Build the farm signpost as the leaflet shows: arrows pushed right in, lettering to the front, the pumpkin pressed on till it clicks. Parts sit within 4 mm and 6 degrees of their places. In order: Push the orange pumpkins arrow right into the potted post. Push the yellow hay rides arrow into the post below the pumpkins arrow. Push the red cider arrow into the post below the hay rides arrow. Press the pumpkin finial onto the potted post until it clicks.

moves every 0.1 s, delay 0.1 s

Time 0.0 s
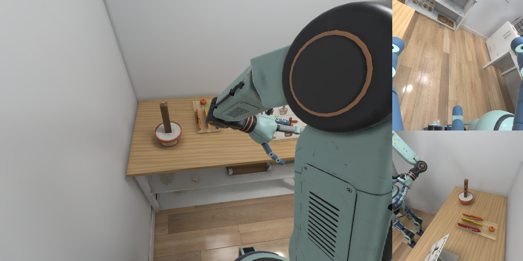C548 R577605337593534487488495401142t500418647i571541647m429541647e537520289

hold
B504500500
B514498499
B527496499
B540495498
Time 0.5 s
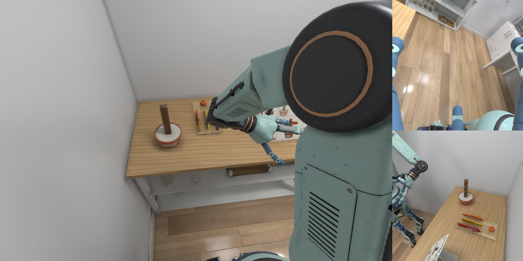C548 R577605338593534488489495401142t500418647i571541647m429541647e537520290

B551494498
B557493497
B560492497
B559492497
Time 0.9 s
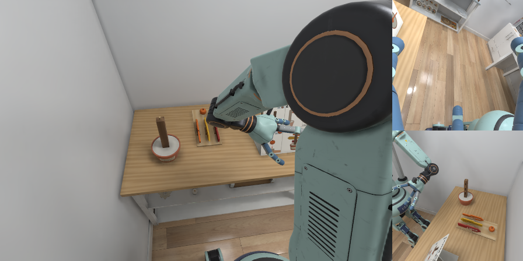C548 R577605337593534488489495401142t500418647i571541647m429541647e537520289

B555493498
B550494498
B541495498
B528496498
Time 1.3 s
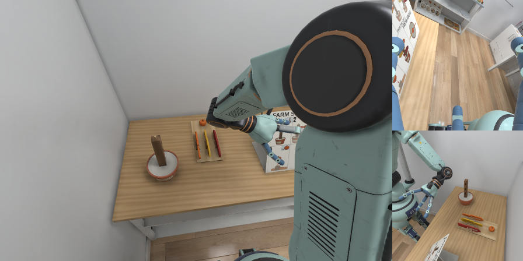C548 R577605337593534487488495401142t500418647i571541647m429541647e537520288

B514498499
hold
hold
hold
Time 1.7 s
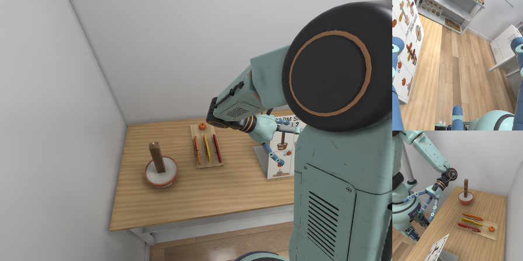C548 R577605337593534487488495401142t500418647i571541647m429541647e537520290

hold
hold
hold
hold
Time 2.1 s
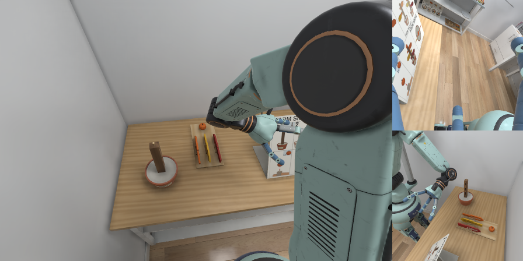C548 R577605337593534487488495401142t500418647i571541647m429541647e537520289

R496503503500501502500t500505500i495497500m505497500
R490507507500501504500t500512500i490494500m510494500
R483512513500502507500t500511500i490494500m510494500
R476516518501504511500t500509499i491495499m509495499
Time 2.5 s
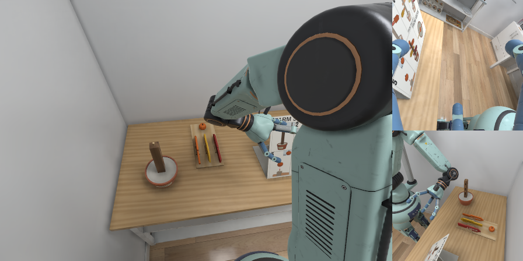C548 R572608340591539486487494401126t500429647i561535647m439535647e536522292

R471519522501505514500t500506500i491495500m509495500
R469520524501505515500t500505500i490495500m510495500
R468520525501505515500t500506500i490494500m510494500
R468520524501505516500t500507500i490494500m510494500
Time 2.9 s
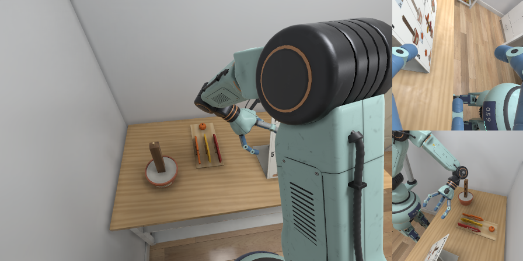C548 R559617350579557480480492402103t500437647i550529647m450529647e532527299

R469519523501505516500t500508500i490494500m510494500
R469519523501505515500t500508500i490494500m510494500
R469520524501505515500t500508500i490494500m510494500
R469520524501505516500t500509500i490494500m510494500
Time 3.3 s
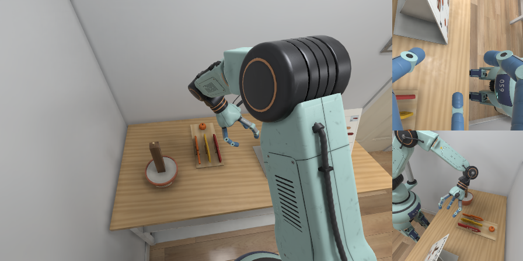C548 R546625359565572475476489404081t500446647i539523647m461523647e530532305

R468521524501506516500t500509500i495497500m505497500
R469522524501506515500t500511500i495497500m505497500
R469523524501505515500t500512500
R469524524501505515500t500503500i495497499m505497499
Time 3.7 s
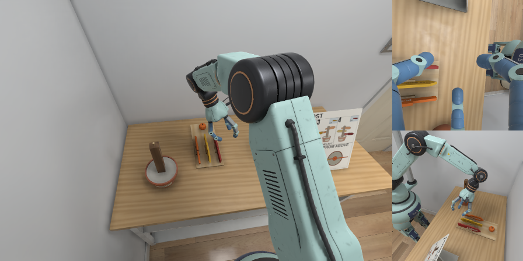C548 R530636371542586471470483406058t500460647i531518647m469518647e528544315

R469526523501505515500t500512497i482490494m518490494
R469528523501505515500t500505499i494497499m506497499
R469530524501505514500t500515496i487493495m513493495
R470530523501505513500t500498502i509505503m491505503
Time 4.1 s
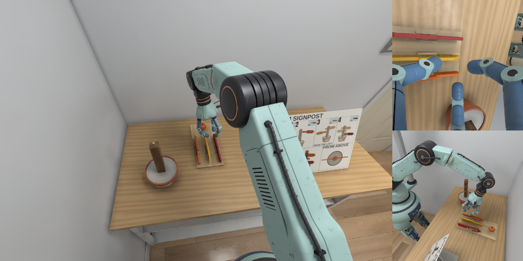C548 R515648382521593470468477408034t500470645i520511644m480512644e526558324

R473529520500505512500t500496502
R477526518500504511500
R485519513501503508500
R491511507501502505500i502501500m498501500
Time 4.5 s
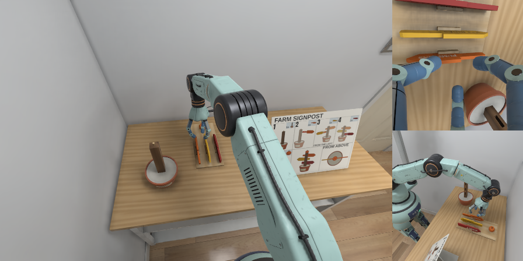C548 R505659389506595469466472410050t500467647i528516647m472516647e525572330

R496505503
hold
hold
hold
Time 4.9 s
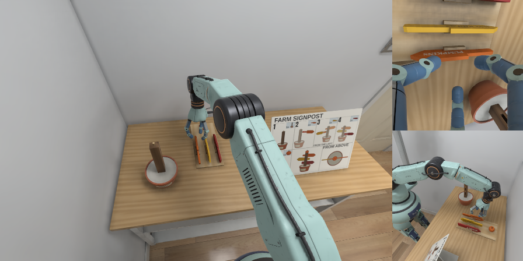C548 R504661390503595469466472410051t500466647i529517647m471517647e525573330

R499505502t500505500i496497500m504497500
R499512503
R499521505t500506500i496498500m504498500
R499527506t500505500i495498500m505498500
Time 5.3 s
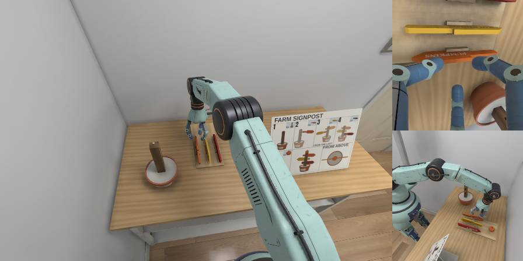C548 R504666391503595469466472410042t500472647i526514647m474514647e524578332

R499526505t500505500i495498500m505498500
R499522503t500505500i496498500m504497500
R499518501t500505500i496497500m504497500
R500515501t500505500i496497500m504497500
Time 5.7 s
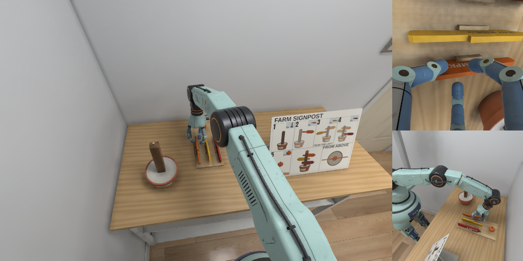C548 R503676393503595469466472410030t500478647i521512647m479512647e524587333

R500511500t500505500i496497500m505498500
R500506500t500505500i495498500m505498500
R500502500t500505500i495498500m505498500
R501501500t500505500i495497500m505497500
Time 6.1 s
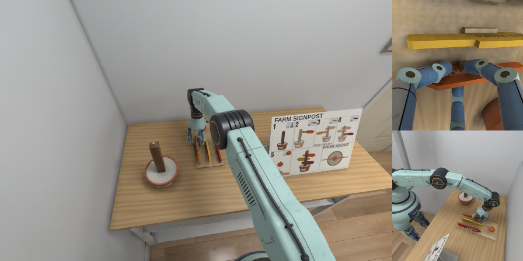C548 R503679393503595469466472410018t500485647i515509647m485509647e524590334

Rt500505500i495497500m505497500
Rt500506500i495497500m501499500
Rt500506499i495497499
Rt500507499i495497500
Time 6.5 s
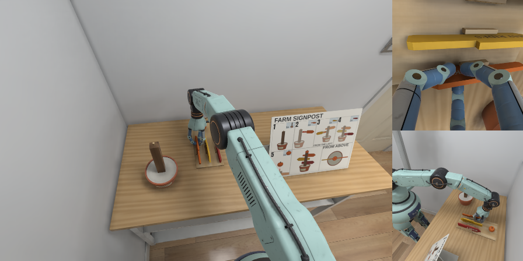C548 R503679393503595469466472410009t500490647i510506647m486509648e524589334

Rt500506499i495497500
Ri496497500
Rt500505497i495497496m509495496
Rt500512493i486492490m518489490
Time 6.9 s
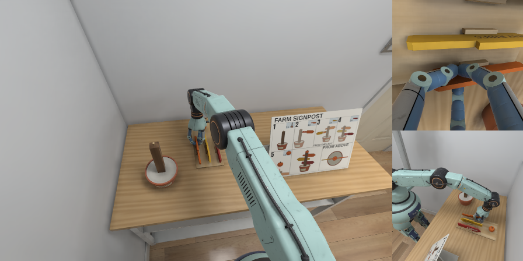C548 R503679393503595469466472410006t500493648i507504648m485509648e524589334

Rt500518488i479487482m525485483
R500498500t500519488i478487482m526484482
R500494500
R500488500
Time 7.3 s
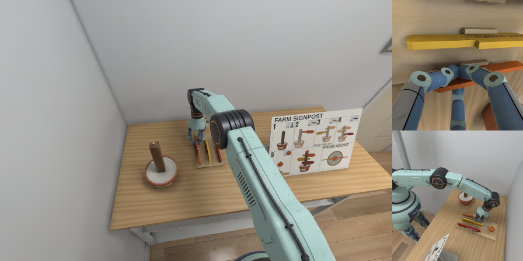C548 R503678393503595469466472410002t500494646i505504645m487508647e524589334

R500482500
R501477500
R501475500
R500481500
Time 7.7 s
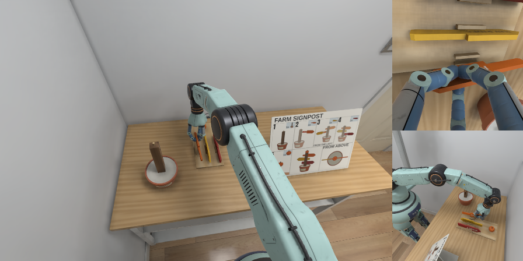C548 R504670393503595470466472410002t500494646i505503645m487509647e524584333

R499487500
R500494500
R500498500
hold
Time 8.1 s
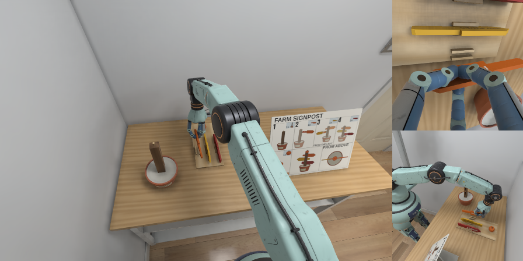C548 R503665393503595469466472410002t500494646i505503645m487509647e524580332

hold
R501497498500503500500
R502494496500507500500
R503488493500512500500
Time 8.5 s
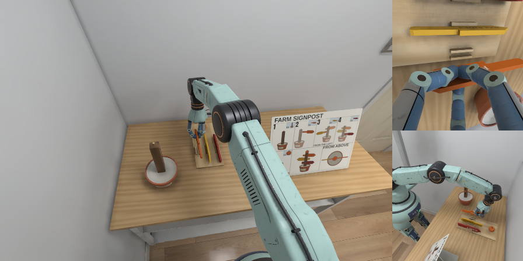C548 R504664392502595469462472412002t500494646i505503645m487509647e525578332

R504483489500517500500
R506479485500522500500
R507476482500525500500
R506476480499524500500
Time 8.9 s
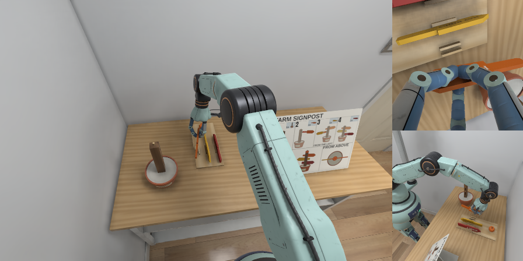C548 R505657387493595470440473425002t500494646i505503645m487509647e528566328

R506477479499524500500
R506479478499525500500
R506479476499524500500
R505480475499524500500
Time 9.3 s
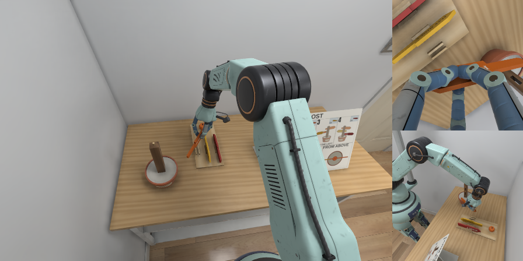C548 R508646376481595476414472457002t500494646i505503645m487509647e535544317

R504481476499523500500
R502482477499523500500
R501483477499523500500
R499485477499522500500
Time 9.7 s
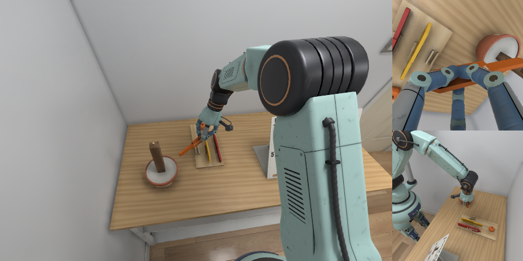C548 R509638366474595483405472490002t500494646i505503645m487509647e539531305

R497486478499523501500
R494488481499522501500
R491490483499520500500
R489493486499516500500
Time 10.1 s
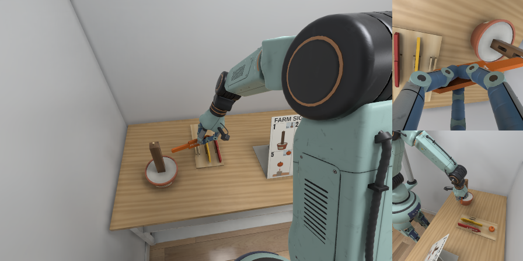C548 R506633357469595493407471522002t500494646i505503645m487509647e540522293

R489495490499511500500
R490497494499506500500
R493499497
R497499499500500501500
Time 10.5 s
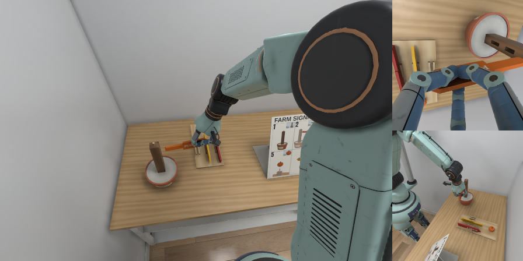C548 R502631354468595495410471532002t500494646i505503645m487509647e539520290

hold
R500500500500500500500
hold
hold
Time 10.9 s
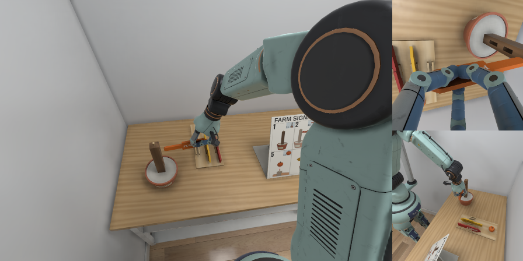C548 R501631354468594495410471532002t500494646i505503645m487509647e539520290

hold
R498500499501501500500
R497500497501503500500
R496499496501503500500
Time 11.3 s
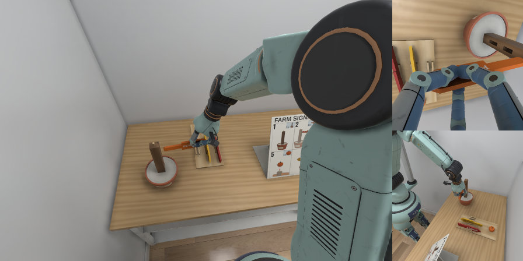C548 R501631354467595497411470534002t500494646i505503645m487509647e539519289

R496499495500503500500
R496500496500503500500
R496500498
R495500499
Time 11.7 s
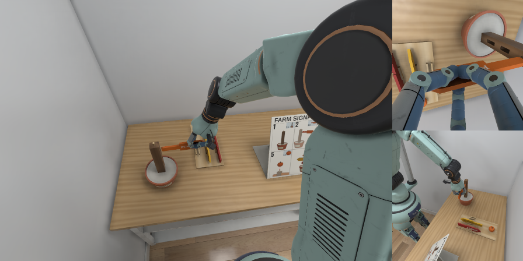C548 R499631352467595499412470537002t500494646i505503645m487509647e539519287

R494500499
R494500499
R494500499
R494500499
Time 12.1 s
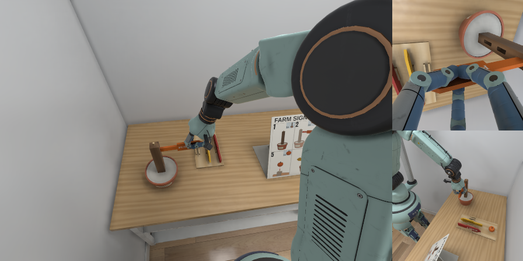C548 R496631352467595498412470537002t500494646i505503645m487509647e538519287

R495500499
R495500499
R494500499
R494500499
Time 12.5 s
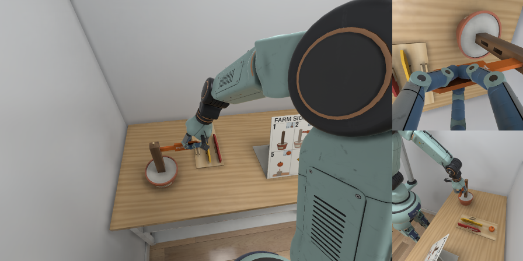C548 R494631351467595498412470537002t500494646i505503645m487509647e537519287

R495500500
R495500500
R494500499
R494500499
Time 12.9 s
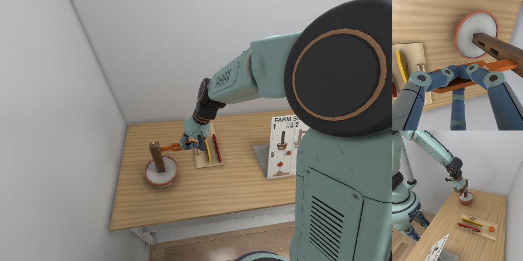C548 R491631351467595498412470537002t500494646i505503645m487509647e536519287

R494500499
R495500499
R495500499
R495500499
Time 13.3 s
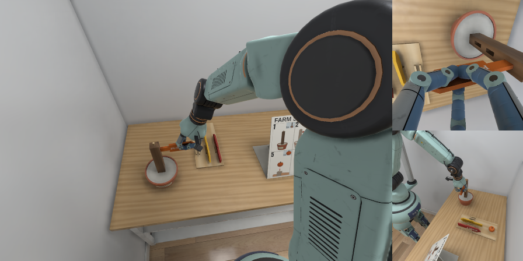C548 R489631351467595499412470537002t500494646i505503645m487509647e535519287

R494500499
R494500499
R494500499
R495499499
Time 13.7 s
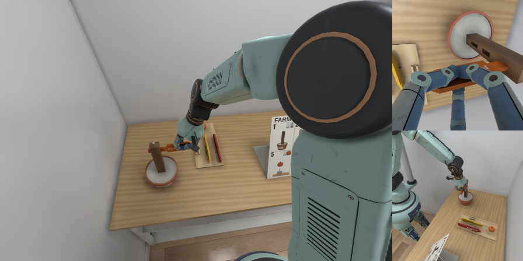C548 R486631350467595498412470537002t500494646i505503645m487509647e534520288

R495499499
R494500499
R494500499
R494500499
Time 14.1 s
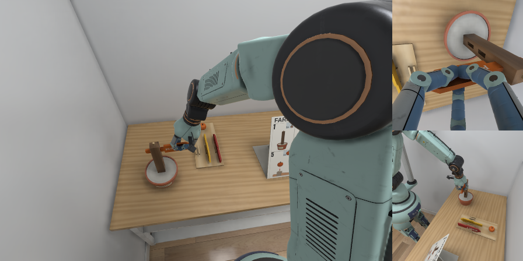C548 R484631350467595498412470537002t500494646i505503645m487509647e534520288

R495500499
R495500499
R495500499
R494500499
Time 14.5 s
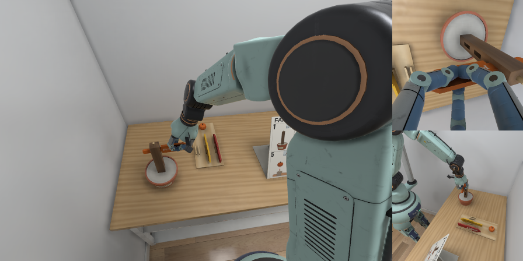C548 R481631349467594498412470537002t500494646i505503645m487509647e533520288

R494500499
hold
R501500500
hold
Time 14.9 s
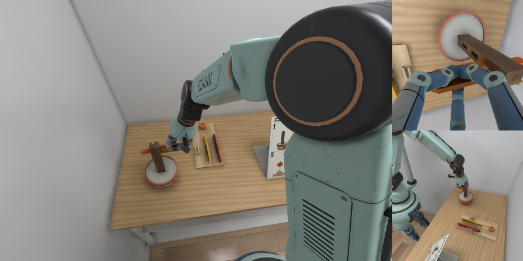C548 R480631349467594499412470537002t500494646i505503645m487508647e532520288

hold
hold
hold
hold
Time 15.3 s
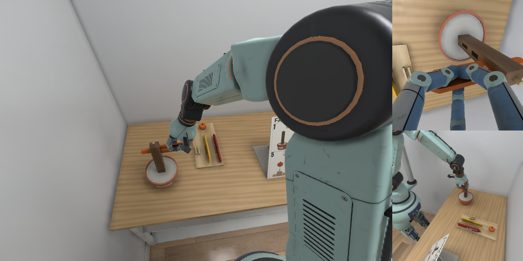C548 R480631349467594499412470537002t500494646i505503645m487508647e532520288

R500501500500500501500t500512493i486492490m517490490
R500502500500500503500t500503498i496498498m504497498
R499502500t500498500i501501500m499501500
Rt500497500i503502500m497502500
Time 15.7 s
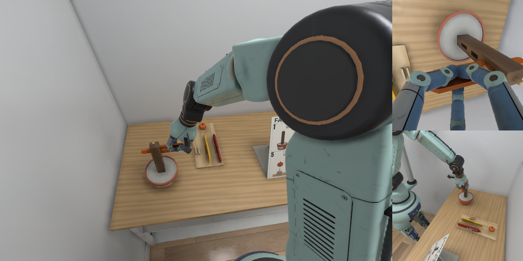C548 R480632349465594498413468537005t500493646i506504646m485509648e533520288

Rt500492500i506504500m495503500
Rt500483500i514508500m486508499
Ri513508501m490506499
Ri510506501m497502499
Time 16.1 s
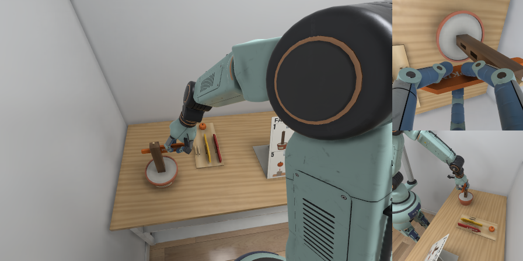C548 R480632349465594499413468537032t500478647i518510646m475515647e533520288

Rm502498500
R501500500t500493500i507504500m498500500
R503497500t500491500i508504500m495503500
R505494501m495503500
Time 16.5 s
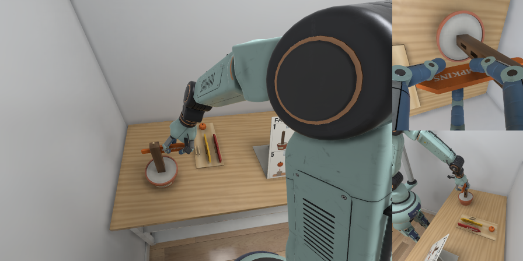C548 R481631349465594498413468537045t500469647i526515647m474515647e533520288

R509489502500499500500
R514485503500497500500
R518484504501493499500
R520486506502487498500
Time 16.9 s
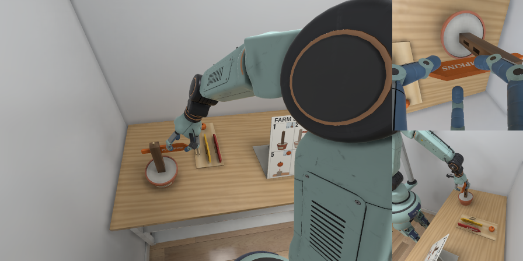C548 R486625351465594497411468532052t500466647i530517647m471517647e536518285

R521490508503481497500
R521494510505477496500
R520500511505476496500
R520504513505475496500
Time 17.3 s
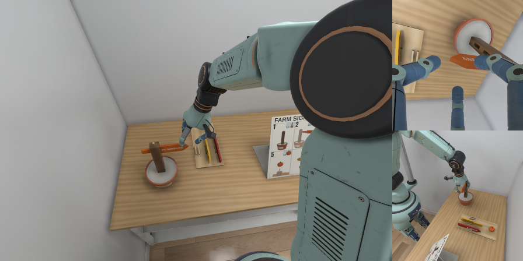C548 R496623354472596493404472500052t500466647i530517647m471517647e538519288

R519508514504475496500
R518511514504476496500
R517515515505477496500
R516518515505478496500
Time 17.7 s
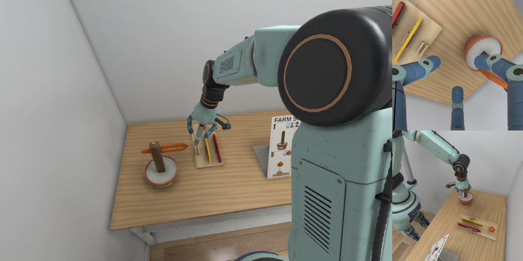C548 R504627361481598490410479463052t500466647i530517647m471517647e537523294

R516523515505478496500
R515526516505478497500
R513529516505478496500
R512532516505478496500
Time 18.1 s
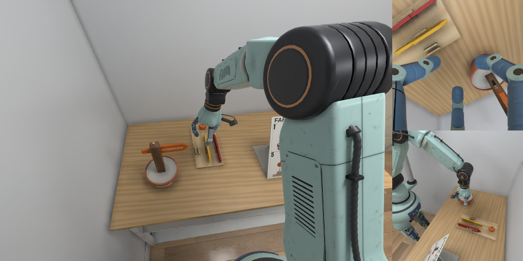C548 R511637367488599491424485436052t500466647i530517647m471517647e537527300

R511535516505478496500
R511537515506477496500
R510535514506479497500
R508532511505482497500
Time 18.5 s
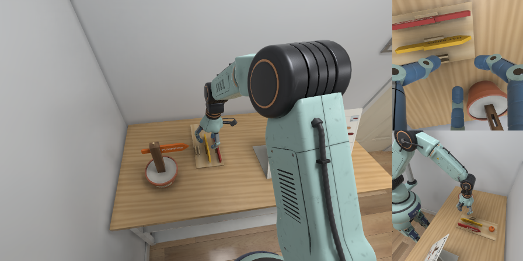C548 R516654374497600496453495412052t500466647i530517647m471517647e535537311

R506523508504487498500
R503514505502492499500
R502507502501496499500
hold
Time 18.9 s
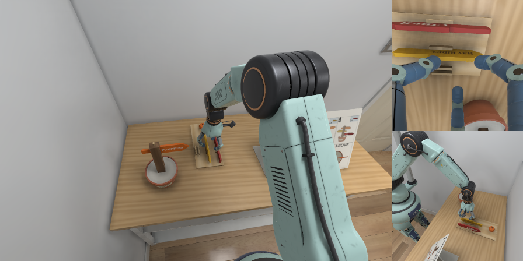C548 R518662377500600499467499406052t500466647i530517647m471517647e534541314

hold
R499505500t500505500i495498500m504497500
R499511500
R500518501501500500500t500505500i495498500m504497500
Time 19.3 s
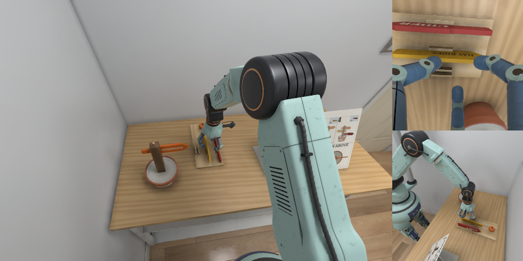C548 R518663377500600499466499406047t500469647i527516647m472516647e534541315

R500523501t500505500i496497500m505498500
R500523501t500505500i496497500m505498500
R500520500t500505500i496497500m505498500
R500517500t500505500i495498500m504497500
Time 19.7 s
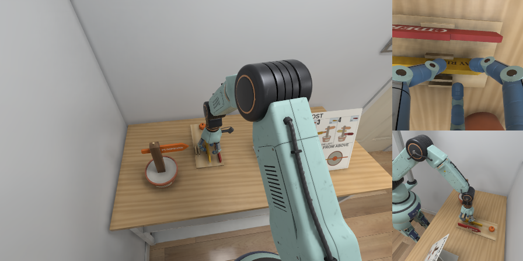C548 R518673377500600500467500406035t500475646i522513647m478513647e533546318

R500514500t500505500i495498500m504497500
R500510500t500505500i495497500m504497500
R500507500t500505500i495497500m505498500
Rt500505500i495497500m505498500
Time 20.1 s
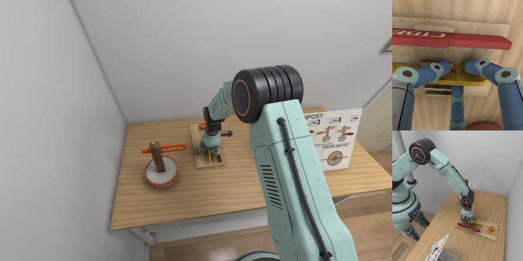C548 R518678377500600500467500406021t500482647i516509647m483509647e532551321

Rt500505500i495497500m505497500
R501500500t500505500i495497500m505497500
Rt500505500i495497500m503498500
Rt500505500i495497500m501499499
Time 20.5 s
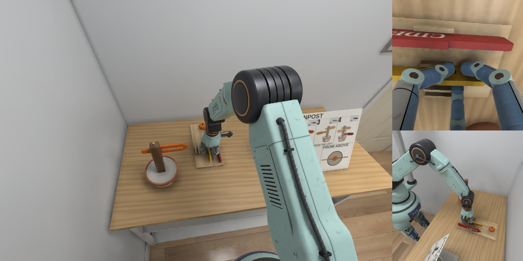C548 R518679377500600500467500406011t500487647i511506647m487508648e532551321

Rt500506500i495497500
Rt500506499i499499499
Rt500502499i497499498m504498498
Rt500508495i489494493m513492493
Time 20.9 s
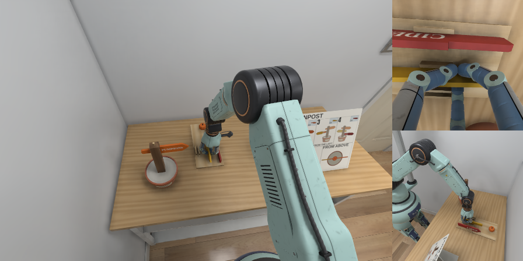C548 R518679377500600500467500406007t500492647i508504647m485509648e532551321

Rt500514491i480489487m522487487
R500499500t500518488i476487482m526484482
R500497500
R500495500i478488483
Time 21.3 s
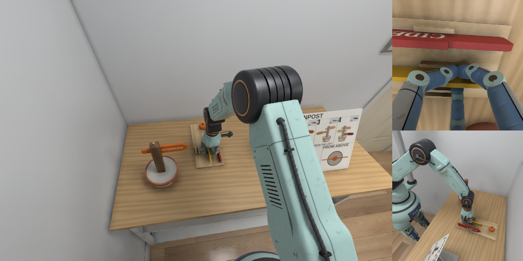C548 R518678377500600500467500406002t500493646i505503645m487507647e532550321

R500489500
R500482500
R500477500
R500476500
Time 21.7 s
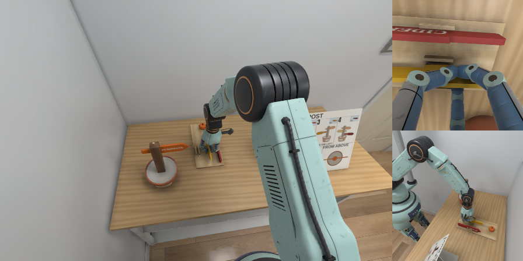C548 R518671377500600500467500406002t500493645i505502645m487507647e533546318

R500481500
R500487500
R500494500
hold
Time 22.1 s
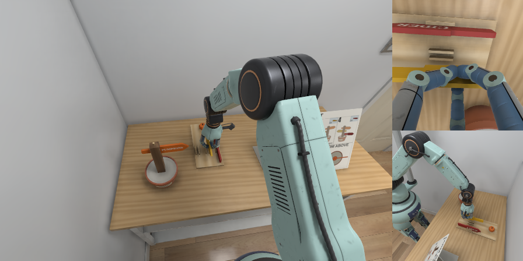C548 R518665377500600500467500406002t500493645i505502645m487507647e533543315

hold
R495496500500502499500
R489491500500505499500
R481485499500509499500
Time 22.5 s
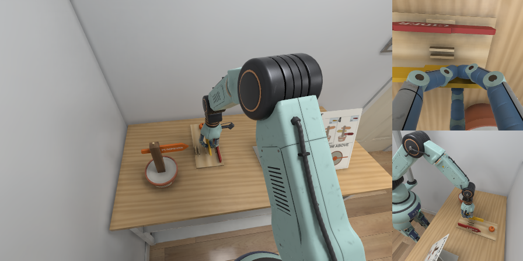C548 R516663377501600500463501407002t500493645i505502645m487507647e532542315

R472480499500513498500
R464476499499517498500
R459475499499519499500
R454475499499521499500
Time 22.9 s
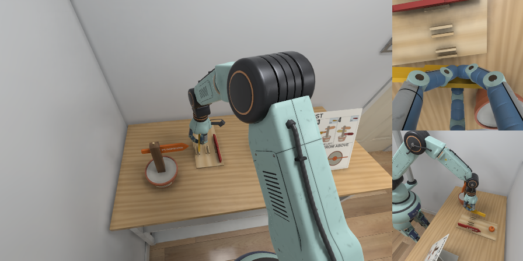C548 R503654377503600500445501417002t500493645i505502645m487507647e528540312

R451477499499522499500
R448479499499524499500
R446482497499525499500
R444485495500526500500
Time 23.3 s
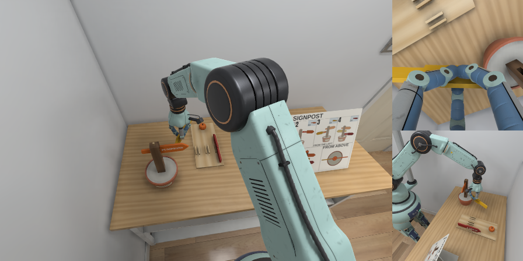C548 R481644377504600498419502441002t500493645i505502645m487507647e518542310

R444488493500526501500
R444491490500526501500
R445494487501525501500
R447497483501525501500
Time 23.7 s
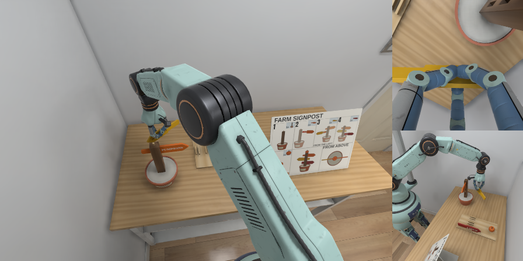C548 R453639372502600497402502481002t500493645i505502645m487507647e504551308

R450500480502525501500
R453503475502524501500
R455505470503523501500
R464507468503520501500
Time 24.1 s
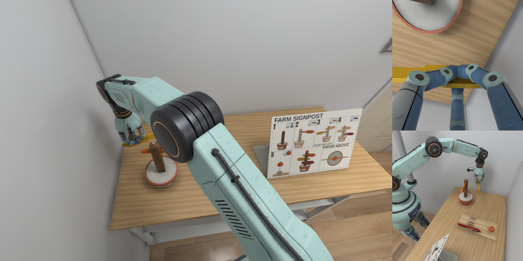C548 R432640362501600500402500518002t500493645i505502645m487507647e493557303

R473506467502516501500
R485505469501510501500
R495504472501505500500
R501503476500502500500
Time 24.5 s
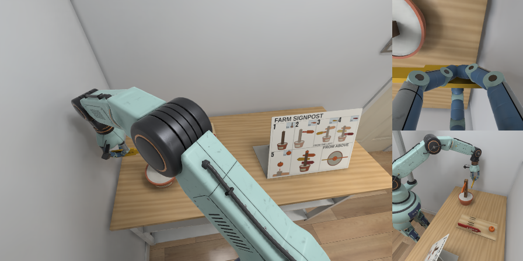C548 R424643348500600503406499534002t500493645i505502645m487507647e490552296

R503502480
R503501486
R502500491
hold
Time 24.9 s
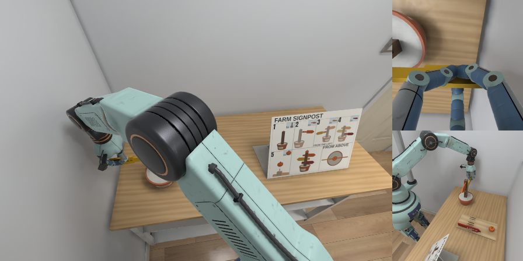C548 R425643342500600503406499534002t500493645i505502645m487507647e491548293

R500500499
hold
hold
R501501499501500500500
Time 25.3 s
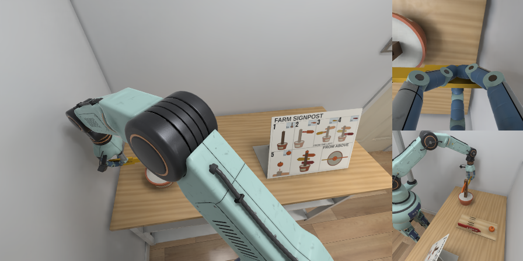C548 R425643341500600502406499534002t500493645i505502645m487507647e491548293

R503501498502500499500
R503501497502499498500
R504501498
R505501499
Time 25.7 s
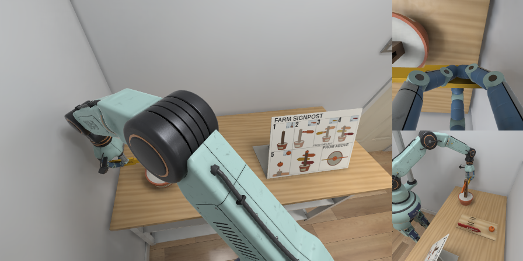C548 R426644340501600505406500534002t500493645i505502645m487507647e491546292

R506500501
R506500501
R506500501
R505500501
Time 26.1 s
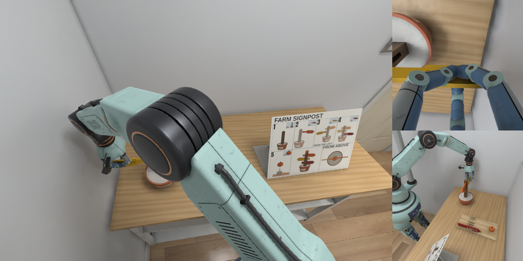C548 R429644341501600505406500534002t500493645i505502645m487507647e493545292

R505500501
R506500501
R506500501
R506500501
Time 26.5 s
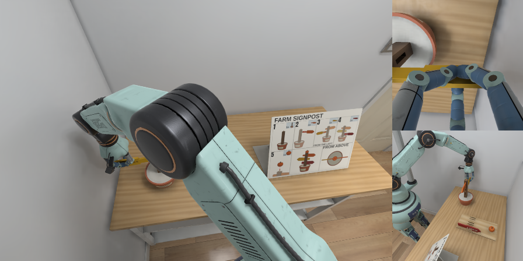C548 R431644341501600505406500534002t500493645i505502645m487507647e494544292

R506500501
R505499501
R505499501
R506500501
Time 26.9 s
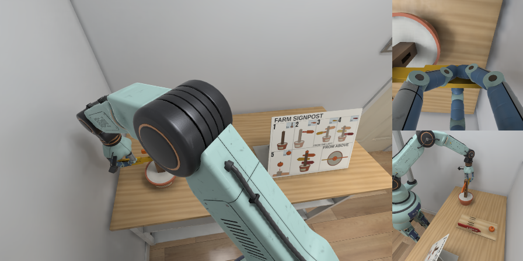C548 R434644341501600505406500534002t500493645i505502645m487507647e496542292

R506500501
R505500501
R505500501
R506500501
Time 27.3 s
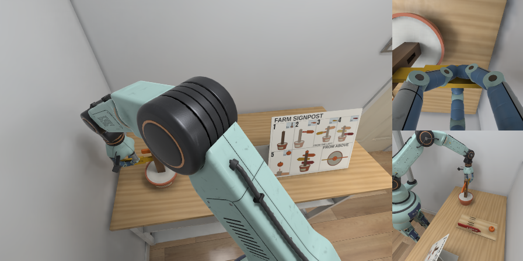C548 R436644342501600505406500533002t500493645i505502645m487507647e497541292

R506500501
R505500501
R505500501
R506500501
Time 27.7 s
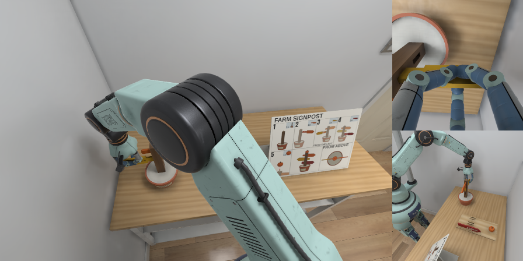C548 R438644342501600505406500534002t500493645i505502645m487507647e498540293

R506500501
R505500501
R505500501
R506500501
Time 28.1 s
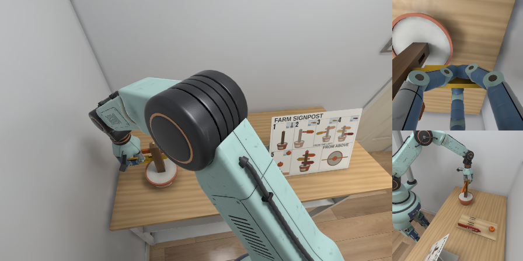C548 R441644343501600505406500533002t500493645i505502645m487507647e500539293

R506500501
R506499501
R506500501
R505500501
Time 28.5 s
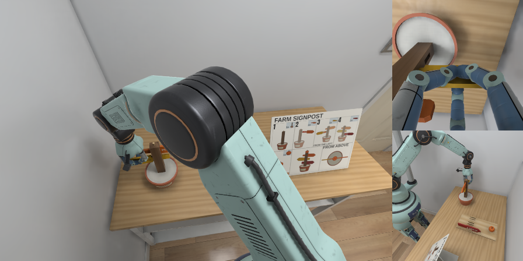C548 R444644343501600505406500533002t500493645i505502645m487507647e501538293

R505500501
R504500501
R499500500
hold
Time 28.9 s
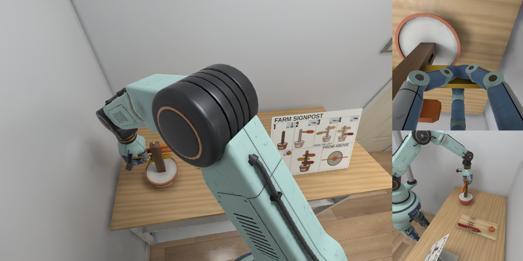C548 R445644343501600505406500534002t500494645i505502645m487508647e502537293

hold
R500500500
hold
hold
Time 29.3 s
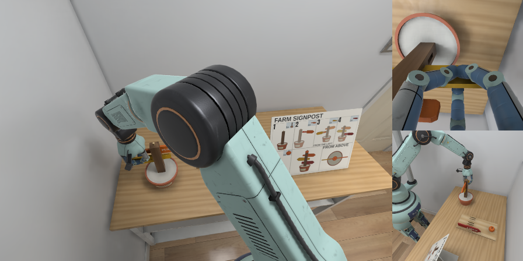C548 R445644343501600505406500534002t500494645i505502645m487508647e502537293

R500501500501500499500t500516490m525485483
R500502500501500497500t500508494i487493490m517490489
Rt500493499i504503498m502498496
R501501500t500482501i516510501m492504499
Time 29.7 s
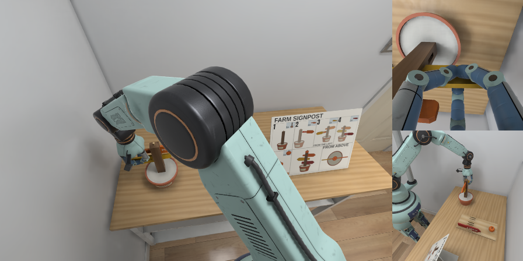C548 R444644343504600506406502534003t500492645i506502645m487508647e501538293

Rt500482502i517512502m490506500
Rt500486502i515511503m490506502
Rt500496500i506504501m495503501
Rt500495500i505503500m495503500
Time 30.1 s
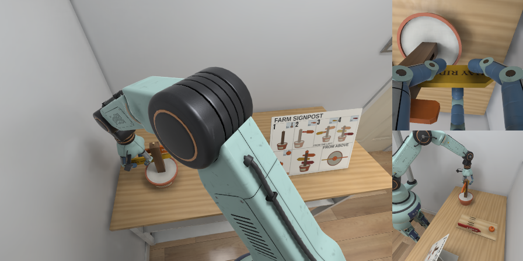C548 R445645343504600506406502534037t500473647i523514647m477513647e501538293

R500497500t500493500i506503500m493504500
R499492499i506503500m494503500
R498483497500499500500
R497475496499497499500
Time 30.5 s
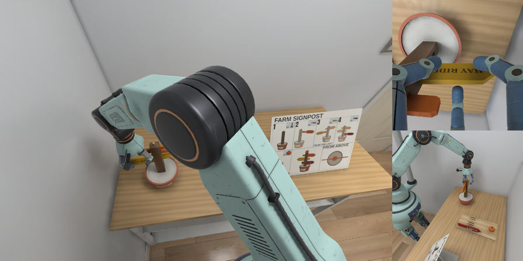C548 R444641343504600506406502533051t500466647i529517647m471517647e502537291

R496466493498494499500
R496461491496490499500
R502458494495485498500
R511460499494482497500
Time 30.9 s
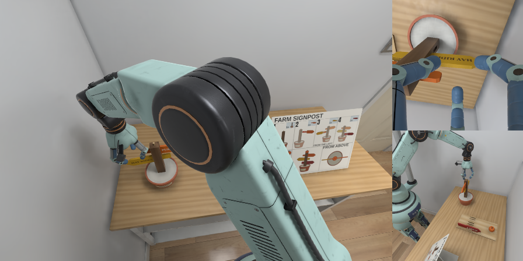C548 R443627340505600502402505522052t500466647i529517647m470517647e504533289

R523468509494481498500
R533478518495481499500
R540487525496483499500
R543496529496484499500
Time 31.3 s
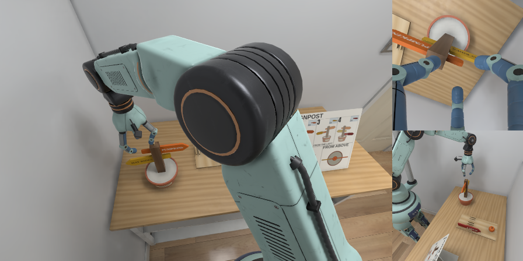C548 R457614346508600496401508490052t500466647i529517647m470517647e512529290

R543503530497485500500
R544508531498486501500
R544512533498487501500
R543515533497487501500
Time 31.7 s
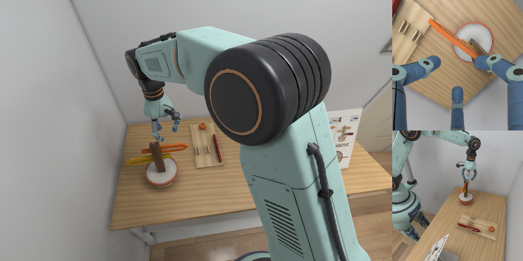C548 R477616360508599493405506468052t500466647i529517647m470517647e519529296

R542518533497486502500
R540519532498487503500
R540522531498486503500
R540524531497486503500
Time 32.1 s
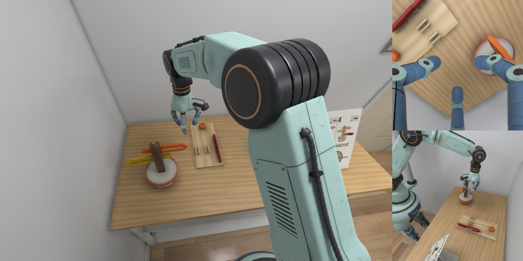C548 R495625374506599490414500449052t500466647i529517647m470517647e525534305

R538526531497485503500
R537529530497484503500
R534530529497484503500
R533532528496483504500
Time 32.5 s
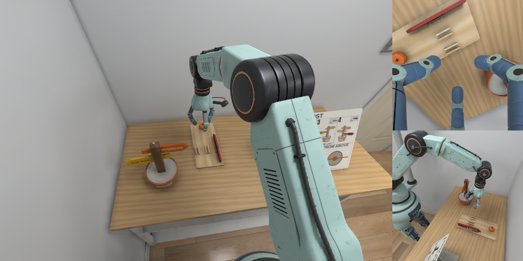C548 R510636385504599485426493433052t500466647i529517647m470517647e529542314

R532537527495481505500
R529539526495480505500
R524537522495480504500
R519533518495482504500
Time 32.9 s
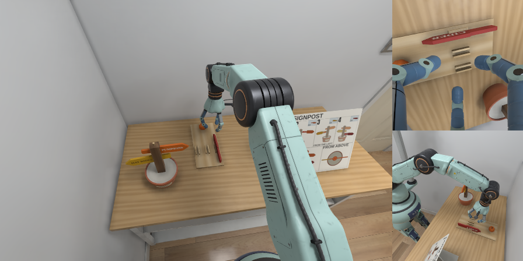C548 R525654397503597477453481414052t500466647i529517647m470517647e536566330

R513524513496487503500
R508516508498492502500
hold
R500502500500499500500
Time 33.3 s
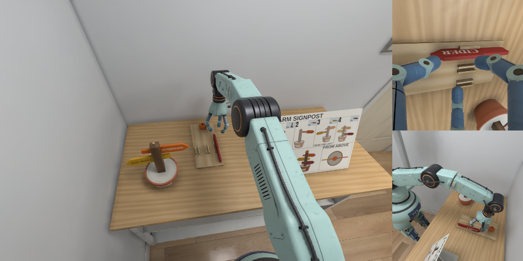C548 R529661401503596473466475409052t500466647i529517647m470517647e538579335

R499500500
hold
hold
R500505500t500505500i495497500m504498500
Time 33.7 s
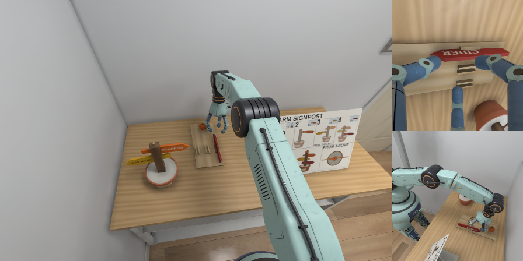C548 R529661401503596473466475409052t500466647i529517647m470517647e538579335

R500511500
R500519500t500505500m504498500
R500524500t500505500i495497500m504498500
R500525500t500505500m504498500
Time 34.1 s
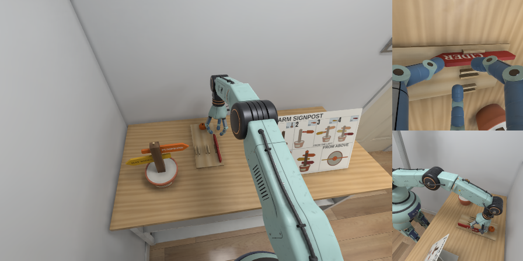C548 R529669401503596473466475409040t500472647i524514647m475514647e537583336

R500522500t500505500i495497500m504498500
R500518500t500505500i495497500m504498500
R500514500t500505500i495497500m504498500
R500511500t500505500i495497500m504497500
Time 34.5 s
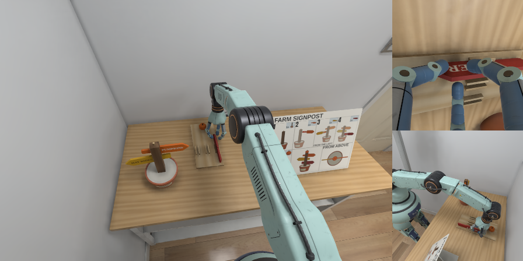C548 R529677401503596473466475409028t500479647i518511647m480512647e537589337

R500506501t500505500i495497500m504497500
Rt500505500i495497500m504497500
R501501500t500505500i495497500m504498500
Rt500505500i495497500m505498500
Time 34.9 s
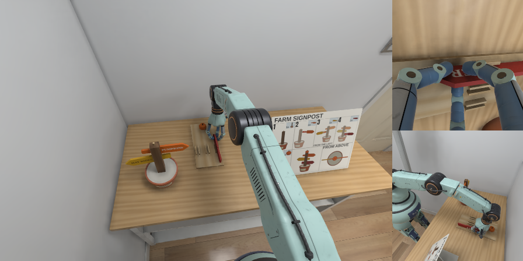C548 R529679401503596473466475409015t500485647i513507647m484509647e537590337

Rt500505500i495497500m505498500
Rt500505500i495497500m501500500
Rt500506499i495497499m500500499
Rt500506499i495497499
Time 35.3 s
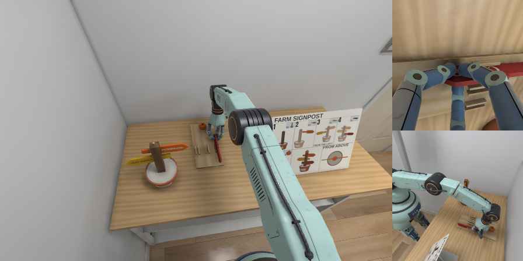C548 R529679401503596473466475409007t500491647i507504647m485509647e537590337

Rt500504498i495497497m506496497
Rt500510494i487492491m516490492
Rt500516489i479488483m524486485
Rt500518488i477487481m525485483
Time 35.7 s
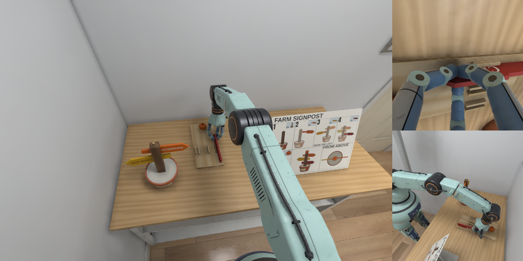C548 R529679401503596473466475409003t500493646i505503646m486508646e537590337

R500498500t500517489i478487482
R500495500
R500488500
R500482500
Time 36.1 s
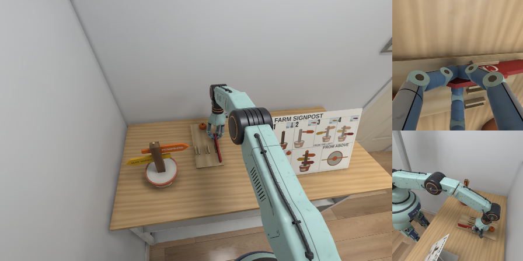C548 R529676401503596473466475409002t500494645i505503646m486507646e537588336

R500477500
R500476500
R500480500
R500486500
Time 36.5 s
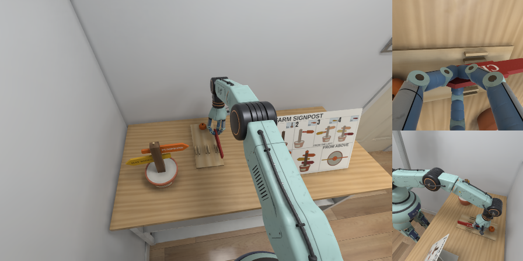C548 R529668401503596473466476409002t500494645i505503646m487507646e537583336

R500493500
hold
hold
R500498498499503500500
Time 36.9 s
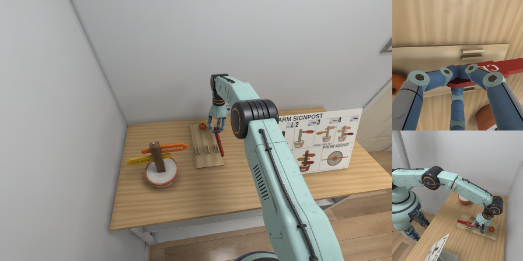C548 R529665401503596473466475409002t500494645i505503646m487507646e538581335

R500496496500506500500
R499494492500511500500
R498492488500516500500
R497490484500519500500
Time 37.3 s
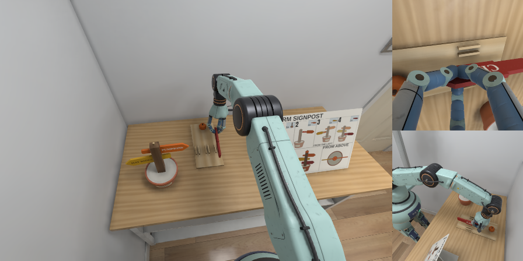C548 R528663398499596473452475416002t500494645i505503646m487507646e539574333

R497489480500522500500
R496491477500523500500
R496492475500524500500
R495493474499524500500
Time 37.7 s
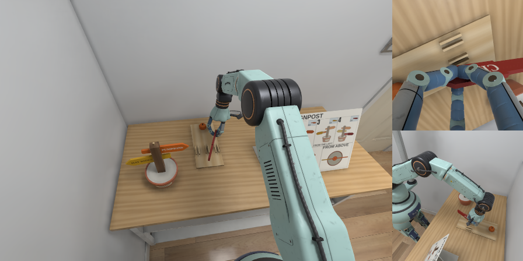C548 R526659389490596475429476434002t500494645i505503646m487507646e540561329

R493495472499524500500
R492496471499524500500
R491497470499524500500
R489498470498525500500
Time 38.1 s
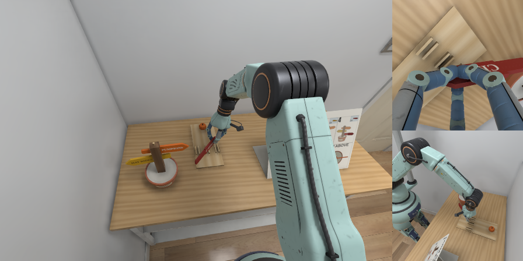C548 R522657375481596481408476469002t500494645i505503646m487507646e541544318

R488498472498524501500
R487499472498524501500
R485499473499524501500
R482499475499523501500
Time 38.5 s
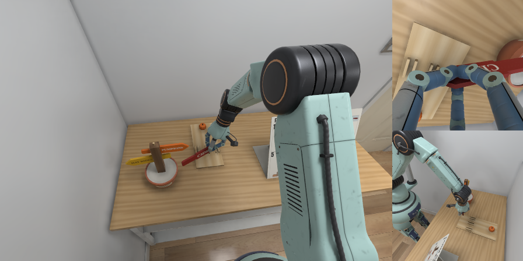C548 R516657363474596488404474505002t500494645i505503646m487507646e541535310

R482500478498521501500
R482500482498517501500
R484500488499511501500
R488500493500506501500
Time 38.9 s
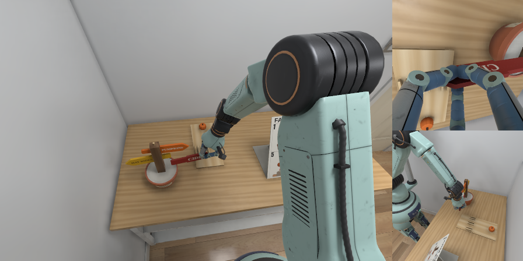C548 R508657356470595494408473530002t500494645i505503646m487507646e538531305

R493500497
R497499499
hold
hold
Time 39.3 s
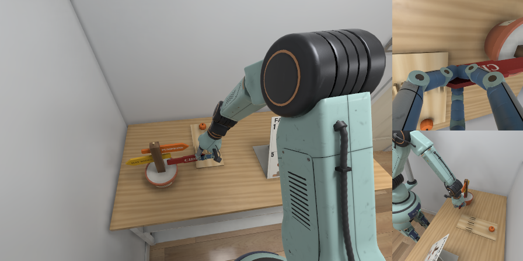C548 R506657355469595495409473532002t500494645i505503646m487507646e537530304

hold
R499501499
R497501498501501501500
R496501497
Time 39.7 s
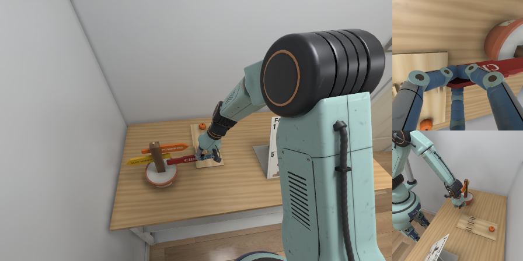C548 R505657354469595495410472532002t500494645i505503646m487507646e537530304

R496500496501501501500
R495501497
R495501498
R495500499
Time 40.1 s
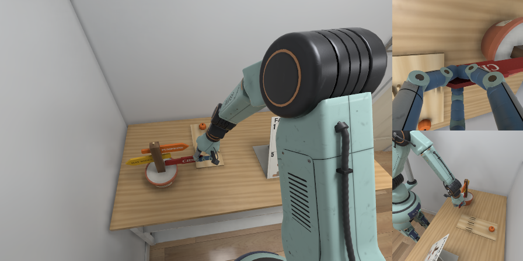C548 R503657353468595496410471532002t500494645i505503646m487507646e536530303

R495499499
R494500499
R494500499
R494500499
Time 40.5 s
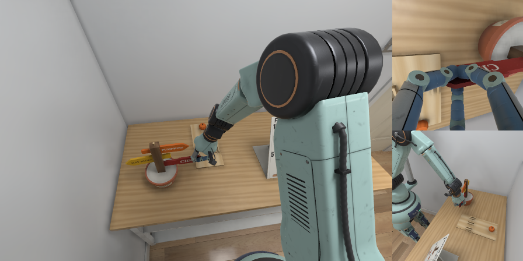C548 R501657353468595496410471532002t500494645i505503646m487507646e535530303

R495500499
R495500499
R494500499
R494500499
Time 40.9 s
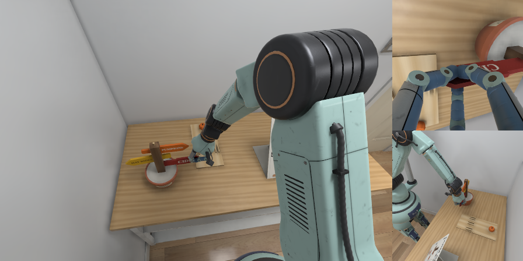C548 R498657352468595496410471532002t500494645i505503646m487507646e534530303

R495500499
R495500499
R494500499
R495500499
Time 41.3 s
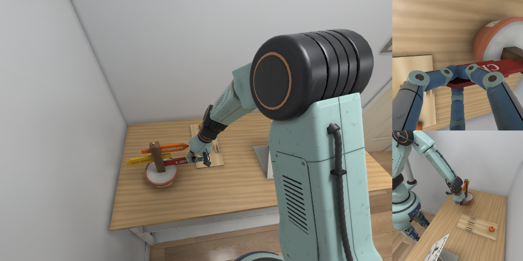C548 R496657352468595496410471532002t500494645i505503646m487507646e533530303

hold
hold
hold
Rt500515491i480489485m522487486
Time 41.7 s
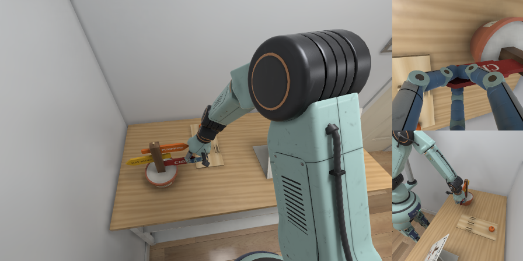C548 R495657352468595496410471532002t500494645i505503646m487507646e533530303

R500499500500500501500t500512493i484491488m518490489
R501500500499500506500t500509495i487492491m516491492
R502501500498500512500t500508496i489493493m514492493
R503501501498500515500t500507497i490494494m512493494
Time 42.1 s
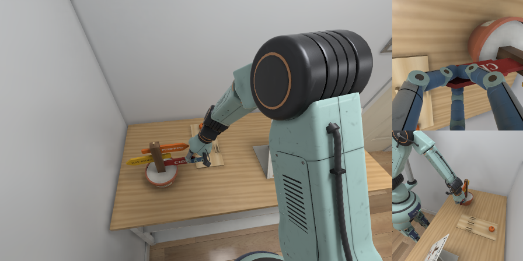C548 R495657352462592495412466533003t500493646i505503646m486508647e534530303

R502500502498500516500t500506497i491495494m511494494
R502501501497500516500t500506497i491496495m511494495
R502501501497500516500i492496495m510495495
R502501501498500516500t500505497
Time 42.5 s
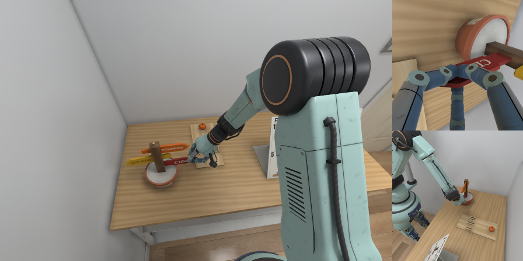C548 R496658352440579492424445535004t500492646i506503646m486508647e540535310

R502501501498500514500m509495495
R501501501499500509500i493496496
Rm509495496
Rt500505498i493497496
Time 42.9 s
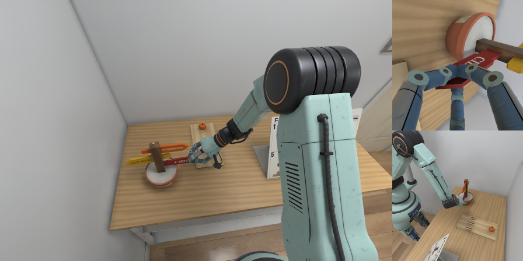C548 R496658352429570490432436535004t500492646i506503646m486508647e543539314

hold
hold
R498500499499501500500
R496499497
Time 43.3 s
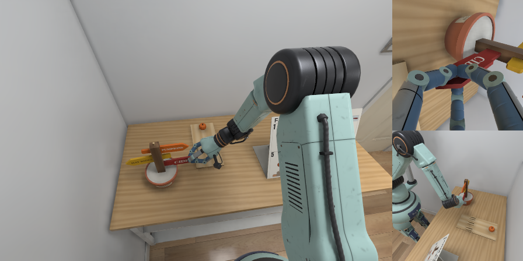C548 R495658352429570490432436536004t500492646i506503646m486508647e543539314

R495499497499501500500
R495499497
R495500498
R495500499
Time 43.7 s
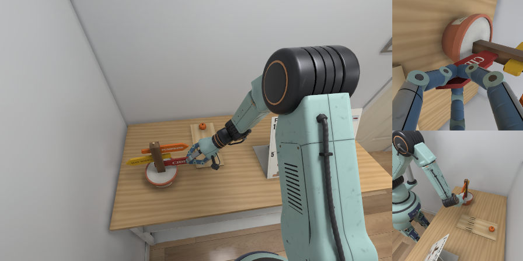C548 R493657351429570490432437537004t500492646i506503646m486508647e542538313

R494500500
R494500499
R494500499
R495500499
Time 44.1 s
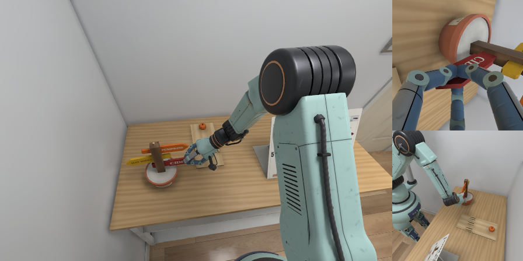C548 R491657350429570490432437538004t500492646i506503646m486508647e540538313

R495500499
R495500499
R494500499
R494500499
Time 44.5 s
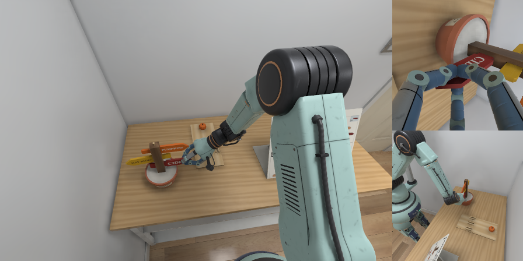C548 R488657350429570490432437537004t500492646i506503646m486508647e539538313

R494500499
R495499499
R495499499
R496500499
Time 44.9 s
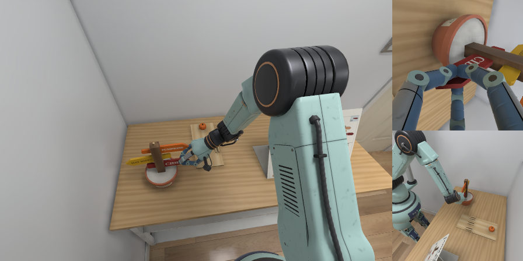C548 R486657350429570491432437538004t500492646i506503646m486507647e538538313

R501500500m509496496
hold
hold
hold
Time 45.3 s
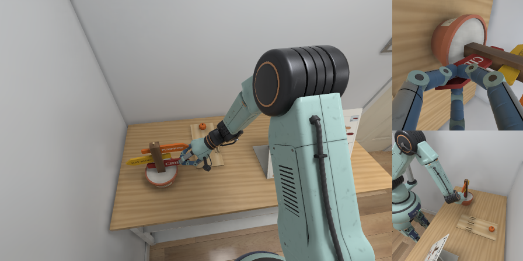C548 R486657350429570490432437537004t500492646i506503646m486507647e538538313

hold
hold
R499502500499500501500
R499504501499501503500t500499499i499500498m505498497
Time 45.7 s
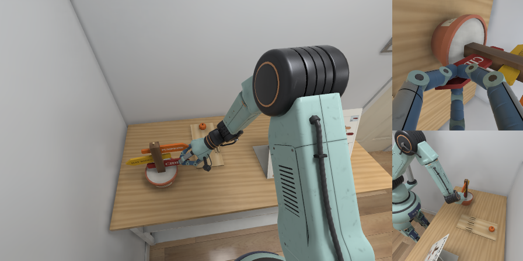C548 R486657350429570490433436538004t500492646i506503646m486507647e538538313

Rt500489500i509506500m498503499
Rt500483500i516510500m493506499
R500500499t500484500i516511501m491506500
Rt500492500i510506501m493504500
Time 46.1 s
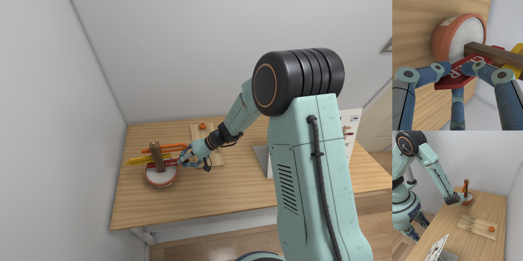C548 R486658350427568490434435539029t500476646i519511646m480512646e538539314

hold
Rm499500500
R502499500t500488500i511506500m489506500
R505497501t500478500i519511500m481511500
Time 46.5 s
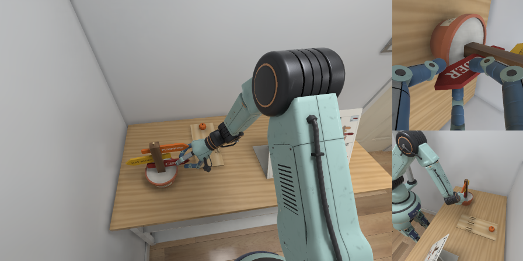C548 R486658350427568490434435539041t500471646i525514647m475514646e539539314

R511494502501499499500
R519491503502500498500m490506500
R526490506504500496500
R530492510506500494500
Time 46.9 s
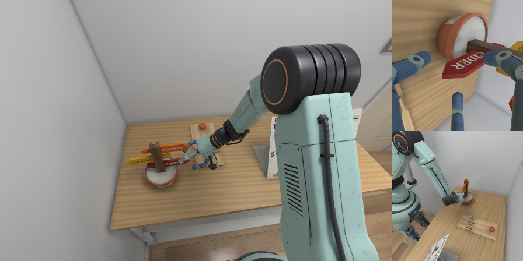C548 R494655351429571493432436536079t500452646i541523646m459524646e543536311

R529494517508500491500
R524496525509500488500
R519498533509501487500
R514501539509501487500
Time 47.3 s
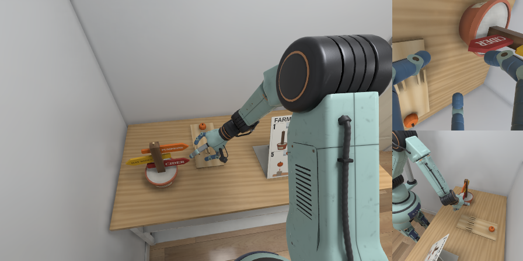C548 R506653362442581503423443529079t500452646i541524646m459524646e545533308

R509502543508501487500
R505503546507501487500
R503504547507502488500
R501506548507502488500
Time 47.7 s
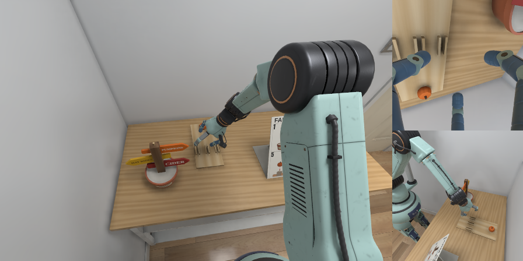C548 R510654382458590513414456524080t500452646i541524646m459524646e542537312

R499508548506502488500
R499509547506503488500
R499510547506503489500
R499512547506504488500
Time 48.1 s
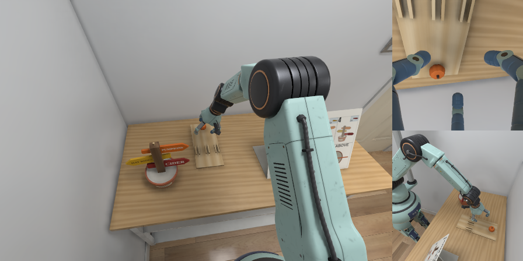C548 R511658404474594521408469524080t500452646i541524646m459524646e538548320

R499513545505504488500
R499513541505503490500
R499511532505503492500
R499508521504502494500
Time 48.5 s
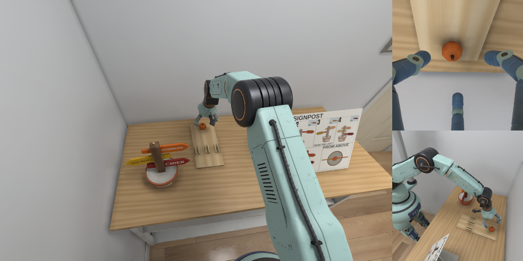C548 R511663421490595528405482527080t500452646i541524646m459524646e533562328

R500505511502501496500
R500502504
hold
hold
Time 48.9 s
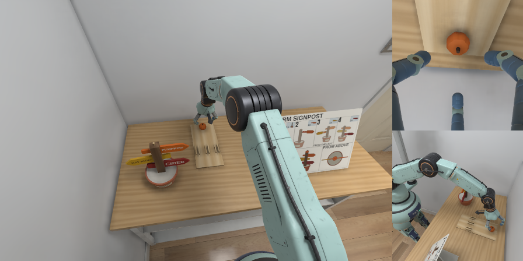C548 R511664424493595530405485527080t500452646i541524646m459524646e532566329

hold
R499505500t500505500i496498500m504497500
R499511500
R500519501t500505500i496498500m504497500
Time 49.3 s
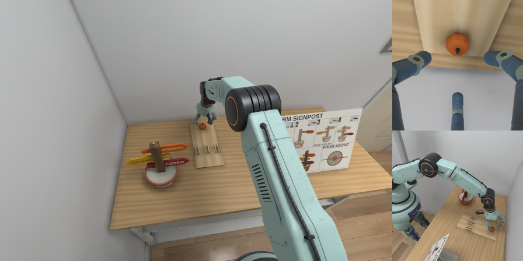C548 R511666424493595530405485527073t500456646i539522646m461522647e531567330

R500524501500501500500t500505500i496498500m504498500
R500524501t500505500i496498500m504498500
R500521500t500505500i496498500m504498500
R500517500t500505500i496497500m504498500
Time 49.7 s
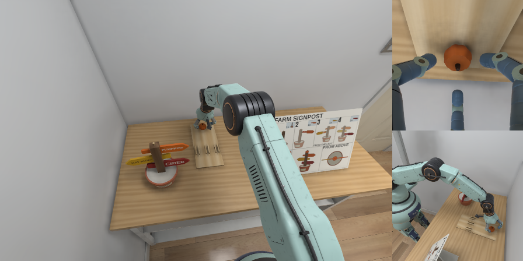C548 R511676425494595530405485528063t500461646i535520647m465520647e531574332

R500514500t500505500i496497500m504498500
R500510500t500505500i496497500m504498500
R500507500t500504500i496498500m504498500
Rt500504500i496498500m504497500
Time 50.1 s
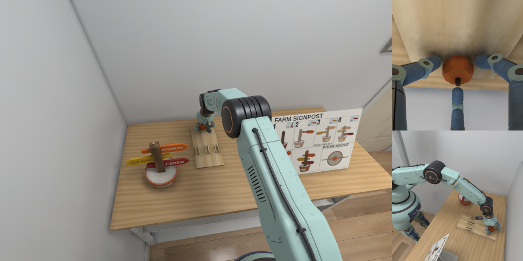C548 R511681425494595530405485528052t500468646i530517647m470517647e531577333

R500501500t500504500i496498500m504497500
Rt500504500i496498500m504498500
Rt500504500i496498500m504498500
Rt500504500i496498500m504498500
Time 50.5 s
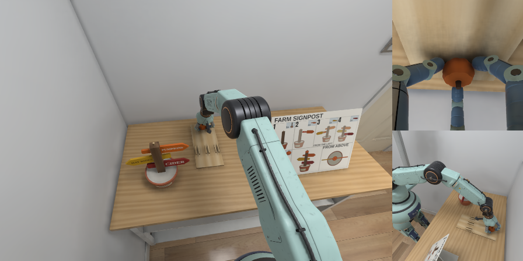C548 R511681425494595530405485528042t500472646i526515647m475515647e531577333

Rt500504500i496497500m504498500
Rt500505499i493496498m507496498
Rt500516493i478487489m521488489
Rt500527485i466480477m533481477
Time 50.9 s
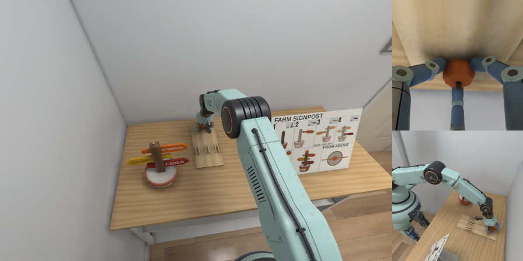C548 R511681425494595530405485528038t500474647i524514647m476514647e531577333

Rt500530482i463479473m537479473
R500499500t500529484i464479474
R500497500m536479474
R500495500
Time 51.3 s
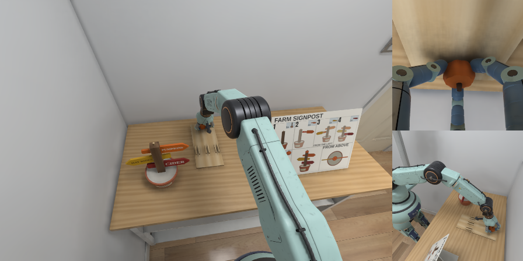C548 R511681425494595530405485528035t500477645i523514646m477513646e531577333

R500489500
R500483499
R500477499
R500475500
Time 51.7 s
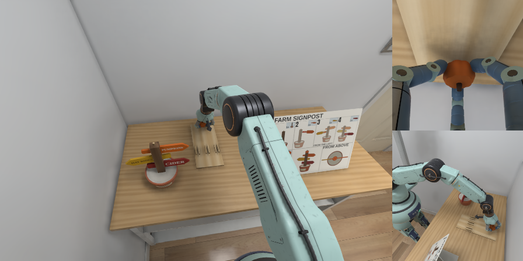C548 R511674425494595530405485528035t500477645i523514646m477513646e531572331

R500481500
R500487500
hold
R500498500
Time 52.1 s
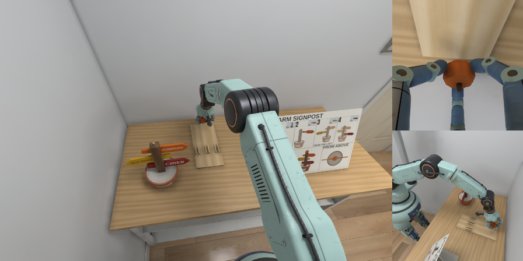C548 R511667425494595530405485528035t500477645i523514646m477513646e531568330

R500500500
hold
R499499500
R498496496
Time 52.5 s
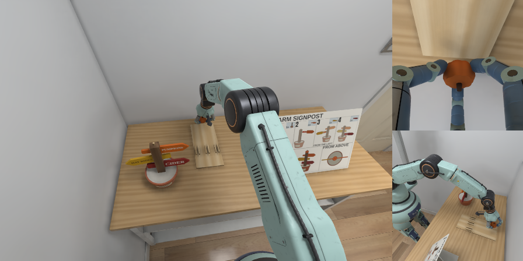C548 R511667425494595530405485528035t500477645i523514646m477513646e531568330

R495491491
R491484484
R487477478
R484471472500499500500
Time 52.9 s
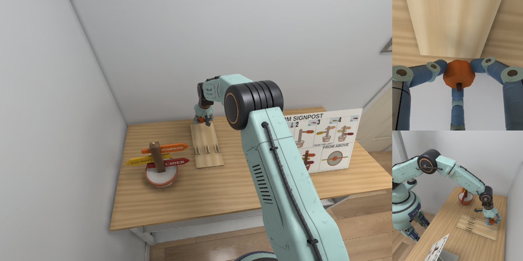C548 R507661418493595531405484528035t500477645i523514646m477513646e530559325

R482468468
R481467466
R481469467
R481469468
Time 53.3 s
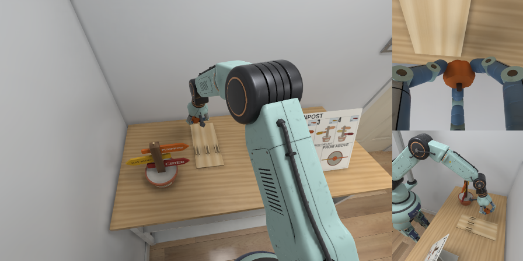C548 R499647404493595531405484527035t500477645i523514646m477513646e527543314

R480469466499499500500
R480469466
R480470466500499500500t500527485i464478473m536480474
R479471466
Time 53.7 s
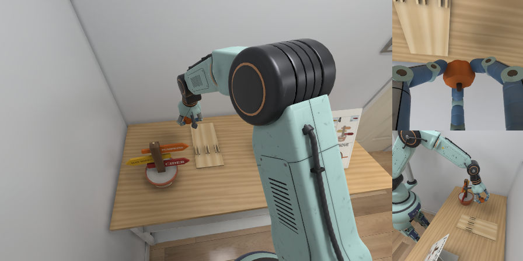C548 R490633389492595531405484526035t500477645i523514646m477513646e527531301

R479472465499499500500
R478472465499498501500
R478473464
R478476465500498500500
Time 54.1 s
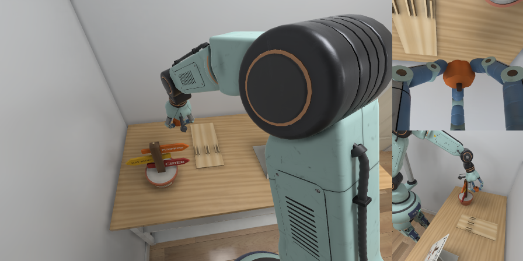C548 R480621374491595531404483524035t500476645i523514646m478513646e527522289

R477477465500498500500
R477479464500497500500
R478483464500497500500
R479489466500496501500
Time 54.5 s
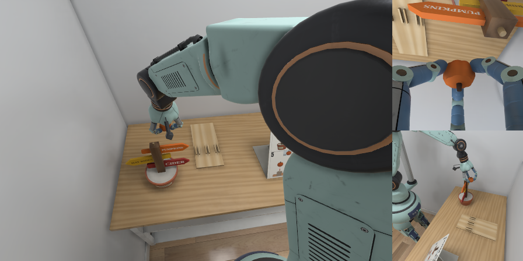C548 R469612358490594532404483520035t500476645i523514646m478513646e528517278

R481495471500496501500
R485501479500497500500
R490506486500497500500
R495508493
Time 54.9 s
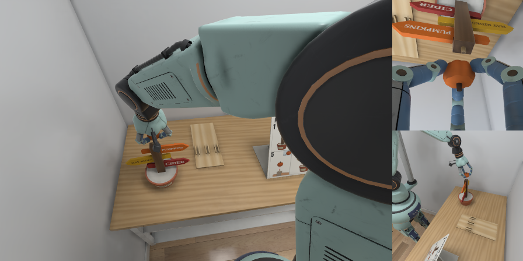C548 R463612348488594532403482515035t500476645i523514646m478513646e528515274

R499506497
R500503499
R500501500
hold
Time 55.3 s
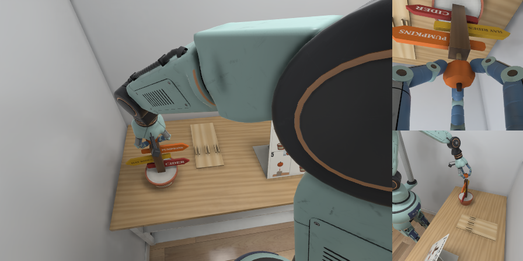C548 R462613347487594532403482515035t500476645i523514646m478513646e527515274

hold
R500501501500499500500
R499503501
R499505501500499500500
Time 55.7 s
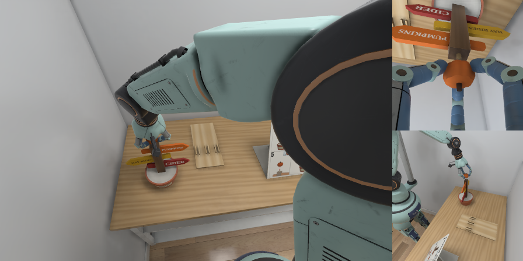C548 R462614347487594532403482514035t500476645i523514646m478513646e527516275

R499506501
R500506501500499500500
R500505501
R500505500
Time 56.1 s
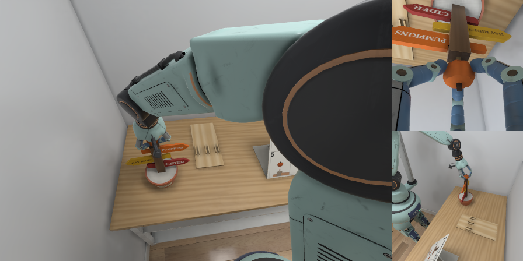C548 R462616348487594532402482512035t500476645i523514646m478513646e526516276

R500506500
R500506500
R500505500
R500505500
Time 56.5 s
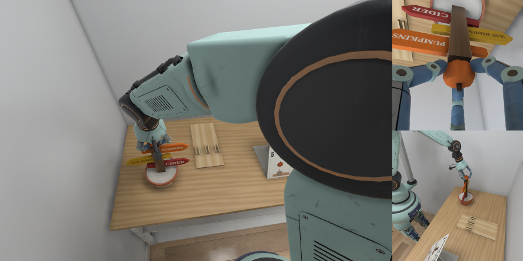C548 R462619348487594532402482512035t500476645i523514646m478513646e526517276

R500506500
R500506500
R500508500
R500510500499500500500i465477474m537481474
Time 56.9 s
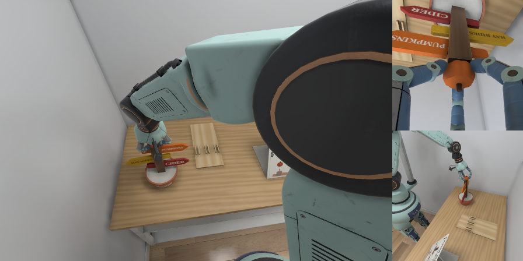C548 R462620348486594532403481512035t500477645i522514645m477513646e525517277

R499500501500500500500
R499499501t500527485i465478475m536479475
hold
hold
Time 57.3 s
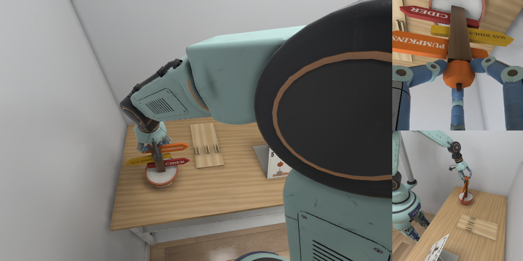C548 R462620348486594532403481512035t500476645i523514646m477513646e525517277

hold
hold
R500500501499500500500
R500498501
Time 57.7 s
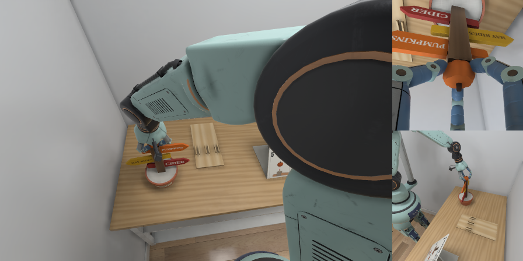C548 R462620348486594532403481512035t500476645i523514646m477513646e525517277

R500496501
R500500500
hold
hold
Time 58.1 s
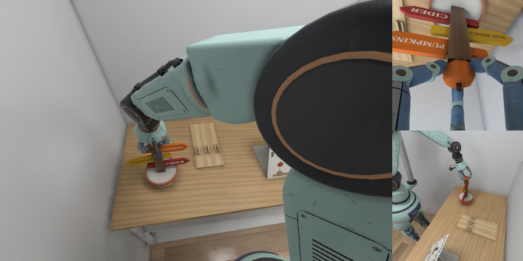C548 R462620348486594532403481513035t500476645i523513646m478513646e525517277

hold
hold
hold
R500501501t500521490i473485484m526485485
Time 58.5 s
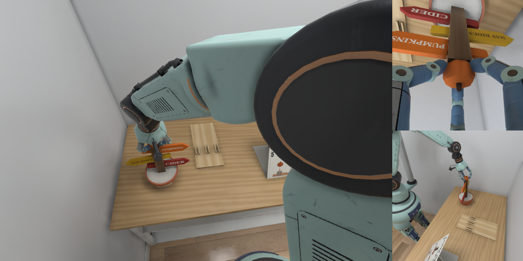C548 R462620348486594532403481512035t500476645i523513646m478513646e525517277

Rt500506498i491495497m508495497
Rt500499500i501500500m499500500
Rt500497500i502501500m497501500
Rt500495500i504502500m496502500
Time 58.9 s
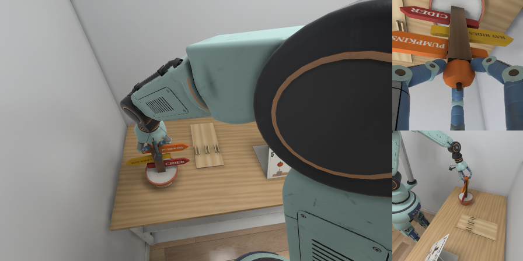C548 R462620348486594532403481512040t500474646i525515646m476514646e525517277

Rt500483500i513508500m486508500
Rt500484501i514508500
Rt500490500i509505500m492505500
Rt500497500i502501500
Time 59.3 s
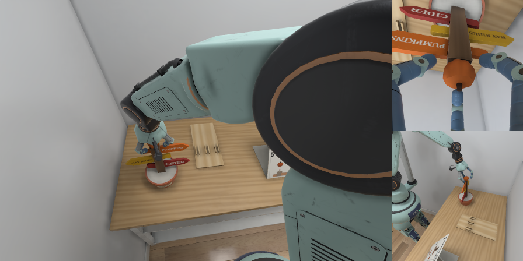C548 R462620348486594532403481513069t500458646i538522646m463521646e525517277

R500500499
R501497498
R501492497
R503484493
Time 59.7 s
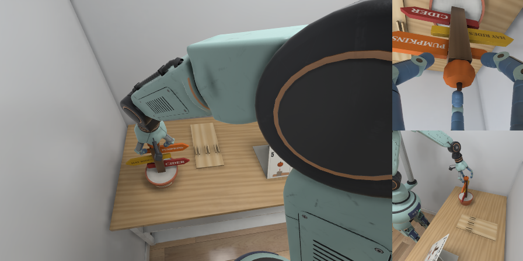C548 R462619347486594531403481513069t500457646i537522646m463521646e526516276

R506477489
R512473482
R516471477
R518473475
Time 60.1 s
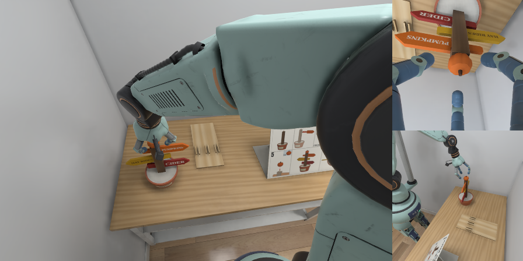C548 R467607340486594532403481512069t500457646i537521646m463521646e535512267

R518476476
R514482481
R509490489
R504496495
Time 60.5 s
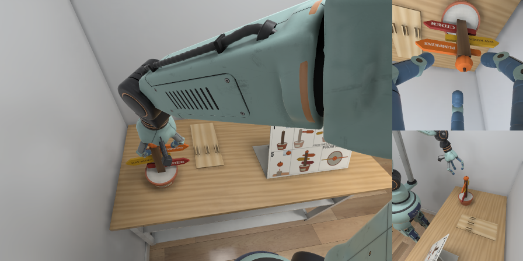C548 R472599332486594532403481512069t500457646i537521646m463521646e542509260

hold
hold
hold
hold
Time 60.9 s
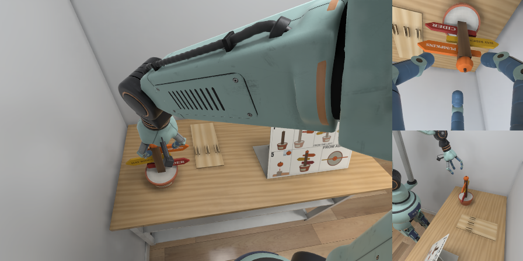C548 R473599331486594532403481513069t500457646i537521646m463521646e544509259

hold
hold
hold
hold
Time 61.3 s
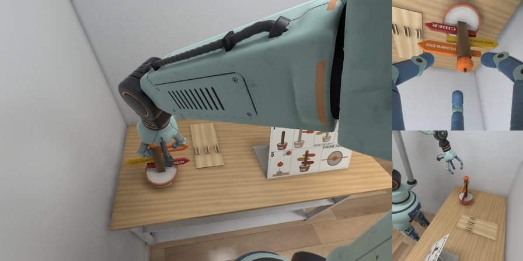C548 R473599331486594532403481513069t500457646i537521646m463521646e544509259

hold
hold
hold
hold
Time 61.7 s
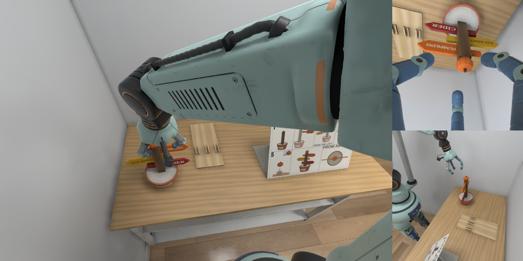C548 R473599331486594532403481513069t500457646i537521646m463521646e544509259

hold
hold
hold
hold
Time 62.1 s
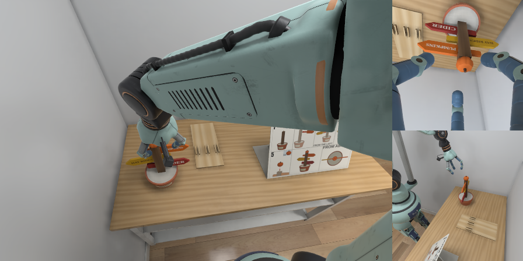C548 R473599331486594532403481513069t500457646i537521646m463521646e544509259

done
